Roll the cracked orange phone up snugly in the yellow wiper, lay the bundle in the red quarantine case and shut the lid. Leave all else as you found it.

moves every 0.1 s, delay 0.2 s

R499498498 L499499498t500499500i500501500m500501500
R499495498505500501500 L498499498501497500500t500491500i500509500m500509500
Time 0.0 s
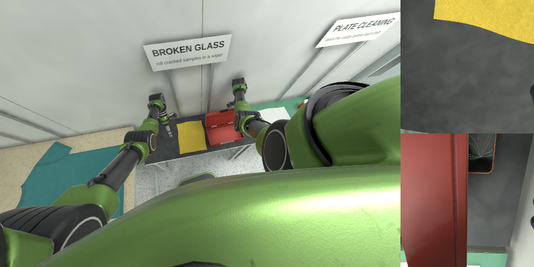C567 R562715386500600500468500595126t500425646i512574647m488574647e549631320 L438715356500600500532500405126t500575645i512426647m488426647e437624293

R500489497513500502500t500501500i500499500m500499500 L495500498502493499500t500488500i500512500m500512500
R500477496521500504500t500509500i500491500m500491500 L492501495503488498500t500489500i500511500m500511500
R500464493527500505500t500512500i500488500m500488500 L490501490504484497500t500489500i500511500m500511500
R500452491530500506500t500511500i500489500m500489500 L489502485504480497500t500489500i500511500m500511500
R501441490532500506500t500510499i500490499m500490499 L489501480505478497500t500489500i500511500m500511500
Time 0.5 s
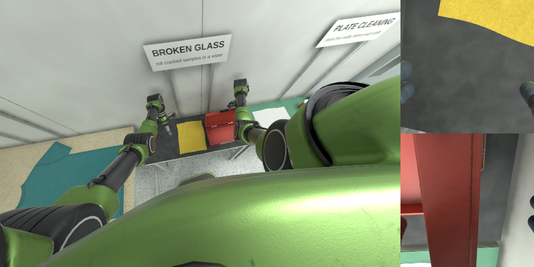C567 R562708385496597522469478592112t500435646i512564647m488564647e549639306 L436716355502600503544502410101t500560646i512442647m488442647e435627289

R499434491531498506500t500511500i500489500m500489500 L490501475505476496500t500489500i500511500m500511500
R494433494529495505500t500511500i500489500m500489500 L491499470505476496500t500489500i500511500m500511500
R482441497524487504500t500512500i500488500m500488500 L492498466504476495500t500489500i500511500m500511500
R462455503517475501500t500511500i500489500m500489500 L493496464503476494500t500489500i500511500m500511500
R445468507511463498500t500511500i500489500m500489500 L494495462503476494500t500489500i500512500m500512500
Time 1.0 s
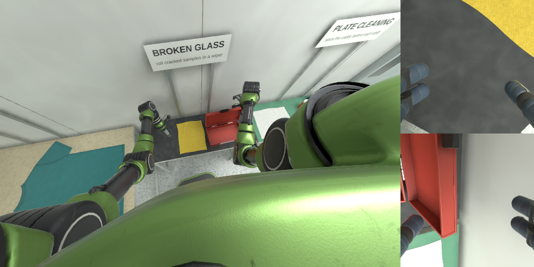C567 R560685384487582555467444576083t500449646i512550647m488550647e548647283 L433716347504599510569504428071t500545646i512456647m488456647e433639271

R433475507507456495500t500511500i500488500m500488500 L494494463503475493500t500488500i500512500m500512500
R429478503506453493500t500512500i500488500m500488500 L494493466503476493500t500495499i500504499m500504499
R428477498505451492500t500512500i500488500m500488500 L493491470502476492500i500502500m500502500
R428478492505450491500t500512500i500488500m500488500 L491489474502476492500t500495499i500504499m500504499
R429478487506448490500t500509500i500492500m500492500 L489487480502476491500t500485497i500512498m500512498
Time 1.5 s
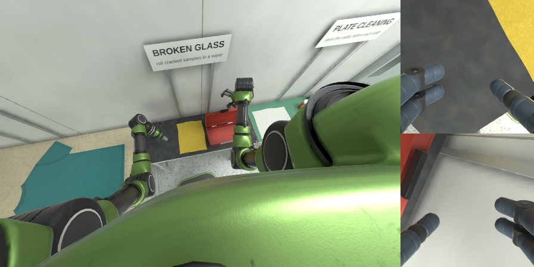C567 R535673386461578550430440538049t500466646i512533647m488533647e544647283 L430713333509598516589499455047t500532645i512468646m488468646e434647250

R430479482506447488500t500507498i500494499m500494499 L488485486502477490500t500499500i500501500m500501500
R432480478507445487500t500502500i500498500m500498500 L486483494501477489500t500491498i500508499m500508499
R435482475507444485500t500505499i500496499m500496499 L484482500501478489500t500506502i500497501m500497501
R439485472508444484500t500515496i500489497m500489497 L483480507501478488500
R444488471508444483500t500501500i500498500m500498500 L482478511501478488500
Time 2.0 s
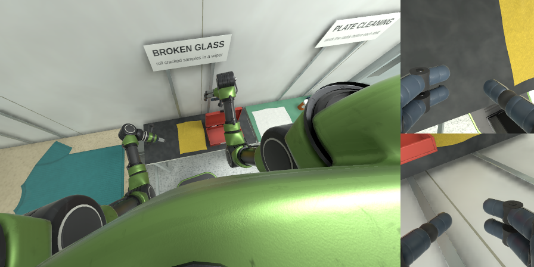C567 R506665380448583520416454473031t500476645i512524647m488524647e539646287 L425707328517596522598486486030t500524644i512476646m488476646e435649240

R449490469509445482500t500509497i500492498m500492498 L482475515501479487500t500502500
R453491469510445481500t500494503i500503502m500503502 L483472515501479486500
R456491470511446480500t500496502 L484470514502480485500
R459490472512447479500t500494502 L487468510502480484500
R461488474514447478500 L490465505502481484500
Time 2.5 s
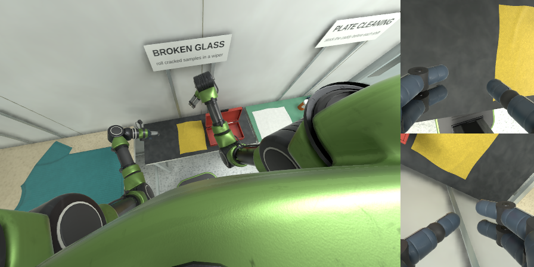C567 R485662367466594496453480414021t500481645i512519646m488519646e533646287 L419697334527592530593468515039t500529645i512473646m488473646e433648241

R465486476514451479500i500501500m500501500 L493465499502483484500
R471486480513458482500 L497470494502486487500
R479488485510468486500 L500477492501490490500
R488492491506481492500
R495496496503491496500
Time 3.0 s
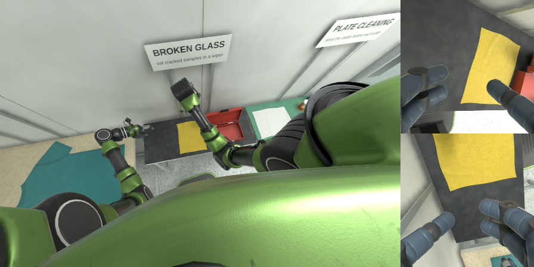C567 R471656358498600502517503401026t500478645i512521647m488521647e527645285 L416684335537584539578449535039t500529645i512473646m488473646e434649238

hold
hold
hold
hold
hold
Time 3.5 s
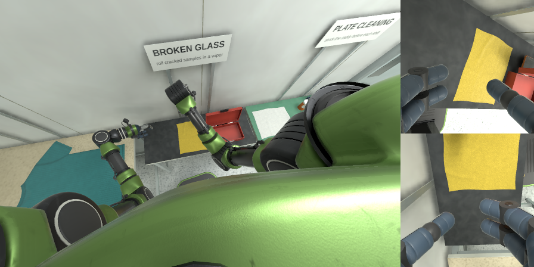C567 R470656358500600504521504402026t500478645i512521647m488521647e526645285 L416683334538584540577448536039t500529645i512473646m488473646e434649237

R502499498 L501499498
R503499498 L501498498
hold
hold
hold
hold
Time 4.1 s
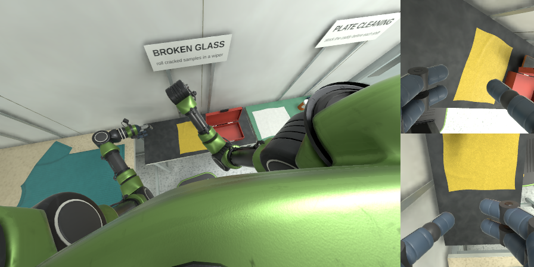C567 R471656358500600504521504402026t500478645i512521647m488521647e526645285 L416683334538584540577448536039t500529645i512473646m488473646e434649237

B501495498
B502483494
B504469488
B505456483
B506446480
B507439478
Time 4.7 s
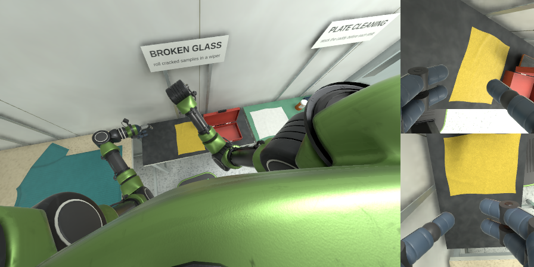C566 R473656358500600504521504402026t500478645i512521647m488521647e533645287 L418683335539583540577447536039t500529645i512473646m488473646e440649241

L503499499 B508437476
B507439476
B506444479
B505452482
B505464486
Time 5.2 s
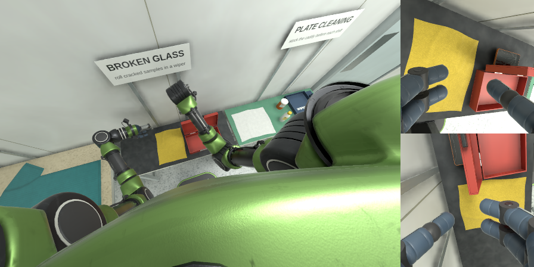C567 R470656357499600503521503402026t500478645i512521647m488521647e525645283 L416683333538584539578448536039t500529645i512473646m488473646e433649236

B503477491
hold
hold
L496500497501500499500
hold
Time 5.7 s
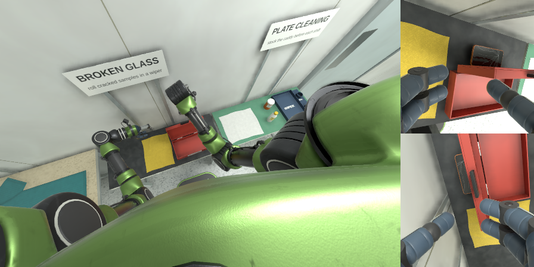C567 R469656357499600503521504402026t500478645i512521647m488521647e523645283 L415683333538584539578448536039t500529645i512473646m488473646e432649236

hold
hold
hold
L502499500
hold
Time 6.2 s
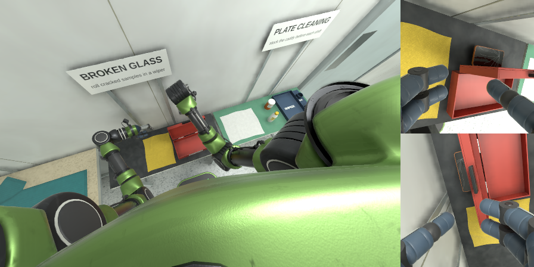C567 R471656358500600504521504402026t500478645i512521647m488521647e526645285 L416683334538583540577447535039t500529645i512473646m488473646e435649237

hold
R500500498
R501504499e500505501 L501504499e499505501
R502512500e500513501 L502512499e499513501
R502522500e500521501 L502522499e499521501
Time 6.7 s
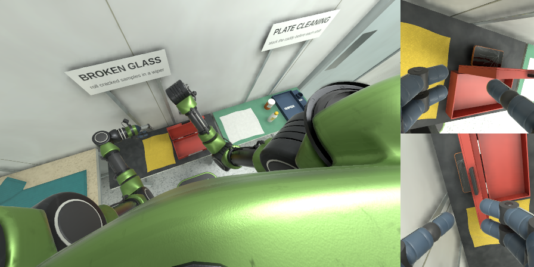C567 R471656358500600504521504402026t500478645i512521647m488521647e527645285 L416683334538583540577447535039t500529645i512473646m488473646e435649237

R501530500e501526499 L501530499e500526501
R501533499e502528498 L500533499e499527501
R500530499e501528499 L500530499e499527501
R501528498e500527500 L501527499e499527501
R501526499e500527501 L501526499e499527501
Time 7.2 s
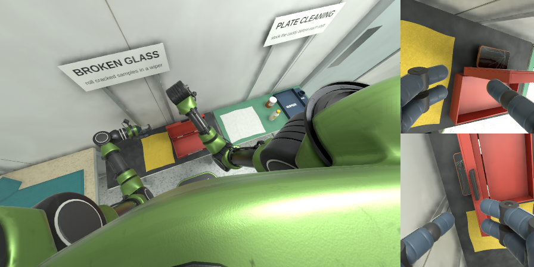C567 R471658358500600504521504402026t500478645i512521647m488521647e527645284 L416685334538583540577447536039t500529645i512473646m488473646e435649237

R501526499e499527501 L501526500e499527501
R501524499e498527502 L501524500e499527501
R501519499e497525503 L501518500e499526501
L501510499
hold
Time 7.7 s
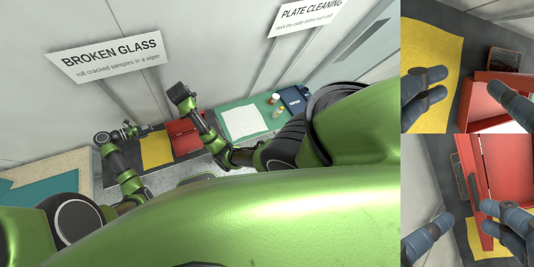C567 R471657358500600504521504402026t500478645i512521647m488521647e526646284 L416684334538583540577447536039t500529645i512473646m488473646e434650237

hold
hold
R501507500500497500500
R502514500500493500500
R503524500500489500500
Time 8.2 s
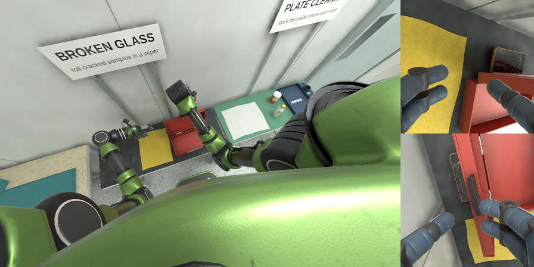C567 R471656358500600504521504402026t500478645i512521647m488521647e526645285 L416683334538583540577447535039t500529645i512473646m488473646e435649237

R503529499500488501500
R503529498500490501500
R503526496t500504500i500495500m500495500
R505519490504498502500t500505500
R507513482508500503500t500505500i500495500m500495500 L502500500
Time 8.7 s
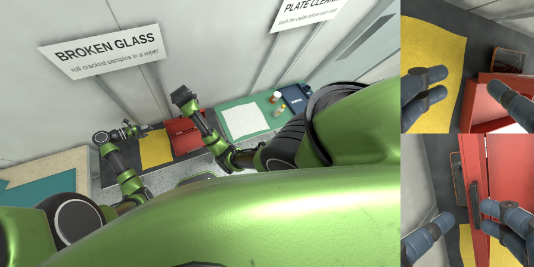C567 R472667357499600503535503406025t500479645i512520647m488520647e531647280 L416683334538583540577447536039t500529645i512473646m488473646e434649237

R511506470514500505500t500504499i500497499m500497499 L509504504499501499500
R516503461519500506500t500510496i500491497m500491497 L520509509498502498500
R518503454523500508500t500503499i500497499m500497499 L533515517496504496500
R520505452524500508500t500507497i500495498m500495498 L543520523495505494500
R519509452524500509500t500496502i500503501m500503501 L549524527494506493500
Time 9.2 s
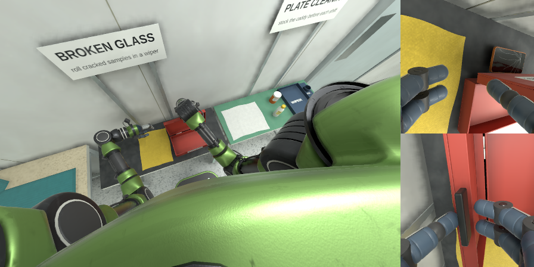C567 R475670348494598519534520408009t500487644i512513645m488513645e547649264 L420685336540583538577447535039t500529645i512473646m488473646e435649238

R519514454524500509500t500495502 L551525528494506493500
R518519456524500509500t500494503i500504502m500504502 L551527528494506493500
R517524457524499508500i500502501m500502501 L548528526495505494500
R515528459525499508500 L540532521497504495500
R513530463524499508500 L531534515499502496500
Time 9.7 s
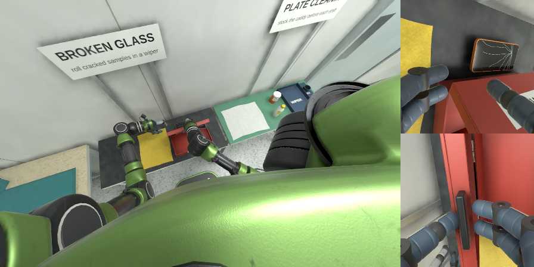C567 R482675331484585551529553420015t500482646i512515646m488515646e577643252 L439695347551582527575443534039t500529645i512473646m488473646e432647249

R510527470522499508500t500502499 L523536510501501496500
R507523477518499507500 L517536507
R504515486511500505500t500502499 L512531504
L507523502501499499500
L504516500
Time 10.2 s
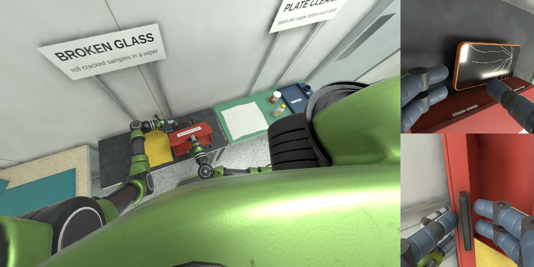C567 R486686318475562574523578442015t500483645i512515647m488515647e587639264 L451710353556579525572439532039t500529645i512473646m488473646e431645256

L502511499
hold
hold
hold
hold
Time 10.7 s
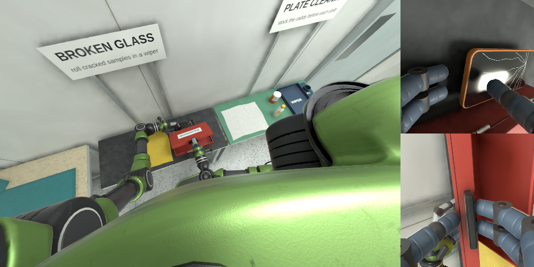C567 R486687317475562575522579443014t500484645i512515647m488515647e586639265 L452715353556579526572438533038t500529645i512473646m488473646e431644258

hold
Li500498501m500498501
hold
R499500500
hold
Li500497500m500497500
hold
R500499499
Lm500497501
L503500501i500497501
Ri500499500 L508499503500501500500i500496501m500497501
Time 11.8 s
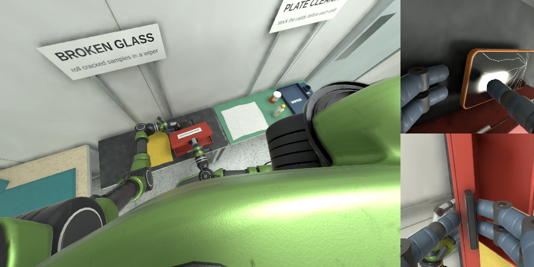C567 R486687318475562575522579443015t500484645i512515647m488515647e586639265 L452715353556579525572438533039t500529645i512473646m488473646e431644259

L513499505m500497501
L516499507m500497501
L517500507i500498501
Rm500499500 L517500506
L515500505t500496500i500504500m500505500
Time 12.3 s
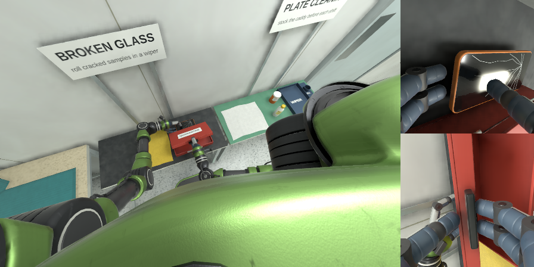C567 R486687318475562575522579443015t500484645i512515647m488515647e586639265 L457714356556579525572439532041t500529645i512470647m488471647e432644260

Li500505500m500506500
Lt500496500i500506499
Lt500496500i500506499m500501499
R500500499501500500500i500498499 Lt500496500i500505500
L500499499t500496500i500499500
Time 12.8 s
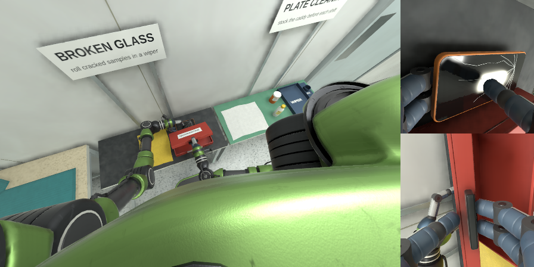C567 R486687317475562575522579442015t500484645i512515647m488515647e586639265 L460715356556579525572439532031t500524645i512476646m488475647e433644261

Lt500496500i500498500
R500499499 Lt500496500
Ri500499500 Lt500496500
Lt500496500
Lt500496500
Lt500496500
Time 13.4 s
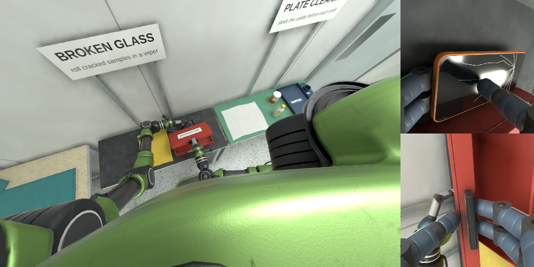C567 R486687317475561575522579443014t500484645i512515647m488515647e586639265 L460715357556579525572438532024t500515645i512475646m488474646e433644261

Lt500496500
Lt500498500
Lt500494498i500506499m500506499
Lt500487494i500513497m500512497
Lt500481490i500517495m500517495
hold
Lt500483491i500514495
L500502499t500484493m500514496
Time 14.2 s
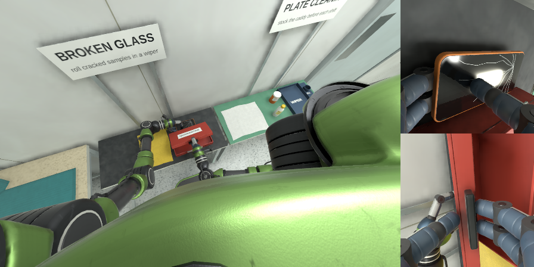C567 R486687317475561575522579443014t500484645i512515647m488515647e586639265 L460714357557578525572438532014t500510643i512479646m488478646e433644261

L499502499500500500500
L498502498501500499500
L497501497502500496500
L496499496504500491500
L495496496505500487500
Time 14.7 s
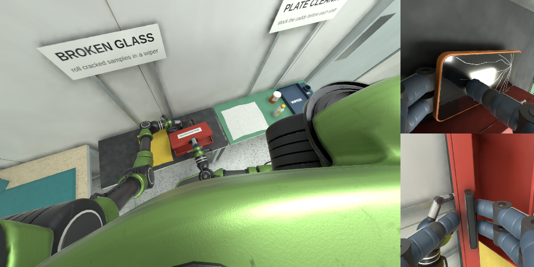C567 R486687318475561575522579443014t500484645i512515647m488515647e586640265 L459714357559577526570436531010t500507642i512480646m488479645e432643262

L495492496507500484500
Ri500498499 L495488497508500483500t500488494i500514495m500512496
L496485498508500484500
L499483499506500487500i500514496m500512496
L501481500504500490500
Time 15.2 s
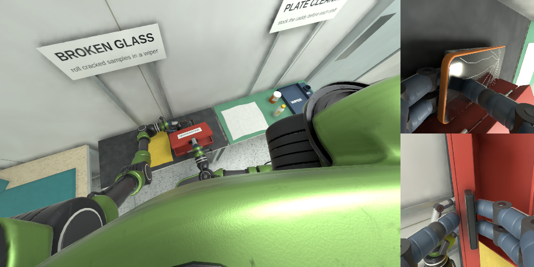C567 R486687317475561575522579443014t500484645i512515647m488515647e586639265 L458711355573561532556421524003t500503641i512482645m488482645e428641266

L503479500503500493500
L504477500t500488495m500511496
Ri500499500 L505473501500500501500
L505466503497500506500
L505458503495500511500t500486492m500512496
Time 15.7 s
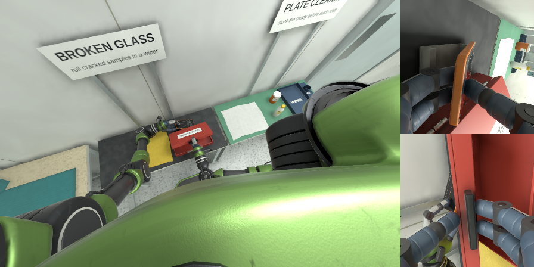C567 R486687317475561575522579443014t500484645i512515646m488515647e586639265 L459703356579550535546414520003t500504642i512485645m488484645e429642264

L503450503493500516500
R499496502497500499500 L499445502491500521500
R497489508493500498500 L494440501490500524500
R494480516487500495500 L486441497489499526500
R490472525481500493500 L477445492489499526500
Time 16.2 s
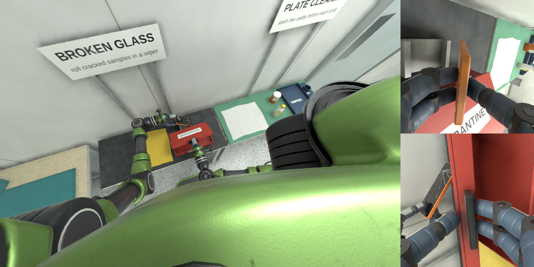C567 R486686318475563573523577441014t500484645i512515647m488515647e586639264 L459684357565571528565430528003t500504643i512485645m488484645e433646254

R487467534477500492500 L464456486490499521500
R484466540475500492500 L451470481494500513500
R482469544475499492500 L442483476497500506500
R480474547475499492500 L437492474
R480480548475499492500t500494500i500506499m500507499 L438496471t500485491
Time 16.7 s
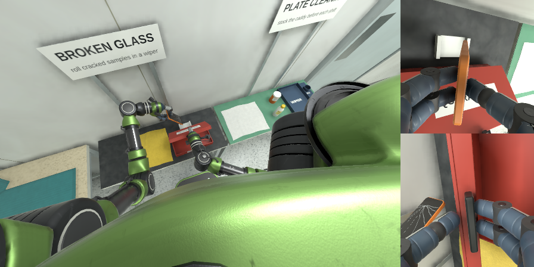C567 R481675331484585550529552420014t500484645i512515647m488515647e572644252 L444668352543588519581453536003t500504642i512485645m488484645e431646255

R480486547475498492500i500507499m500508499 L443499469
R482492546476498492500i500508500m500508500 L457503462
R483497543477498492500i500506500m500505500 L475508452
R486500538480499493500m500501500 L496512444500501500500
R490501529484500494500m500499500 L514512440500502500500
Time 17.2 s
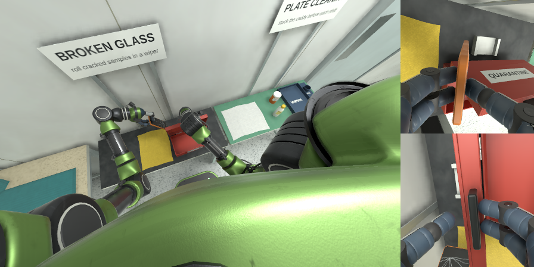C567 R475670348493598521534522408027t500478645i512521646m488522646e542649268 L424668340543588519581453536002t500504642i512484645m488484645e429647249

R494497519490500496500i500500501 L527511441500504500500
R497489510i500498501m500498501 L536509443500505500500
R500479503499500500500 L541508444499506500500
R502471496i500497500m500499500 L543507445499507500500
R507469484501500501500 L537506454499506499500
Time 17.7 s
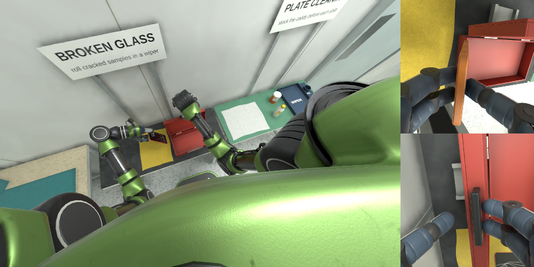C567 R471668358499600503535503406027t500478645i512523647m488522647e531647281 L432673315543588518582453532002t500504642i512484645m488484645e441649229

R514473469i500499500 L524503471500504499500
R524485457501502500500t500491500i500508500m500508500
R535501454501505500500t500484500i500516500m500516500
R544516456501509501500
R550527459501511501500
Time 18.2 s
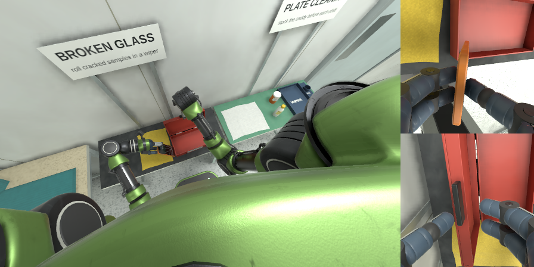C567 R478660347499600504533504406040t500471646i512527647m488527647e536648274 L442674304545588515584453528002t500504642i512484645m488484645e448648218

R553532461501512502500
R554535462501512501500
R554536463502512501500
R554536463502512501500
R554536463502513501500
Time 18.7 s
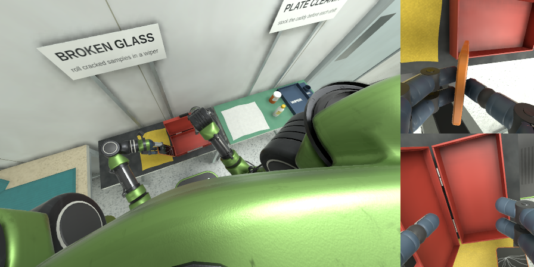C567 R496671333497600506519506402057t500462645i512537647m488537646e558647251 L442674304545588515584453528002t500504642i512484645m488484645e447648219

R555536462502513502500
R550533465502512501500
R543529470501510501500
R530520478501507501500
R517512488
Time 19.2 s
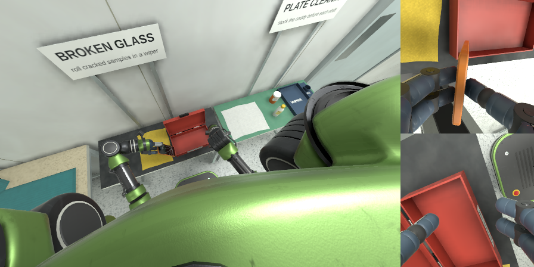C567 R519686317497600509501509400058t500462645i512537647m488537646e575636228 L441674304545588515584453528002t500504642i512484645m488484645e447648219

hold
R502501499
hold
hold
Lt500484491m500511497
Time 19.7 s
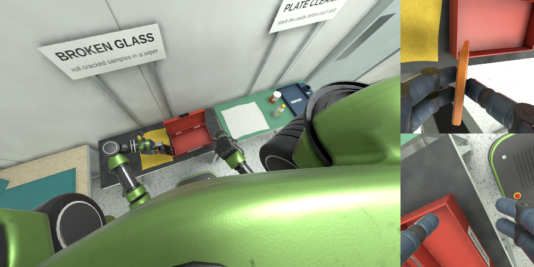C567 R523689314496599510497510401058t500462645i512537647m488537646e577632223 L442674304545588515584453528002t500504642i512484645m488484645e447648219

hold
hold
L499500500
hold
hold
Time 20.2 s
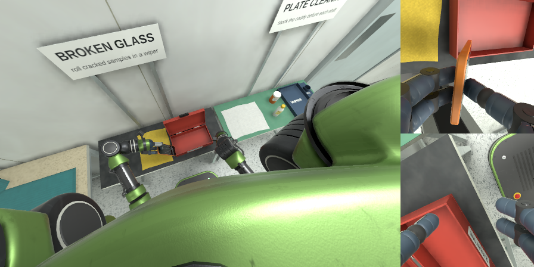C567 R523689314496599510497510401058t500462645i512537647m488537646e577632223 L442674304545588515584453528002t500503642i512484645m488483646e447648219

hold
hold
B499506500
B498517500
B496530501
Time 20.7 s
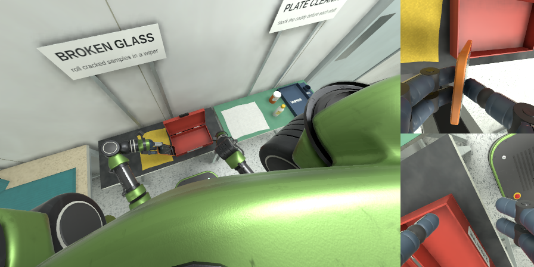C567 R523689314496599510497510401058t500462645i512537647m488537646e577632223 L441675304545588515584453528002t500503642i512484645m488483646e446648219

B494541501
Li500512496m500513495 B493551501
B492559501
B491564502
R500500499 B491566502
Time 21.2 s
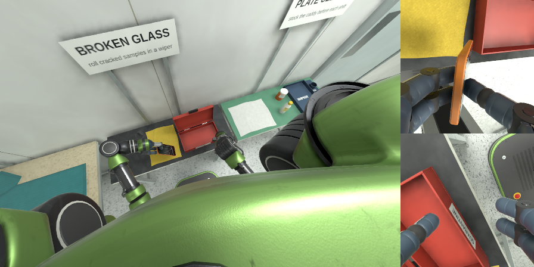C567 R523689314496599510497510401058t500462645i512537647m488537646e580632225 L441675304545588515584453528002t500503642i512484645m488483645e450648221

B491566502
B491563502
B492557502
B493549501
R502500501500500500500 B495540501
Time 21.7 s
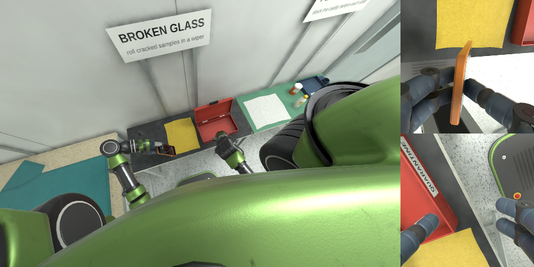C567 R523689314496599510497510401058t500462645i512537647m488537646e578632223 L442675304545588515584453527002t500503642i512484645m488483645e448648220

R503501501 B496529501
L504499501 B498516500
hold
hold
hold
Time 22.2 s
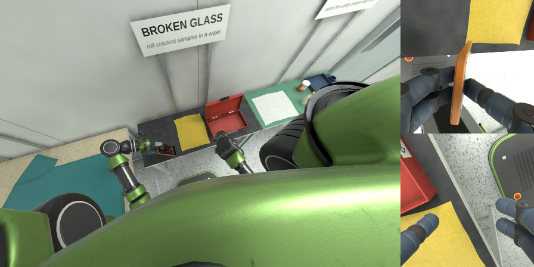C567 R524689315497599510497510401058t500462645i512537647m488537646e579632223 L442675304545588515584453527002t500503642i512484645m488483645e448648219

hold
hold
hold
L508503502501500498500
L520507506501500497500
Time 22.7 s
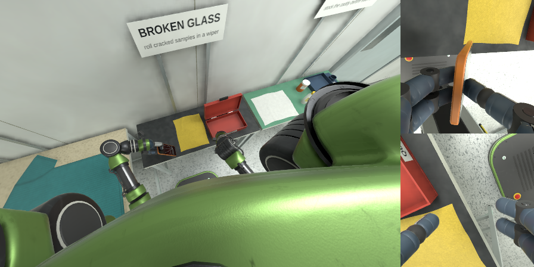C567 R523689314496599510497510401058t500462645i512537647m488537646e578632223 L441675304545588515584453528002t500503642i512484645m488483645e447648219

L535512511502500495500
L545515514502500494500
L550518516503500492500
L552519517503500492500
L552520517503500492500
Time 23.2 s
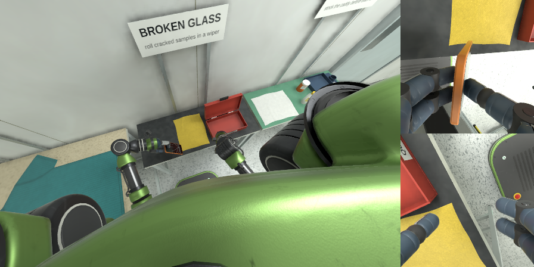C567 R523689314496599510497510401058t500462645i512537647m488537646e577632223 L454679308550585516581447526002t500503642i512484645m488483645e446648216

L553520517503500492500
L553520517503500491500
L552520516503500491500
L544521514504500488500
L532524510506500485500
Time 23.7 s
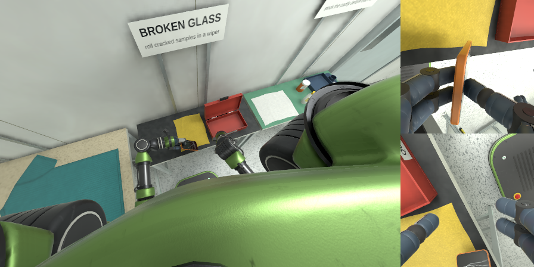C567 R523689314496599510497510401058t500462645i512537647m488537646e578632223 L476688315559578519574438524002t500503642i512484645m488483645e442648216

L512529504507500479500
L494533498508499475500
L484532495508499476500
L482530495507499480500
L485527496
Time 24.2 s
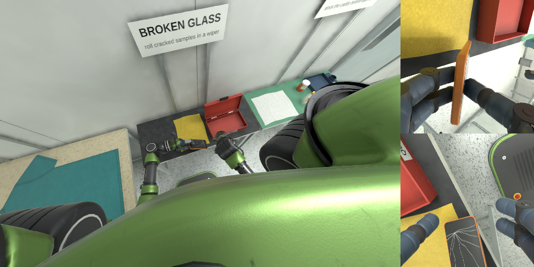C567 R523689314496599510497510401058t500462645i512537647m488537646e578632223 L482699317578557525554418518002t500503642i512484645m488483645e441649221

L488525496
L492521496500500500500
L494518497499500503500t500488493i500509497m500509497
L497515498498500509500t500496498i500503499m500503499
L499515499495500514500t500501500i500499500m500499500
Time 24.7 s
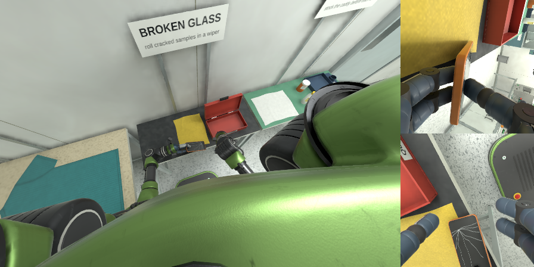C567 R523689314496599510497510401058t500462645i512537647m488537646e578632223 L477710316583549527547413515002t500503642i512483646m488483646e440649228

L502512500494500519500t500503501i500498500m500499500
L504509500493500522500t500504501i500498500m500498500
L505505501493500524500t500505500i500497499m500497499
L506502501492500524500t500522502i500487500m500487500
L507500502493500522500t500523502i500483500m500483500
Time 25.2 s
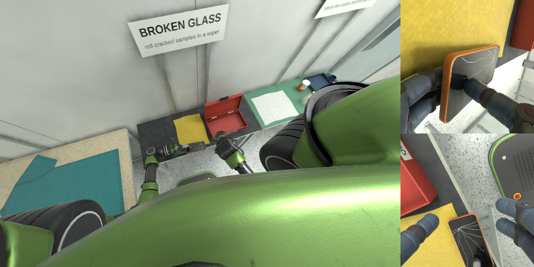C567 R523689314496599510497510401058t500462645i512537647m488537646e578632223 L478714316568570522566428521010t500507643i512479646m488479646e441649224

L507500502494499519500t500519502i500483500m500483500
L506500502495499517500t500509501i500485500m500485500
L503501501495499515500t500504501i500487500m500487500
L498501499496500511500i500488501m500488501
L493501497497500507500
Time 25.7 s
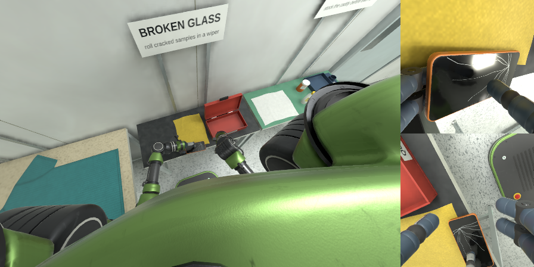C567 R523689314496599510497510401058t500462645i512537647m488537646e577632223 L480715317545588515584453527049t500530645i512464645m488464645e439649221

L488501495
L484501494i500494501m500494501
L482499493
L482497493i500497501m500496501
L487497494i500501501m500498501
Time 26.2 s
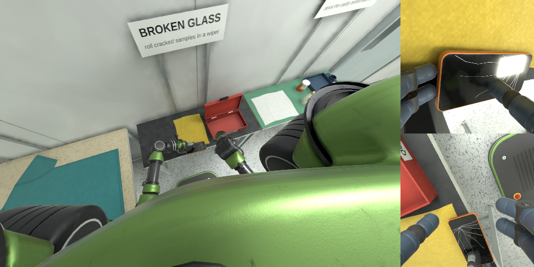C567 R523689314496599510497510401058t500462645i512537647m488537646e577632223 L476714316541590514586457528053t500531646i512461646m488460646e440649220

Li500506501
Li500509500m500505500
Li500508500m500509500
Li500506499m500511499
hold
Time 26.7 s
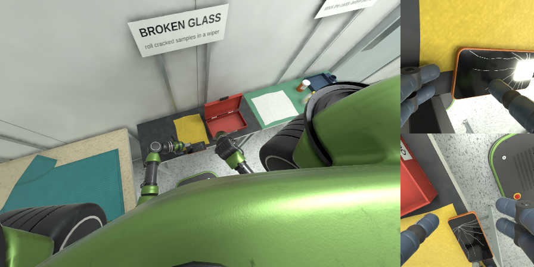C567 R523689314496599510497510401058t500462645i512537647m488537646e578632223 L473714314541590513586457528049t500531646i512467647m488462647e440649219

L499495500500500502500t500507500i500495500m500498500
L498487499499500505500i500494500m500495500
L497479498501504511500
L495474497506511519500t500503500
L494475496513520529500
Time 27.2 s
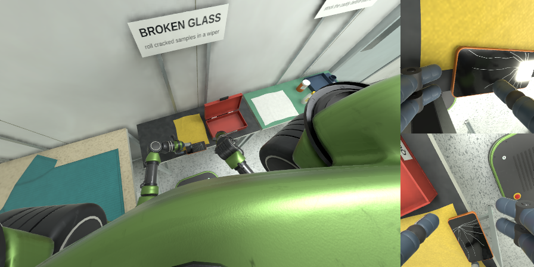C567 R523689314496599510497510401058t500462645i512537647m488537646e578632223 L472711314537592513588461528055t500537646i512464647m488464647e440648218

L493480495521528537500
L493485495526534542500
L493488496528537544500
L493491499524541543500
L494493503517545541500
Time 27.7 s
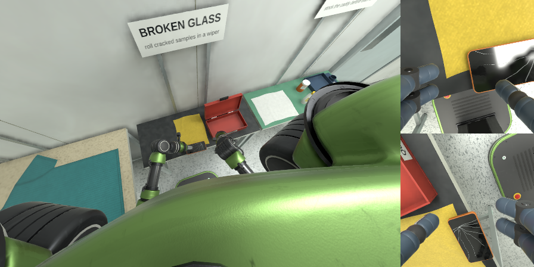C567 R523689314496599510497510401058t500462645i512537647m488537646e577632223 L468702313494593537597514482057t500538646i512463647m488463647e436647212

L495495507507548540500
L496497509500550540500
L497498511496551541500
L498499512494551541500
L498499513493551541500
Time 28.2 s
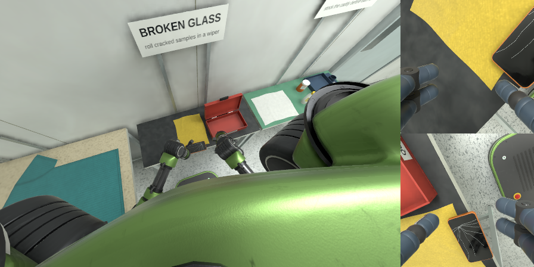C567 R523689314496599510497510401058t500462645i512537647m488537646e578632223 L466701316478580556551558437058t500538646i512463647m488463647e434648217

L498500514493551541500
L497499515492552539500
L496499515489552536500
L496498516485553533500
L495499516481554532500
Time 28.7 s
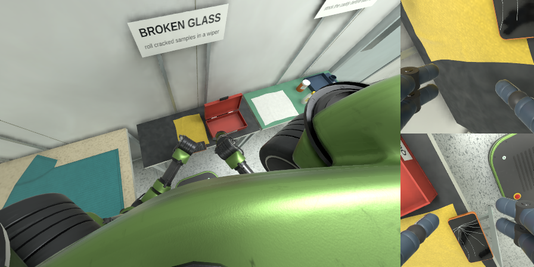C567 R523689314496599510497510401058t500462645i512537647m488537646e577632223 L465700322480574565463555425058t500538646i512463647m488463647e437649226

L495498518478554531500
L495498518477554530500
L495498518476554530500
L495498518476554530500
L493499522477555528500
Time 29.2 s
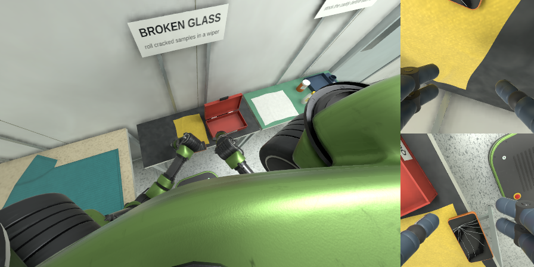C567 R523689314496599510497510401058t500462645i512537647m488537646e577632223 L464700329491585552405509470058t500538646i512463647m488463647e440649232

L490500528478555523500
L486502537478555517500
L483503546478555511500
R494501504500498500500 L481504552478555506500
R484504512499495499500 L480505556479555503500
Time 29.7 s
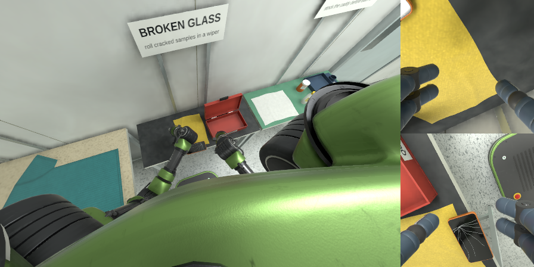C567 R523689314496599510497510401058t500462645i512537647m488537646e577632223 L459701343496597524418483554058t500538646i512463647m488463647e443649239

R470508523497491498500 L481504554481550502500
R456512533496487497500 L483503547484543502500
R446514541495484497500 L487501534489531501500
R441515545495483497500 L492500519494518501500
R441514547495483498500 L496499507498508500500
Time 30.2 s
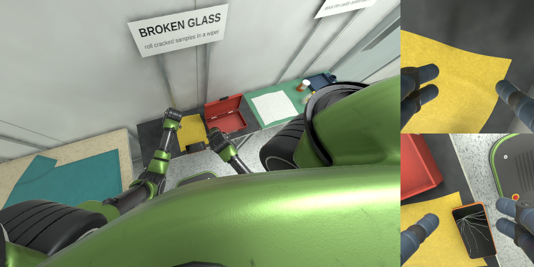C567 R511693323498600506510506401058t500462645i512537647m488537646e569641236 L453703361501600501462499593058t500538646i512463647m488463647e444645259

R445513549495483498500 L499499500
R452512552496487499500
R460512557498492499500
R467511561
R473510564
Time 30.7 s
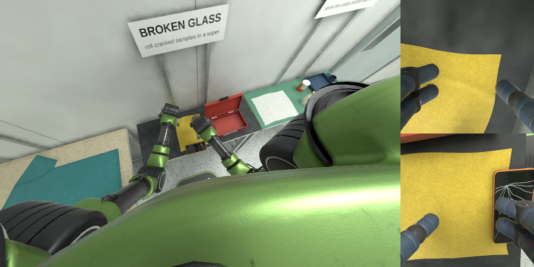C567 R488700347501600499531498405058t500462645i512537647m488537646e548649260 L453703363501600499469501595058t500538646i512463647m488463647e445644261

R478508560
R483506551
R488504536
R493502520
hold
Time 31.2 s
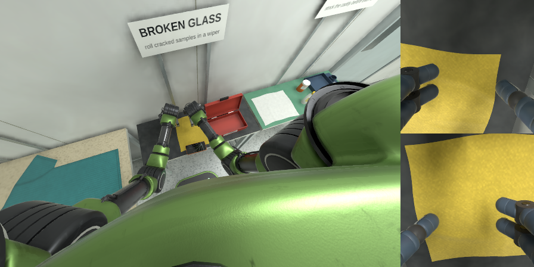C567 R481703367501600498531498405058t500462645i512537647m488537646e535648279 L453703362501600499469501595058t500538646i512463647m488463647e445644260

hold
hold
hold
R500508502 L500509500
R499517506 L500518500
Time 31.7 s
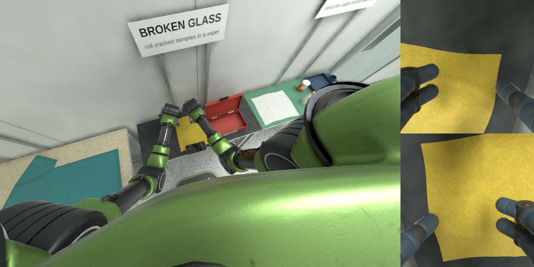C567 R480703369501600499531499405058t500462645i512537647m488537646e534647281 L453703362501600499469501595058t500538646i512463647m488463647e445644260

R498529511 L500531501
R498536513500500501500 L500537502
R499533510 L499533501
R499525505501500501500 L500525500
R500515501 L500515499501500501500
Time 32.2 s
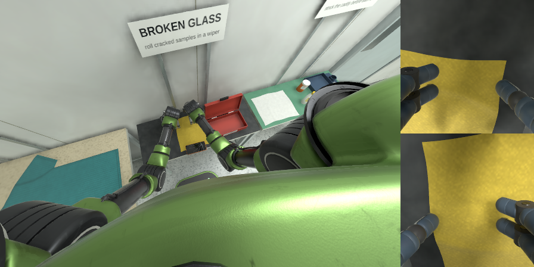C567 R480714373500600499531499405058t500462645i512537647m488537646e532646285 L453714363501600499469501595058t500538646i512463647m488463647e445643263

R500510499 L500509498
L500505499
L500502499
hold
hold
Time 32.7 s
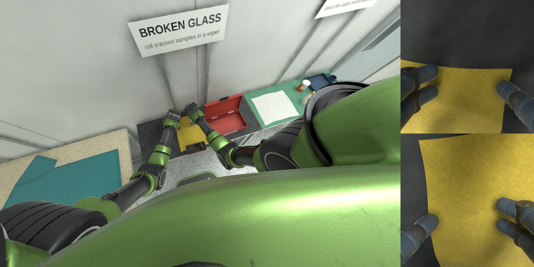C567 R479718374500600500531500405058t500462645i512537646m488537646e531646286 L452718364500600500469500595058t500538646i512463647m488463646e445643264

R500500499 L500501499
R500500499499500500500t500504500i500496500m500496500 L500500499499500499500t500496500i500504500m500504500
R500499498t500505500i500495500m500495500 L500500498t500495500i500505500m500505500
R501499497 L500500497
Rt500505500i500495500m500495500 L501500496t500495500i500505500m500505500
R501500495t500505500i500495500m500495500 L501500495t500495500i500505500m500505500
R501500495t500505500i500495500m500495500 L501500494t500495500i500505500m500505500
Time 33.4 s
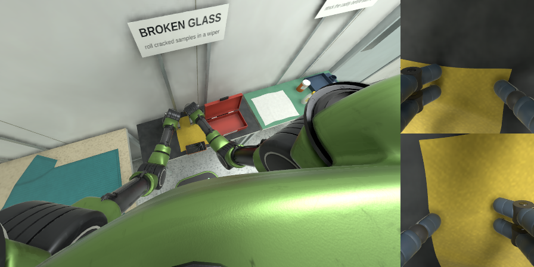C567 R479718373500600499531499405051t500465645i512533647m488533646e531646285 L453718363501600499469501595051t500536646i512467647m488467647e445643263

R501500496t500505500i500495500m500495500 L501501495t500495500i500505500m500505500
R501500496t500505500i500495500m500495500 L501501495t500494500i500505500m500505500
R501500496t500505500i500495500m500495500 L501501496499500500500i500505500m500505500
R501500496t500505500i500495500m500495500 L501501495t500494500i500505500m500505500
R502500496t500505500i500495500m500495500 L501501495t500494500i500505500m500505500
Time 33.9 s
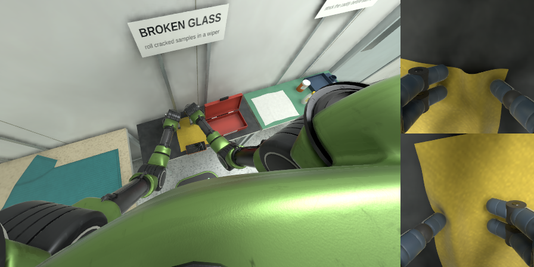C567 R480718372500600499531499405037t500471646i512525647m488525646e532646284 L453718362501600499469501595038t500531646i512475647m488475647e445643262

R502500496t500505500i500495500m500495500 L501501495t500494499i500505500m500505500
R501500496499500499500t500505500i500495500m500495500 L501501495t500494499i500505500m500505500
R501500496t500506500i500495500m500495500 L501501495t500494499i500505500m500505500
Rt500506500i500495500m500495500 L501501495499500500500t500495500i500505500m500505500
R501500496499500500500t500506500i500495500m500495500 Lt500495500i500505500m500505500
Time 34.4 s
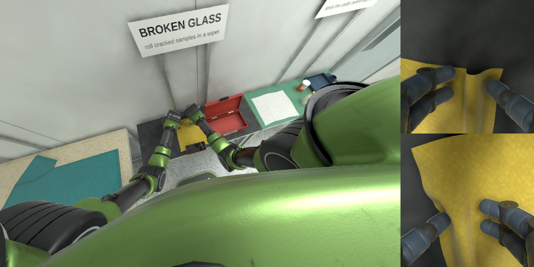C567 R480718371500600499531499405027t500475646i512519647m488519646e532646284 L453718361500600499469501595027t500526645i512481647m488481647e445644261

Rt500506499i500495500m500495500 L501501496t500495500i500505500m500505500
R502501496t500507499i500495500m500495500 L501501495t500494500i500505500m500505500
R502501496t500506499i500495500m500495500 L502501495t500494500i500505500m500505500
Rt500505500i500495500m500495500 L502501495t500494500i500505500m500505500
R501500496t500505500i500495500m500495500 L502501495t500494499i500505500m500505500
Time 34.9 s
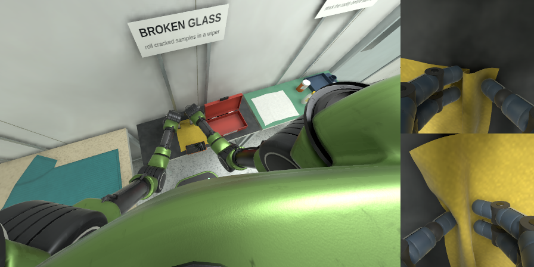C567 R480718370500600498531498405012t500482645i512512647m488512647e533647283 L453718360500600499469501595016t500522646i512488647m488488647e445644260

R501500496t500505500i500495500m500495500 L501501495t500493499i500505500m500505500
R501500495t500506500i500495500m500495500 L501501495t500493499i500505500m500505500
Rt500506500i500495500m500495500 L501501495i500506500m500505500
R501501496t500506500i500494500m500495500 L501501495t500495500i500506500m500505500
R501501497t500506500m500496500 Lt500495500m500505500
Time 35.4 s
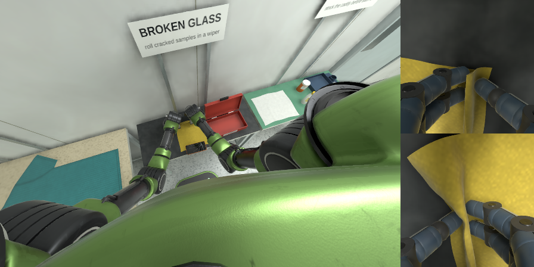C567 R481718369500600498531498405000t500488646i512505647m488505647e533647282 L454718359500600498469502595002t500514645i512495647m488495647e445644259

Rt500507499 Lt500495500
R501499498t500512495i500491496m500491496 L500499498t500494500
R501497498t500522488i500483491m500483491 L500497498499500500500t500493497i500506497m500506497
R501494498t500530481i500476486m500476486 L500494498t500483492i500513493m500514493
R501491499t500529482i500477486 L500492499t500474485i500521488m500521488
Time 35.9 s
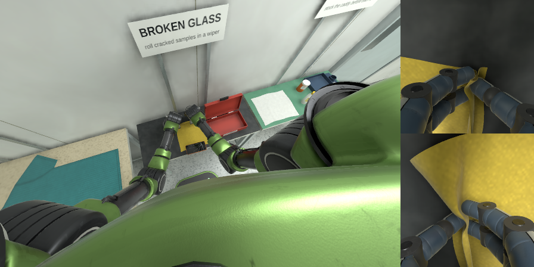C567 R481718368500600498531498405000t500491646i512502648m488503647e534647281 L454718358501600498469502595000t500511647i512498648m488498648e445645259

R501491500 L500491499t500473484i500522487m500522487
R500493500 Lt500473484
L500496499t500474484
hold
hold
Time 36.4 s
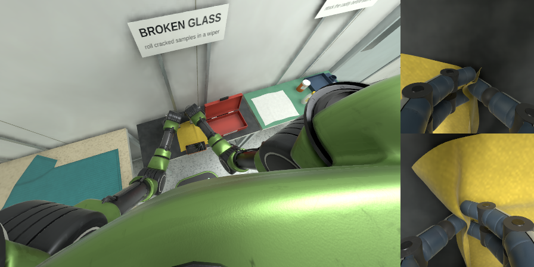C567 R481715368500600497531497405000t500492646i512502647m488503647e534647281 L454715358500600497469503595000t500509645i512500647m488499647e445645258

R502495495 L501495495
R504491488 L502492488
R507485477 L505487478
R510482467 L507483469
R512480457 L510481460
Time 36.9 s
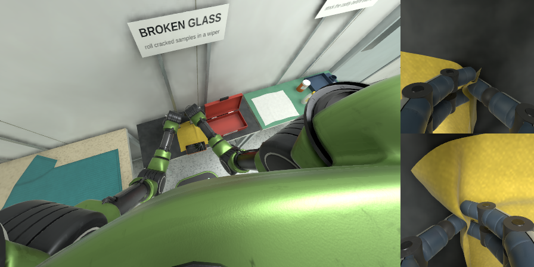C567 R482712364500600498531498405000t500492646i512502647m488503647e536648278 L455713354501600497469503595000t500509645i512500647m488499647e445646255

R514481451 L511481454
R515483446 L513484449
R515487443 L513487447
R516493441 L514492444
R517498439 L514496443
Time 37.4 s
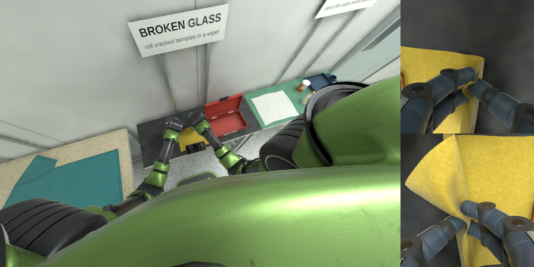C567 R487706347500600498531498405000t500492646i512502647m488503647e546649263 L460706338500600498469502595000t500509645i512500647m488499647e442649239

R518501438 L515500441
R517503437 L515503441
R517505438 L515506442
R517508440 L514509444
R516512444 L513512447
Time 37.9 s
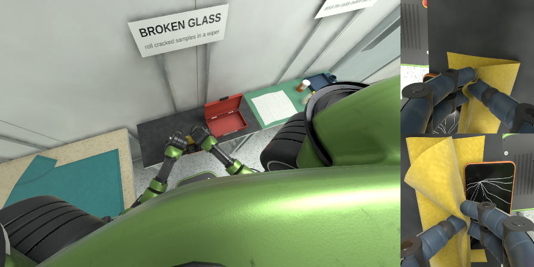C567 R494706320501600498531498405000t500492646i512502647m488503647e562646249 L466706313500600498469502595000t500509645i512500647m488499647e435649221

R515514446 L512515450
R514516449 L511517453
R514516451 L510516457
R512513459 L509512464
R510509467 L507509471
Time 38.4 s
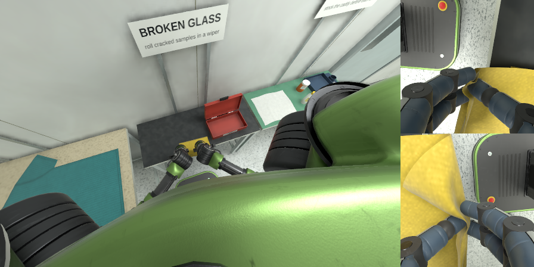C567 R499712299500600498531498405000t500492646i512502647m488503647e580640248 L471712294500600498469502595000t500509645i512500647m488499647e425646211

R508506474 L505506476
R508505477 L505505478
R506504480 L504503481
R506503484 L503503484
R504502490
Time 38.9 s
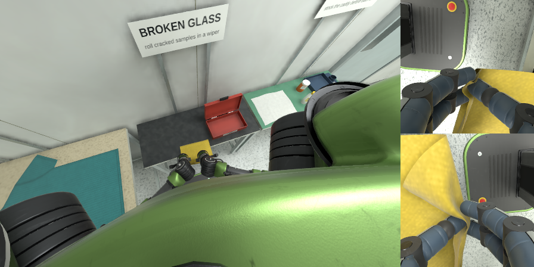C567 R502714289500600498531498405000t500492646i512502647m488502647e589638255 L474714285501600498469502595000t500509645i512500647m488499647e419644210

hold
hold
L499500499500500500500
hold
R501500499
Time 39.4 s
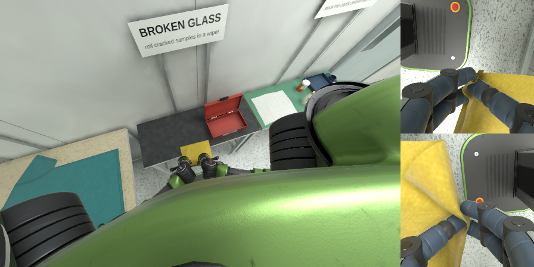C567 R502715288500600498531498405000t500492646i512502647m488502647e590637258 L474715283501600498469502595000t500509645i512500647m488499647e417644210

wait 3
R502500498 L499501497
R502500496 L500501495
R503500493 L500501493
R503500491 L501500491
R503501491 L501500491
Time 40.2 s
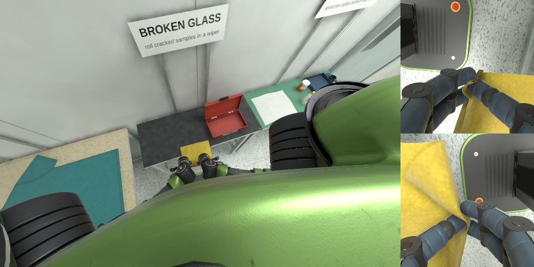C567 R503714287500600498531498405000t500492646i512502647m488502647e590637259 L474715282501600498469502595000t500509645i512500647m488499647e416644210

R503501492 L501500492
hold
hold
hold
hold
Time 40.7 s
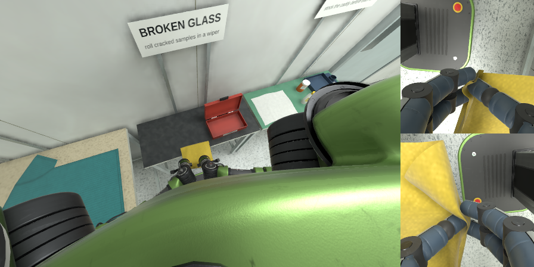C567 R503715284500600498531498405000t500492646i512502647m488502647e592636262 L475715280501600498469502595000t500509645i512500647m488499647e415644210

R501501500t500524485i500481489m500481489 L499501500t500478487i500517490m500518490
R501502500t500508494i500498496m500497496 L499502501t500493494i500500496m500501496
R501503501t500489499i500512499m500517500 L498503501t500510500i500483500m500487500
R501503501t500482500i500519500m500523500 L499504501t500517501i500477501m500481500
R500503501t500479501i500525500m500524500 L499504501t500520502i500475501m500475500
R500502500t500488501i500517501m500513500 L499502501t500512501i500486500m500484500
R503497500t500496500i500508500m500504500 L496497498t500504500i500494500
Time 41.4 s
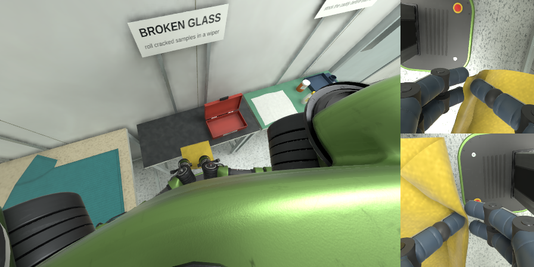C567 R503716285501600498531498405025t500477645i512517646m488521647e591637261 L475716280501600498469502595023t500523645i512481647m488483646e415644210

R507493500500501501500 L493491495
R507492501501508504500t500501500 L488487493t500499500m500500501
R505495502502518510500 L484485493
R502498504504531516500 L476481492500499500500
R501500506506541522500 L470476493502497500500
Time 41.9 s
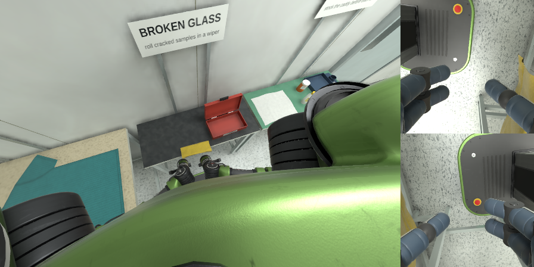C567 R505714285498600498527499404035t500474645i512525646m488525647e594635261 L472713279501600498469502595035t500527645i512474647m488474646e413642207

R500500507507547525500 L463469496506489501500
R499500507507549527500 L459464500510481502500
R499500507507550527500 L456460504513475502500
R498501507507550527500 L456459506515473503500
R497501507507550527500 L461464506514475503500
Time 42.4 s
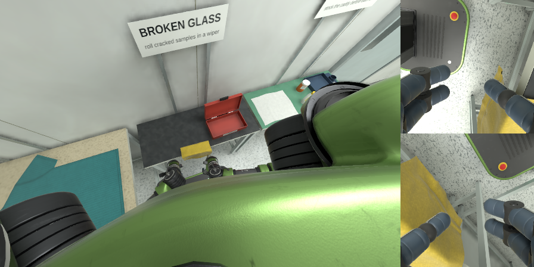C567 R505714288468593518462505408034t500474645i512525646m488525647e596634274 L457700278499600506453494588034t500526645i512474647m488475647e407636196

R496502507507550527500 L469471505511479502500
R496502506506550527500 L480482503507487501500
R495502506504550528500
R494503506499548531500 L496497500
R493503507494546534500
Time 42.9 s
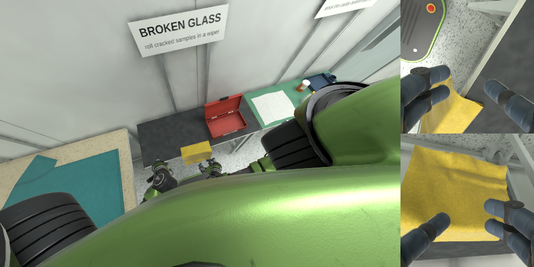C567 R503714291460575552412486454034t500474645i512525646m488525647e586639280 L445689280494598520432482571034t500526645i512475647m488475647e407633189

R493504507491544536500
R492504507490543537500
R491505507490542537500
R490505507490542538500
R490505507490542538500
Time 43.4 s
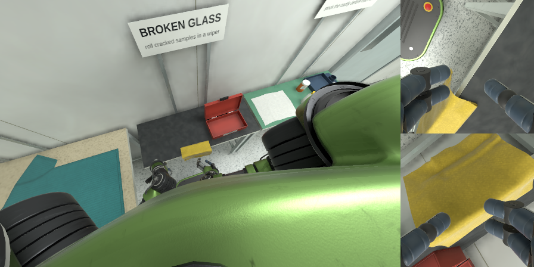C567 R500716294464564568417445508034t500474645i512525646m488525647e585640274 L445689280494598520432481571034t500526645i512475647m488475647e407633189

R490505506490541537500
R492504505491536532500
R493503504493529526500
R496502503496519517500
hold
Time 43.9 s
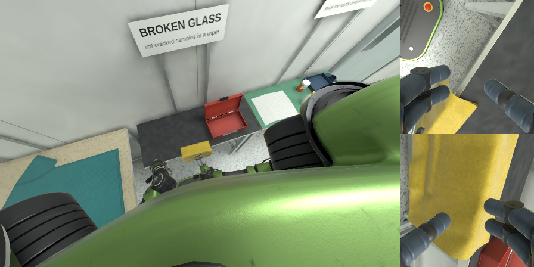C567 R497718297476558578470419550034t500474645i512525646m488525647e585640269 L445689280494598520432481571034t500526645i512475647m488475647e407633189

hold
hold
hold
hold
hold
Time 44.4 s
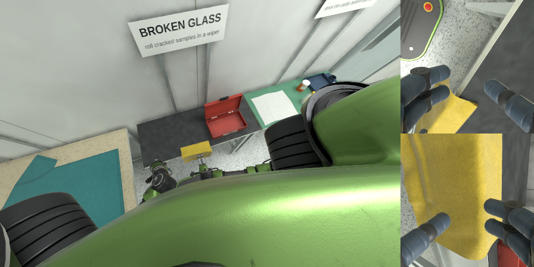C567 R496718298479557579486418555034t500474645i512525646m488525647e585640268 L445689280494598520432481571034t500526645i512475647m488475647e407633189

hold
hold
hold
R498503506505499501500
R496506512510499502500
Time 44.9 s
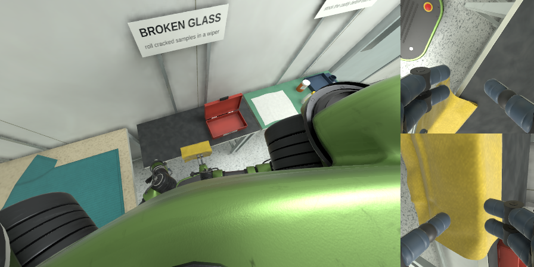C567 R496718298479557579486418555034t500474645i512525646m488525647e585640268 L445689280494598520432481571034t500526645i512475647m488475647e407633189

R493509519513498503500
R492508522513498503500
R492506524509499503500
R493502522
R494501518502500501500
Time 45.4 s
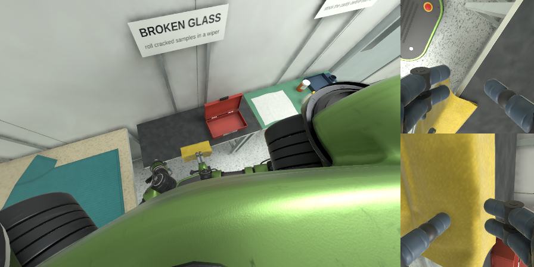C567 R493720305476544586487410542034t500474645i512525646m488525647e582641267 L445689280494598520432481571034t500526645i512475647m488475647e407633189

R496500514
R497500509
hold
hold
Rt500504500i500496500m500496500
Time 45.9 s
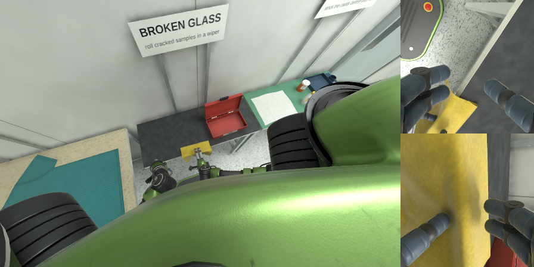C567 R492721311475542587488409541034t500474645i512525646m488525647e580642263 L445689280494598520432481571034t500526645i512475647m488475647e407633189

Rt500505500m500495500
Ri500496500m500495500
Rt500505500i500496500m500495500
Rt500505500i500496500m500495500
Rt500505500i500496500m500495500
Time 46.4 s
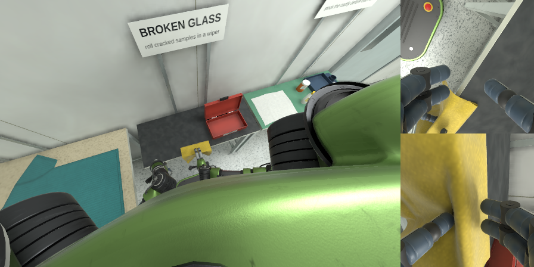C567 R491721311475542587488409541024t500479645i512521646m488520647e580642263 L445689280494598520432481571034t500526645i512475647m488475647e407633189

Rt500505500i500496500m500495500
Rt500505500i500496500m500495500
Rt500505500i500496500m500495500
Rt500505500i500496500m500495500
Rt500506500i500496501m500494500
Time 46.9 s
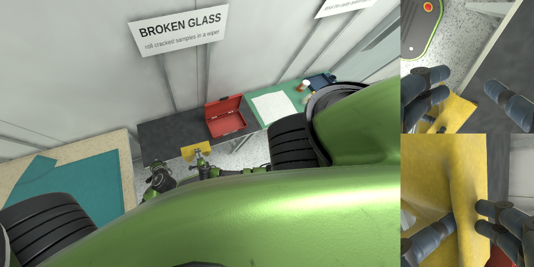C567 R491721311475542587488409541012t500485646i512515646m488514647e580642263 L445689280494598520432481571034t500526645i512475647m488475647e407633189

Rt500502499i500496500m500493499
Ri500494500m500497499
Ri500493499
Ri500493499
Rt500511496i500492496m500490496
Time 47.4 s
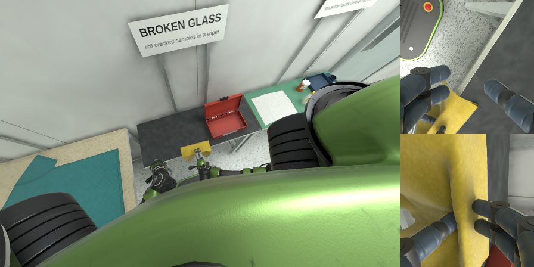C567 R491720311475542587488409540011t500485646i512513648m488514648e580642263 L445689280494598520432481571034t500526645i512475647m488475647e407633189

Rt500519491i500485493m500483493
Rt500526486i500480490m500478490
hold
Rt500525487
hold
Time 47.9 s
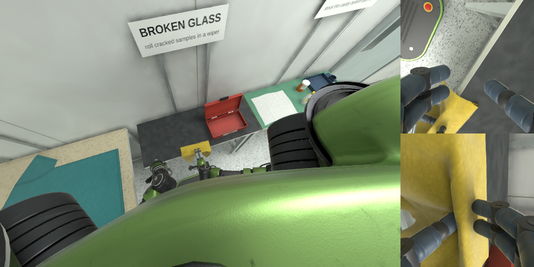C567 R491720311475542587489409540009t500487645i512513647m488513647e580642263 L445689280494598520432481571034t500526645i512475647m488475647e407633189

hold
hold
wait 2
R501498500
R501493500
R501488500
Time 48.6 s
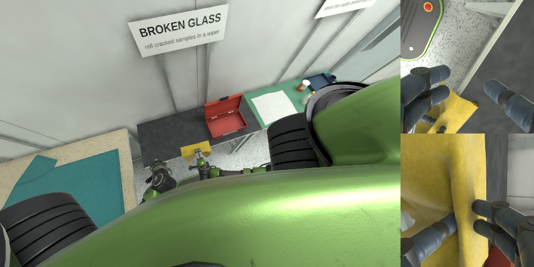C567 R491720311475541588489409540009t500487645i512513647m488513647e580642263 L445689280494598520432481571034t500526645i512475647m488475647e407633189

R502482500497501499500
R503471501489502500500t500523488
R505459502479504501500
R506450504472506503500
R507447505468507504500
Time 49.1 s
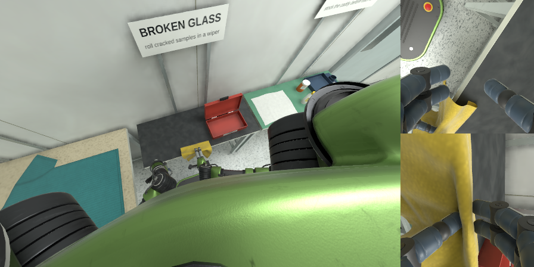C567 R492712311477550583489413549007t500489644i512512647m488513648e584640259 L445689280494598520432481571034t500526645i512475647m488475647e407633189

R511448510469513508500
R515450515470520512500
R521454523472530515500
R525458529473536517500
R530462532474540518500
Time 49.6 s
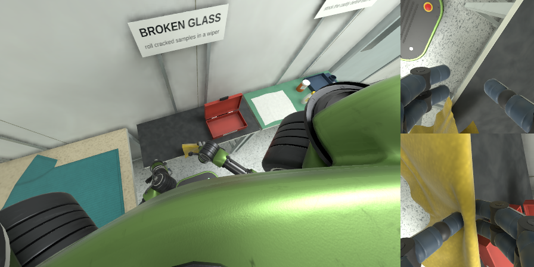C567 R499690316485581557518446582006t500489644i512513647m488513648e574641240 L445689280494598520432481571034t500526645i512475647m488475647e407633189

R532465533475541518500
R534471531477543515500
R535477529479545512500
R535483525481548508500
R535487523483549506500
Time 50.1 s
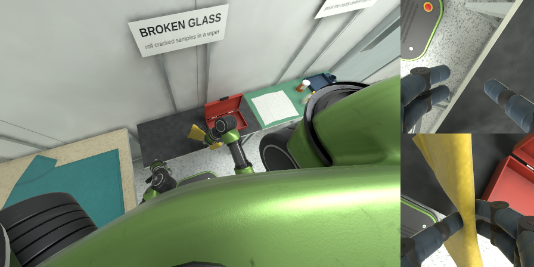C567 R512678328492594533573483566006t500489644i512513647m488513648e553645240 L445689280494598520432481571034t500526645i512475647m488475647e407633189

R535490521483550505500
R536492521484550504500
R536493521484550504500
R537495520484549504500
R536496517486550503500
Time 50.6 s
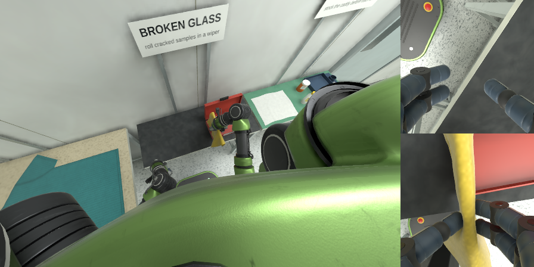C567 R525675336501599514599497512006t500489644i512513647m488513648e545648248 L445689280494598520432481571034t500526645i512475647m488475647e407633189

R536498514489550502500
R535500510493551500500
R534501508497552499500
R534502506498552498500
R533502505499551497500
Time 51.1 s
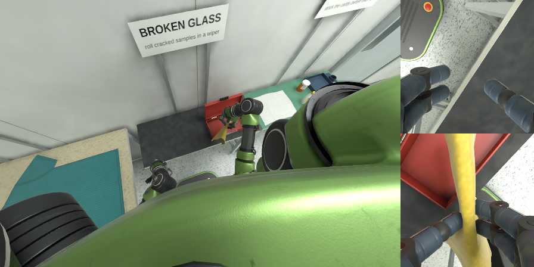C567 R541675341501600497579497438006t500489644i512513647m488513648e543648252 L445689280494598520432481571034t500526645i512475647m488475647e407633189

R529503504499545497500
R523502503499537497500
R514501502500523498500
R507500501
hold
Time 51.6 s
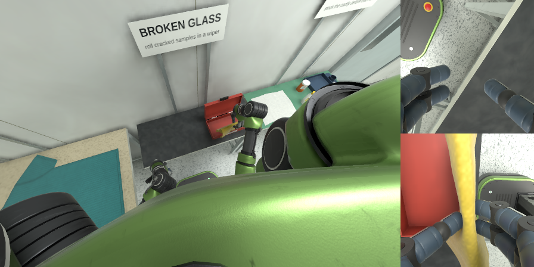C567 R551676343502600495537494407006t500489644i512513647m488513648e541648249 L445689280494598520432481571034t500526645i512475647m488475647e407633189

hold
hold
R500499499500500500500
hold
hold
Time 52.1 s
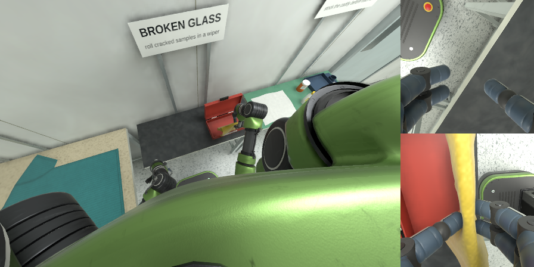C567 R551676343502600495534494406006t500489644i512513647m488512648e541648249 L445689280494598520432481571034t500526645i512475647m488475647e407633189

hold
hold
hold
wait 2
R500507502
R499515505
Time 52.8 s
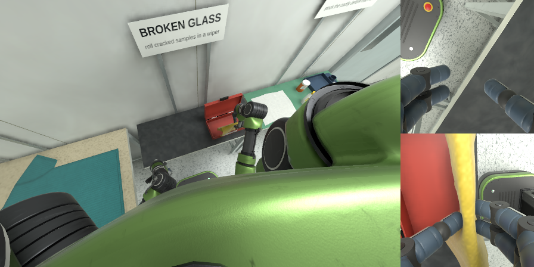C567 R551676343502600495534494406006t500489644i512513647m488512648e541648249 L445689280494598520432481571034t500526645i512475647m488475647e407633189

R496524511501501501500
R494528517502501501500
R491528526504501502500
R488525533506500502500
R486522538508500503500
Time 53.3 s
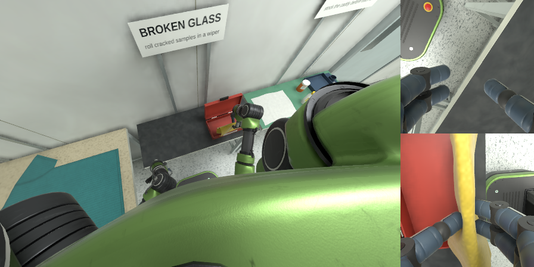C567 R549686349501600497534497406006t500489644i512513647m488512648e542648250 L445689280494598520432481571034t500526645i512475647m488475647e407633189

R486521539509500503500
R487519537509500503500
R488517533508500502500
R489516530508500502500
R490516526509500503500
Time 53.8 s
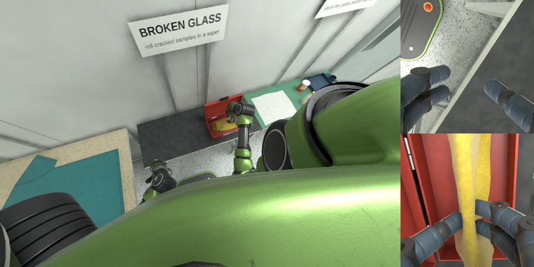C567 R543695365497600508534508406006t500489644i512513647m488512648e544649258 L445689280494598520432481571034t500526645i512475647m488475647e407633189

R493519518511500504500
R497521508513500505500
R501523497515500505500
R503521491516500505500
R504518488515500505500
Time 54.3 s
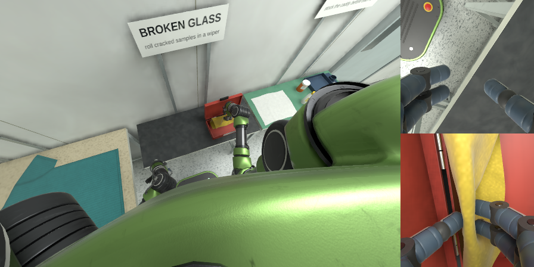C567 R541703371492597524533525409006t500489644i512513647m488512648e544649256 L445689280494598520432481571034t500526645i512475647m488475647e407633189

R504513489513501504500t500521489m500479490
R504509491t500513494i500488495m500487494
R503506492503501501500t500497499i500502498m500501497
R503506494499500500500t500486502i500511500m500511499
R502508495497500499500t500484502i500513500m500512499
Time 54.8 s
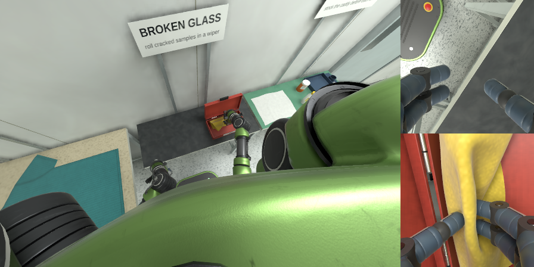C567 R542708367488592536531538413008t500488643i512513646m488514646e542648248 L445689280494598520432481571034t500526645i512475647m488475647e407633189

R501510497495500498500m500512501
R501512498493500497500i500507500m500505500
R500512500492500497500t500499500i500504500
R500512501491500497500
R500509500492500498500i500499500
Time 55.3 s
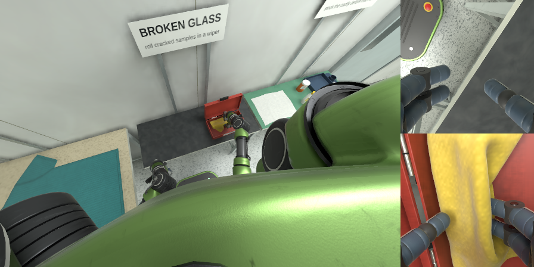C567 R543712366491595529532530410036t500474646i512527647m488526647e542648250 L445689280494598520432481571034t500526645i512475647m488475647e407633189

R501508498493500498500i500498500m500498500
R502505493495500498500i500497500
R503502491495500498500i500498500
R504499489492500497500
R504496490488500496500
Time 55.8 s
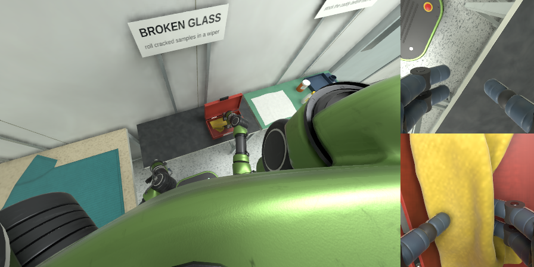C567 R543715364493598521533522408035t500474645i512526647m488525647e543648252 L445689280494598520432481571034t500526645i512475647m488475647e407633189

R503494493484500495500
R502492495484500495500
R502493497488500496500
R501495498493500498500
hold
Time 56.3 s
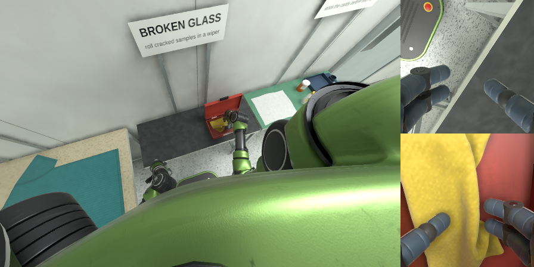C567 R544713361499600503534503406034t500474645i512525647m488525647e544649258 L445689280494598520432481571034t500526645i512475647m488475647e407633189

hold
hold
hold
R501492500
R501484500t500504500i500496500m500496500
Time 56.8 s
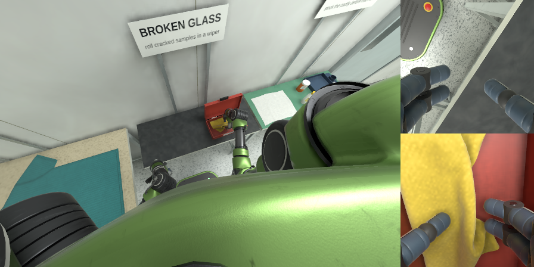C567 R545713361500600500534500406034t500474645i512525647m488525647e544649259 L445689280494598520432481571034t500526645i512475647m488475647e407633189

R501470499501500500500t500506499i500495499m500495499
R500458499502500501500t500503500i500496500m500497500
R499447501504499502500t500506498i500494498m500495498
R498440506506498503500t500500501i500499500m500500501
R495438514506495503500i500501500m500501500
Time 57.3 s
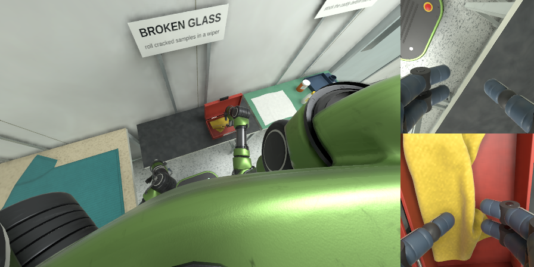C567 R545700361499600502534502406025t500479645i512520646m488520646e544649258 L445689280494598520432481571034t500526645i512475647m488475647e407633189

R493437522505493504500i500502501m500502501
R490438528505492505500t500499500
R490438531505491505500
R489439532505491505500
R489443533504491504500
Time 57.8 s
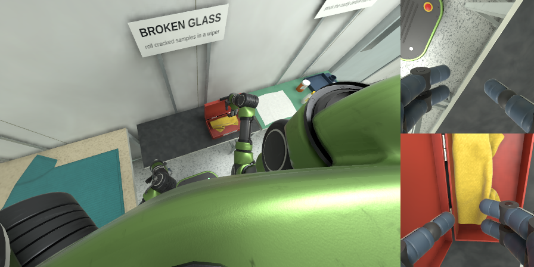C567 R541675370493599510541512410026t500478646i512521647m488521647e545649267 L445689280494598520432481571034t500526645i512475647m488475647e407633189

R487459535500493500500
R487477536496496496500
R487494533494498493500
R489502527494500492500
R493504517496500494500
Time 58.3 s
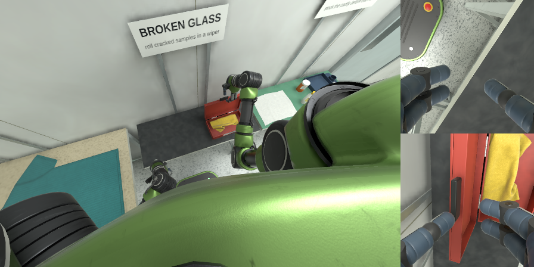C567 R536660384493599508549511414026t500478645i512521647m488521647e546647288 L445689280494598520432481571034t500526645i512475647m488475647e407633189

hold
hold
R500499499
hold
hold
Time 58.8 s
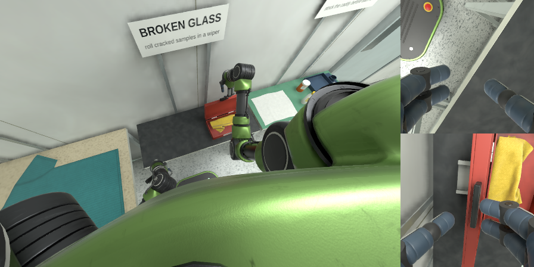C567 R535661388498600505550505413026t500478645i512521647m488521647e545645293 L445689280494598520432481571034t500526645i512475647m488475647e407633189

R504501488500499500500t500491500i500508500m500508500
R508503475500497499500t500483500i500517500m500516500
R512509460500493498500t500484500m500516500
R514515451500487496500
R512523452499474491500
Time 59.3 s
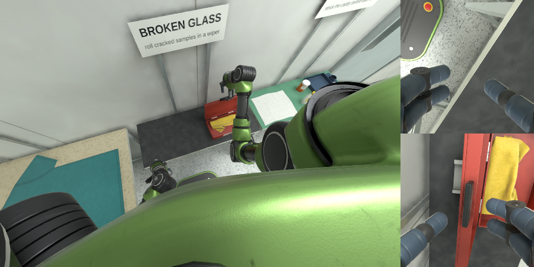C567 R537662382499600505552505415051t500465646i512533647m488533647e545646288 L445689280494598520432482571034t500526645i512475647m488475647e407633189

R508529458499462486500
R505535465498454482500
R503538469498450481500
R503540470497449480500
R502541470497449480500
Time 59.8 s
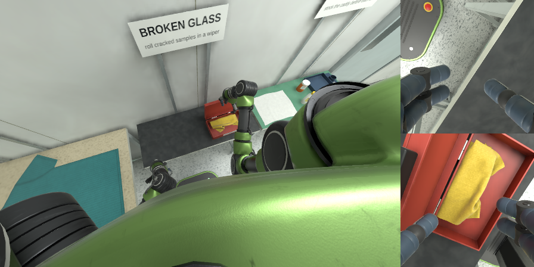C567 R541676365518598507589487456060t500461646i512538647m488538647e545649273 L445689280494598520432481571034t500526645i512475647m488475647e407633189

R502542469498449480500
R503542469498450481500
R503542472496455483500
R503542477492463485500
R502543484488476489500
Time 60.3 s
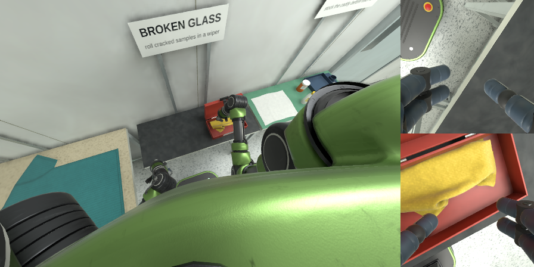C567 R542691354533592521592463516060t500461646i512538647m488538647e545649261 L445689280494598520432481571034t500526645i512475647m488475647e407633189

R502543490485488492500
R502541495485496494500
R501537497487499495500
R501529498491500497500
R500520499
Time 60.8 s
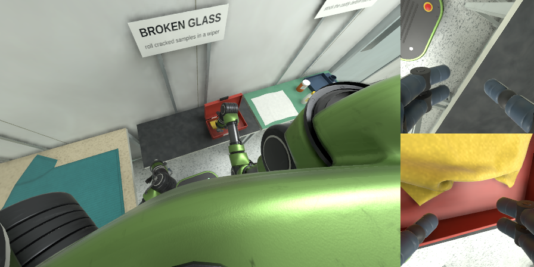C567 R543709350541591511581459542060t500461646i512538647m488538647e545649265 L445689280494598520432481571034t500526645i512475647m488475647e407633189

R500510501500500500500
R498504504503500501500
R498502508506500502500
R497501511508500503500
R496501513510500503500t500497501
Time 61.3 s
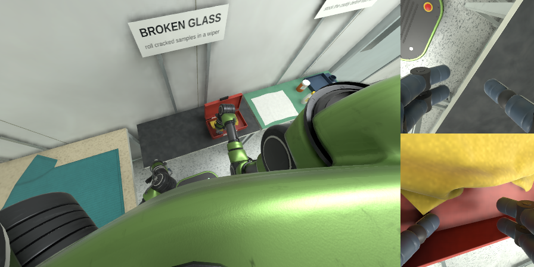C567 R542713351541591510580459543057t500463645i512538647m488538647e544649268 L445689280494598520432481571034t500526645i512475647m488475647e407633190

R495501513510501503500t500496501
R496501511509501502500
R497501509507500502500t500495501
R498501506505500501500
Rt500494500
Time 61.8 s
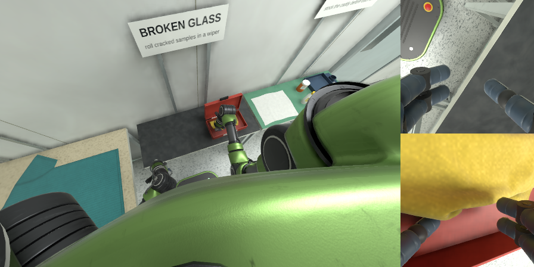C567 R540713356537591520582458538058t500463645i512538647m488538647e545649266 L445689280494598520432481571034t500526645i512475647m488475647e407633189

R500496502503500501500
R500490500503500501500t500494500
R501480499504500501500
R501473499505501501500t500500501
R501473498505501501500t500503500
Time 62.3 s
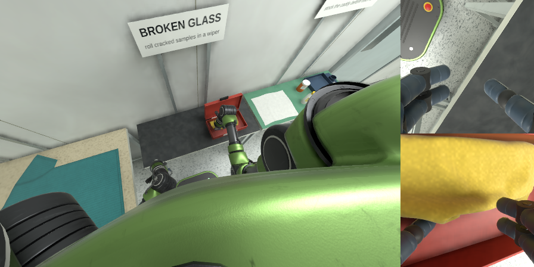C567 R540709356536590525583457537063t500457646i512538647m488538647e545649264 L445689280494598520432481571034t500526645i512475647m488475647e407633189

R500477498504500501500
R500485499503500501500
hold
hold
hold
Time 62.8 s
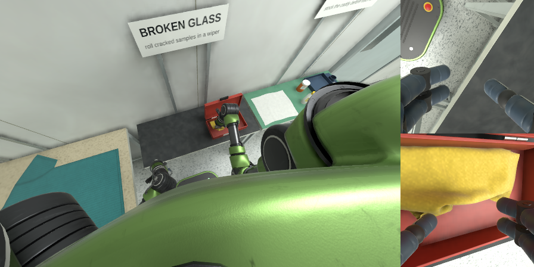C567 R540702356535589529583457534060t500460646i512538647m488538647e545649261 L445689280494598520432481571034t500526645i512475647m488475647e407633189

hold
R501492501500508505500t500504500i500496500m500496500
R502484503499517511500t500512500i500488500m500488500
R502473507499529518500t500512500i500488500m500488500
R503466509498537524500t500512500i500488500m500488500
R503461511498543527500t500503499i500497499m500497499
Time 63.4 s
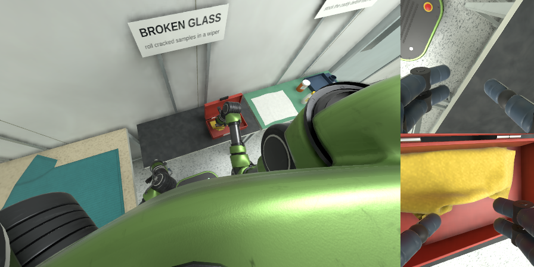C567 R540697358528593522593468516040t500471646i512528647m488528647e545649262 L445689280494598520432481571034t500526645i512475647m488475647e407633189

R503459511498545529500t500511497i500492498m500491498
R503457514498545528500t500502500i500499500m500498500
R501455517498544526500t500510498i500493499m500492499
R499451525499543521500t500499502i500499501m500499501
R496447533499542516500t500505499i500495499m500495499
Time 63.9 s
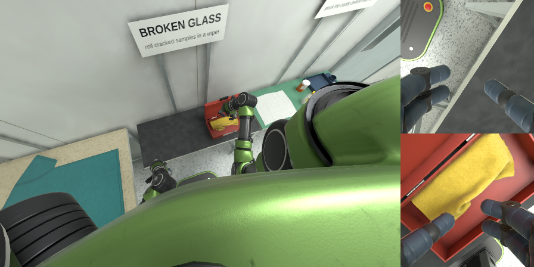C567 R540680363500600510590505457023t500480644i512521646m488520646e545649267 L445689280494598520432481571034t500526645i512475647m488475647e407633189

R494445539500541513500t500497502i500501501m500502501
R492448542499539511500t500498501
R490462542498530505500t500497501
R488479541495521498500m500501500
R488495536494511493500
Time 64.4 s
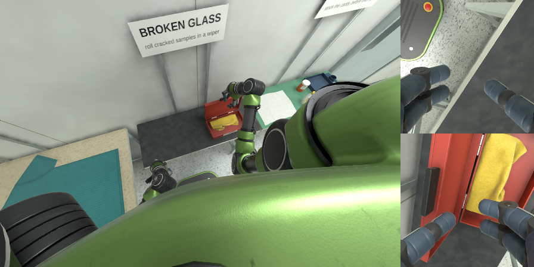C567 R538662378490599511557515419025t500479646i512520647m488521647e546648280 L445689280494598520432481571034t500526645i512475647m488475647e407633189

R490503529494505492500
R493505518496502494500
hold
hold
hold
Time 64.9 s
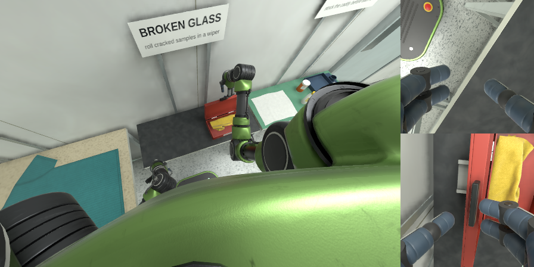C567 R535662388499600504549505413025t500478646i512521647m488521647e545645293 L445689280494598520432482571034t500526645i512475647m488475647e407633189

hold
hold
R501505498
R502512497
R502520495
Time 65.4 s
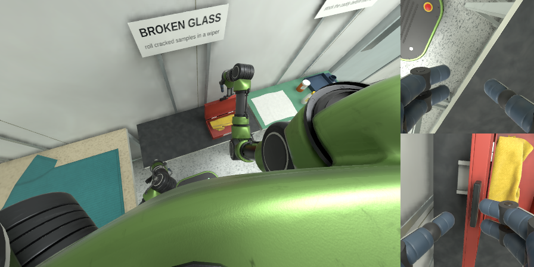C567 R534662389499600505549505413025t500478646i512521647m488521647e544645293 L445689280494598520432481571034t500526645i512475647m488475647e407633189

R503524492501499501500t500504500i500496500m500496500
R507520482504499506500t500505500i500495500m500495500
R512512471508499512500t500505500i500495500
R517505460511500519500t500503499i500497499m500498499
R519502454512500525500t500510497i500493498m500494498
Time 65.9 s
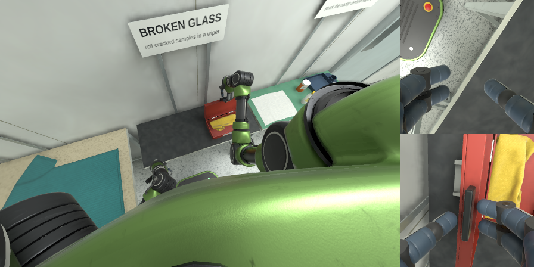C567 R536670384494599508550510414018t500482646i512517647m488517647e545647284 L445689280494598520432482571034t500526645i512475647m488475647e407633189

R520505451513500529500t500515494i500490496m500490496
R520509451513500531500
R519514453513500531500t500496502i500502501m500503502
R518518455513498531500t500493503i500503502m500506503
R517523457515497528500t500492503m500506503
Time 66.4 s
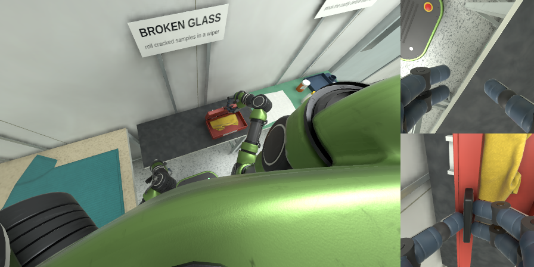C567 R543673366457587525540542418005t500489643i512513645m488511644e542649260 L445689280494598520432481571034t500526645i512475647m488475647e407633189

R516527460518497524500t500496501i500502501m500502501
R514531463518498517500t500500499
R513535466517499510500
R511538470514500506500
R510542473511500504500t500501500
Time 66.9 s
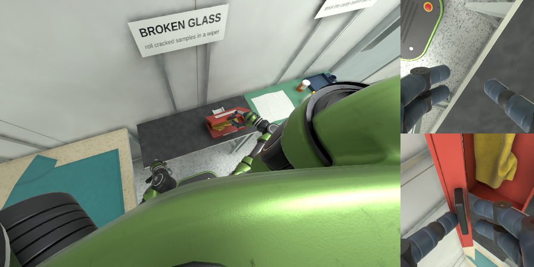C567 R549685349432561541524571434015t500483645i512516647m488515647e533648253 L445689280494598520432481571034t500526645i512475647m488475647e407633189

R508544476509500503500i500499500
R507545480508500502500
R505539485507500502500
R504531490506499502500
R502525494504499501500
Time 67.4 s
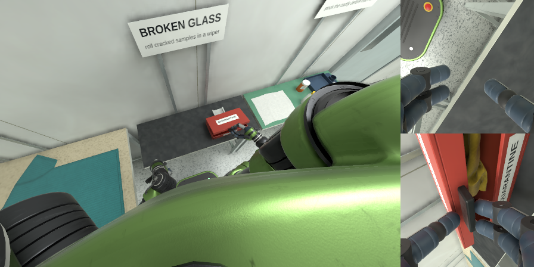C567 R552702340430552549520581444014t500484645i512515647m488515647e533648257 L445689280494598520432481571034t500526645i512475647m488475647e407633189

R501521496503499501500i500500499
R501518497502500500500
R500516498
R499513500t500507499
hold
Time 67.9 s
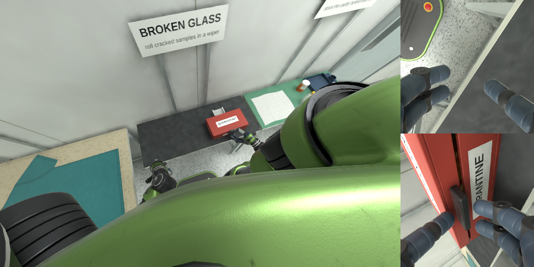C567 R553708339429548551519584449020t500478647i512515646m488515647e537649261 L445689280494598520432481571034t500526645i512475647m488475647e407633190

Rt500511498
Rt500514497
Rt500516496
Rt500517495
R498504502t500508496i500510501m500510500
R499502499t500508495i500510500
R503498494495500499500t500507495
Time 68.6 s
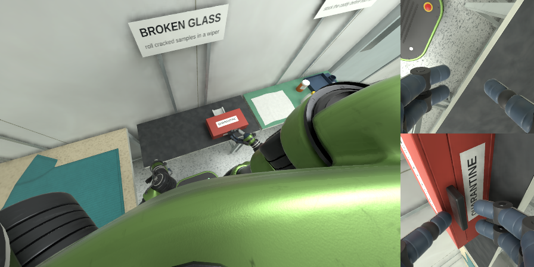C566 R553709339429547552519584450024t500475647i512517647m488517647e538649262 L445689280494598520432481571034t500526645i512475647m488475647e407633190

R508493486494500498500
R514488480492501498500
R519482478490502497500t500497501
R522475480488506497500t500493503
R524466486487510496500
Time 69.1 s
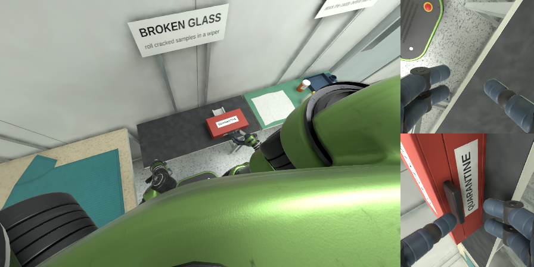C567 R557706333430553549521580443027t500481643i512525646m488525647e533648260 L445689280494598520432481571034t500526645i512475647m488475647e406633189

R523462491487512497500
R520464495488512497500
R514473497491509498500t500499500
R508484499
hold
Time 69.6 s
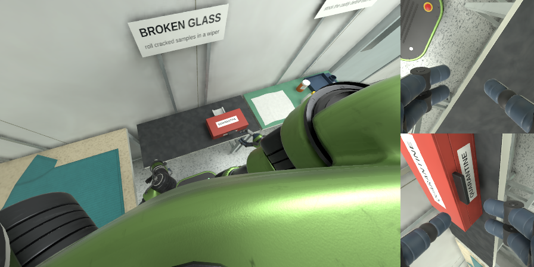C567 R566693329440564548515568428034t500475645i512525646m488525647e525647258 L445689280494598520432481571034t500526645i512475647m488475647e407633189

hold
hold
hold
hold
hold
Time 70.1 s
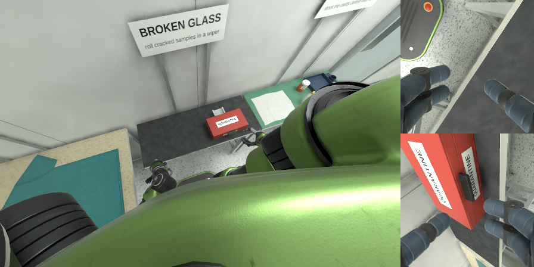C567 R566691329441565548514566426034t500474645i512525646m488525647e524647257 L445689280494598520432481571034t500526645i512475647m488475647e407633189

hold
hold
hold
hold
hold
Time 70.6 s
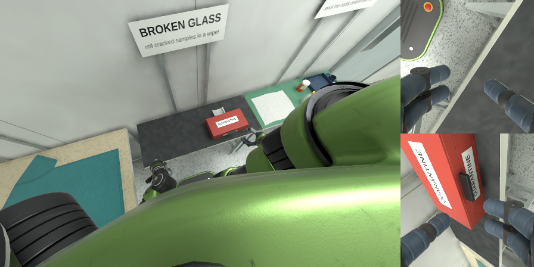C567 R566691329441565548514566426034t500474645i512525646m488525647e524647257 L445689280494598520432481571034t500526645i512475647m488475647e407633189

done
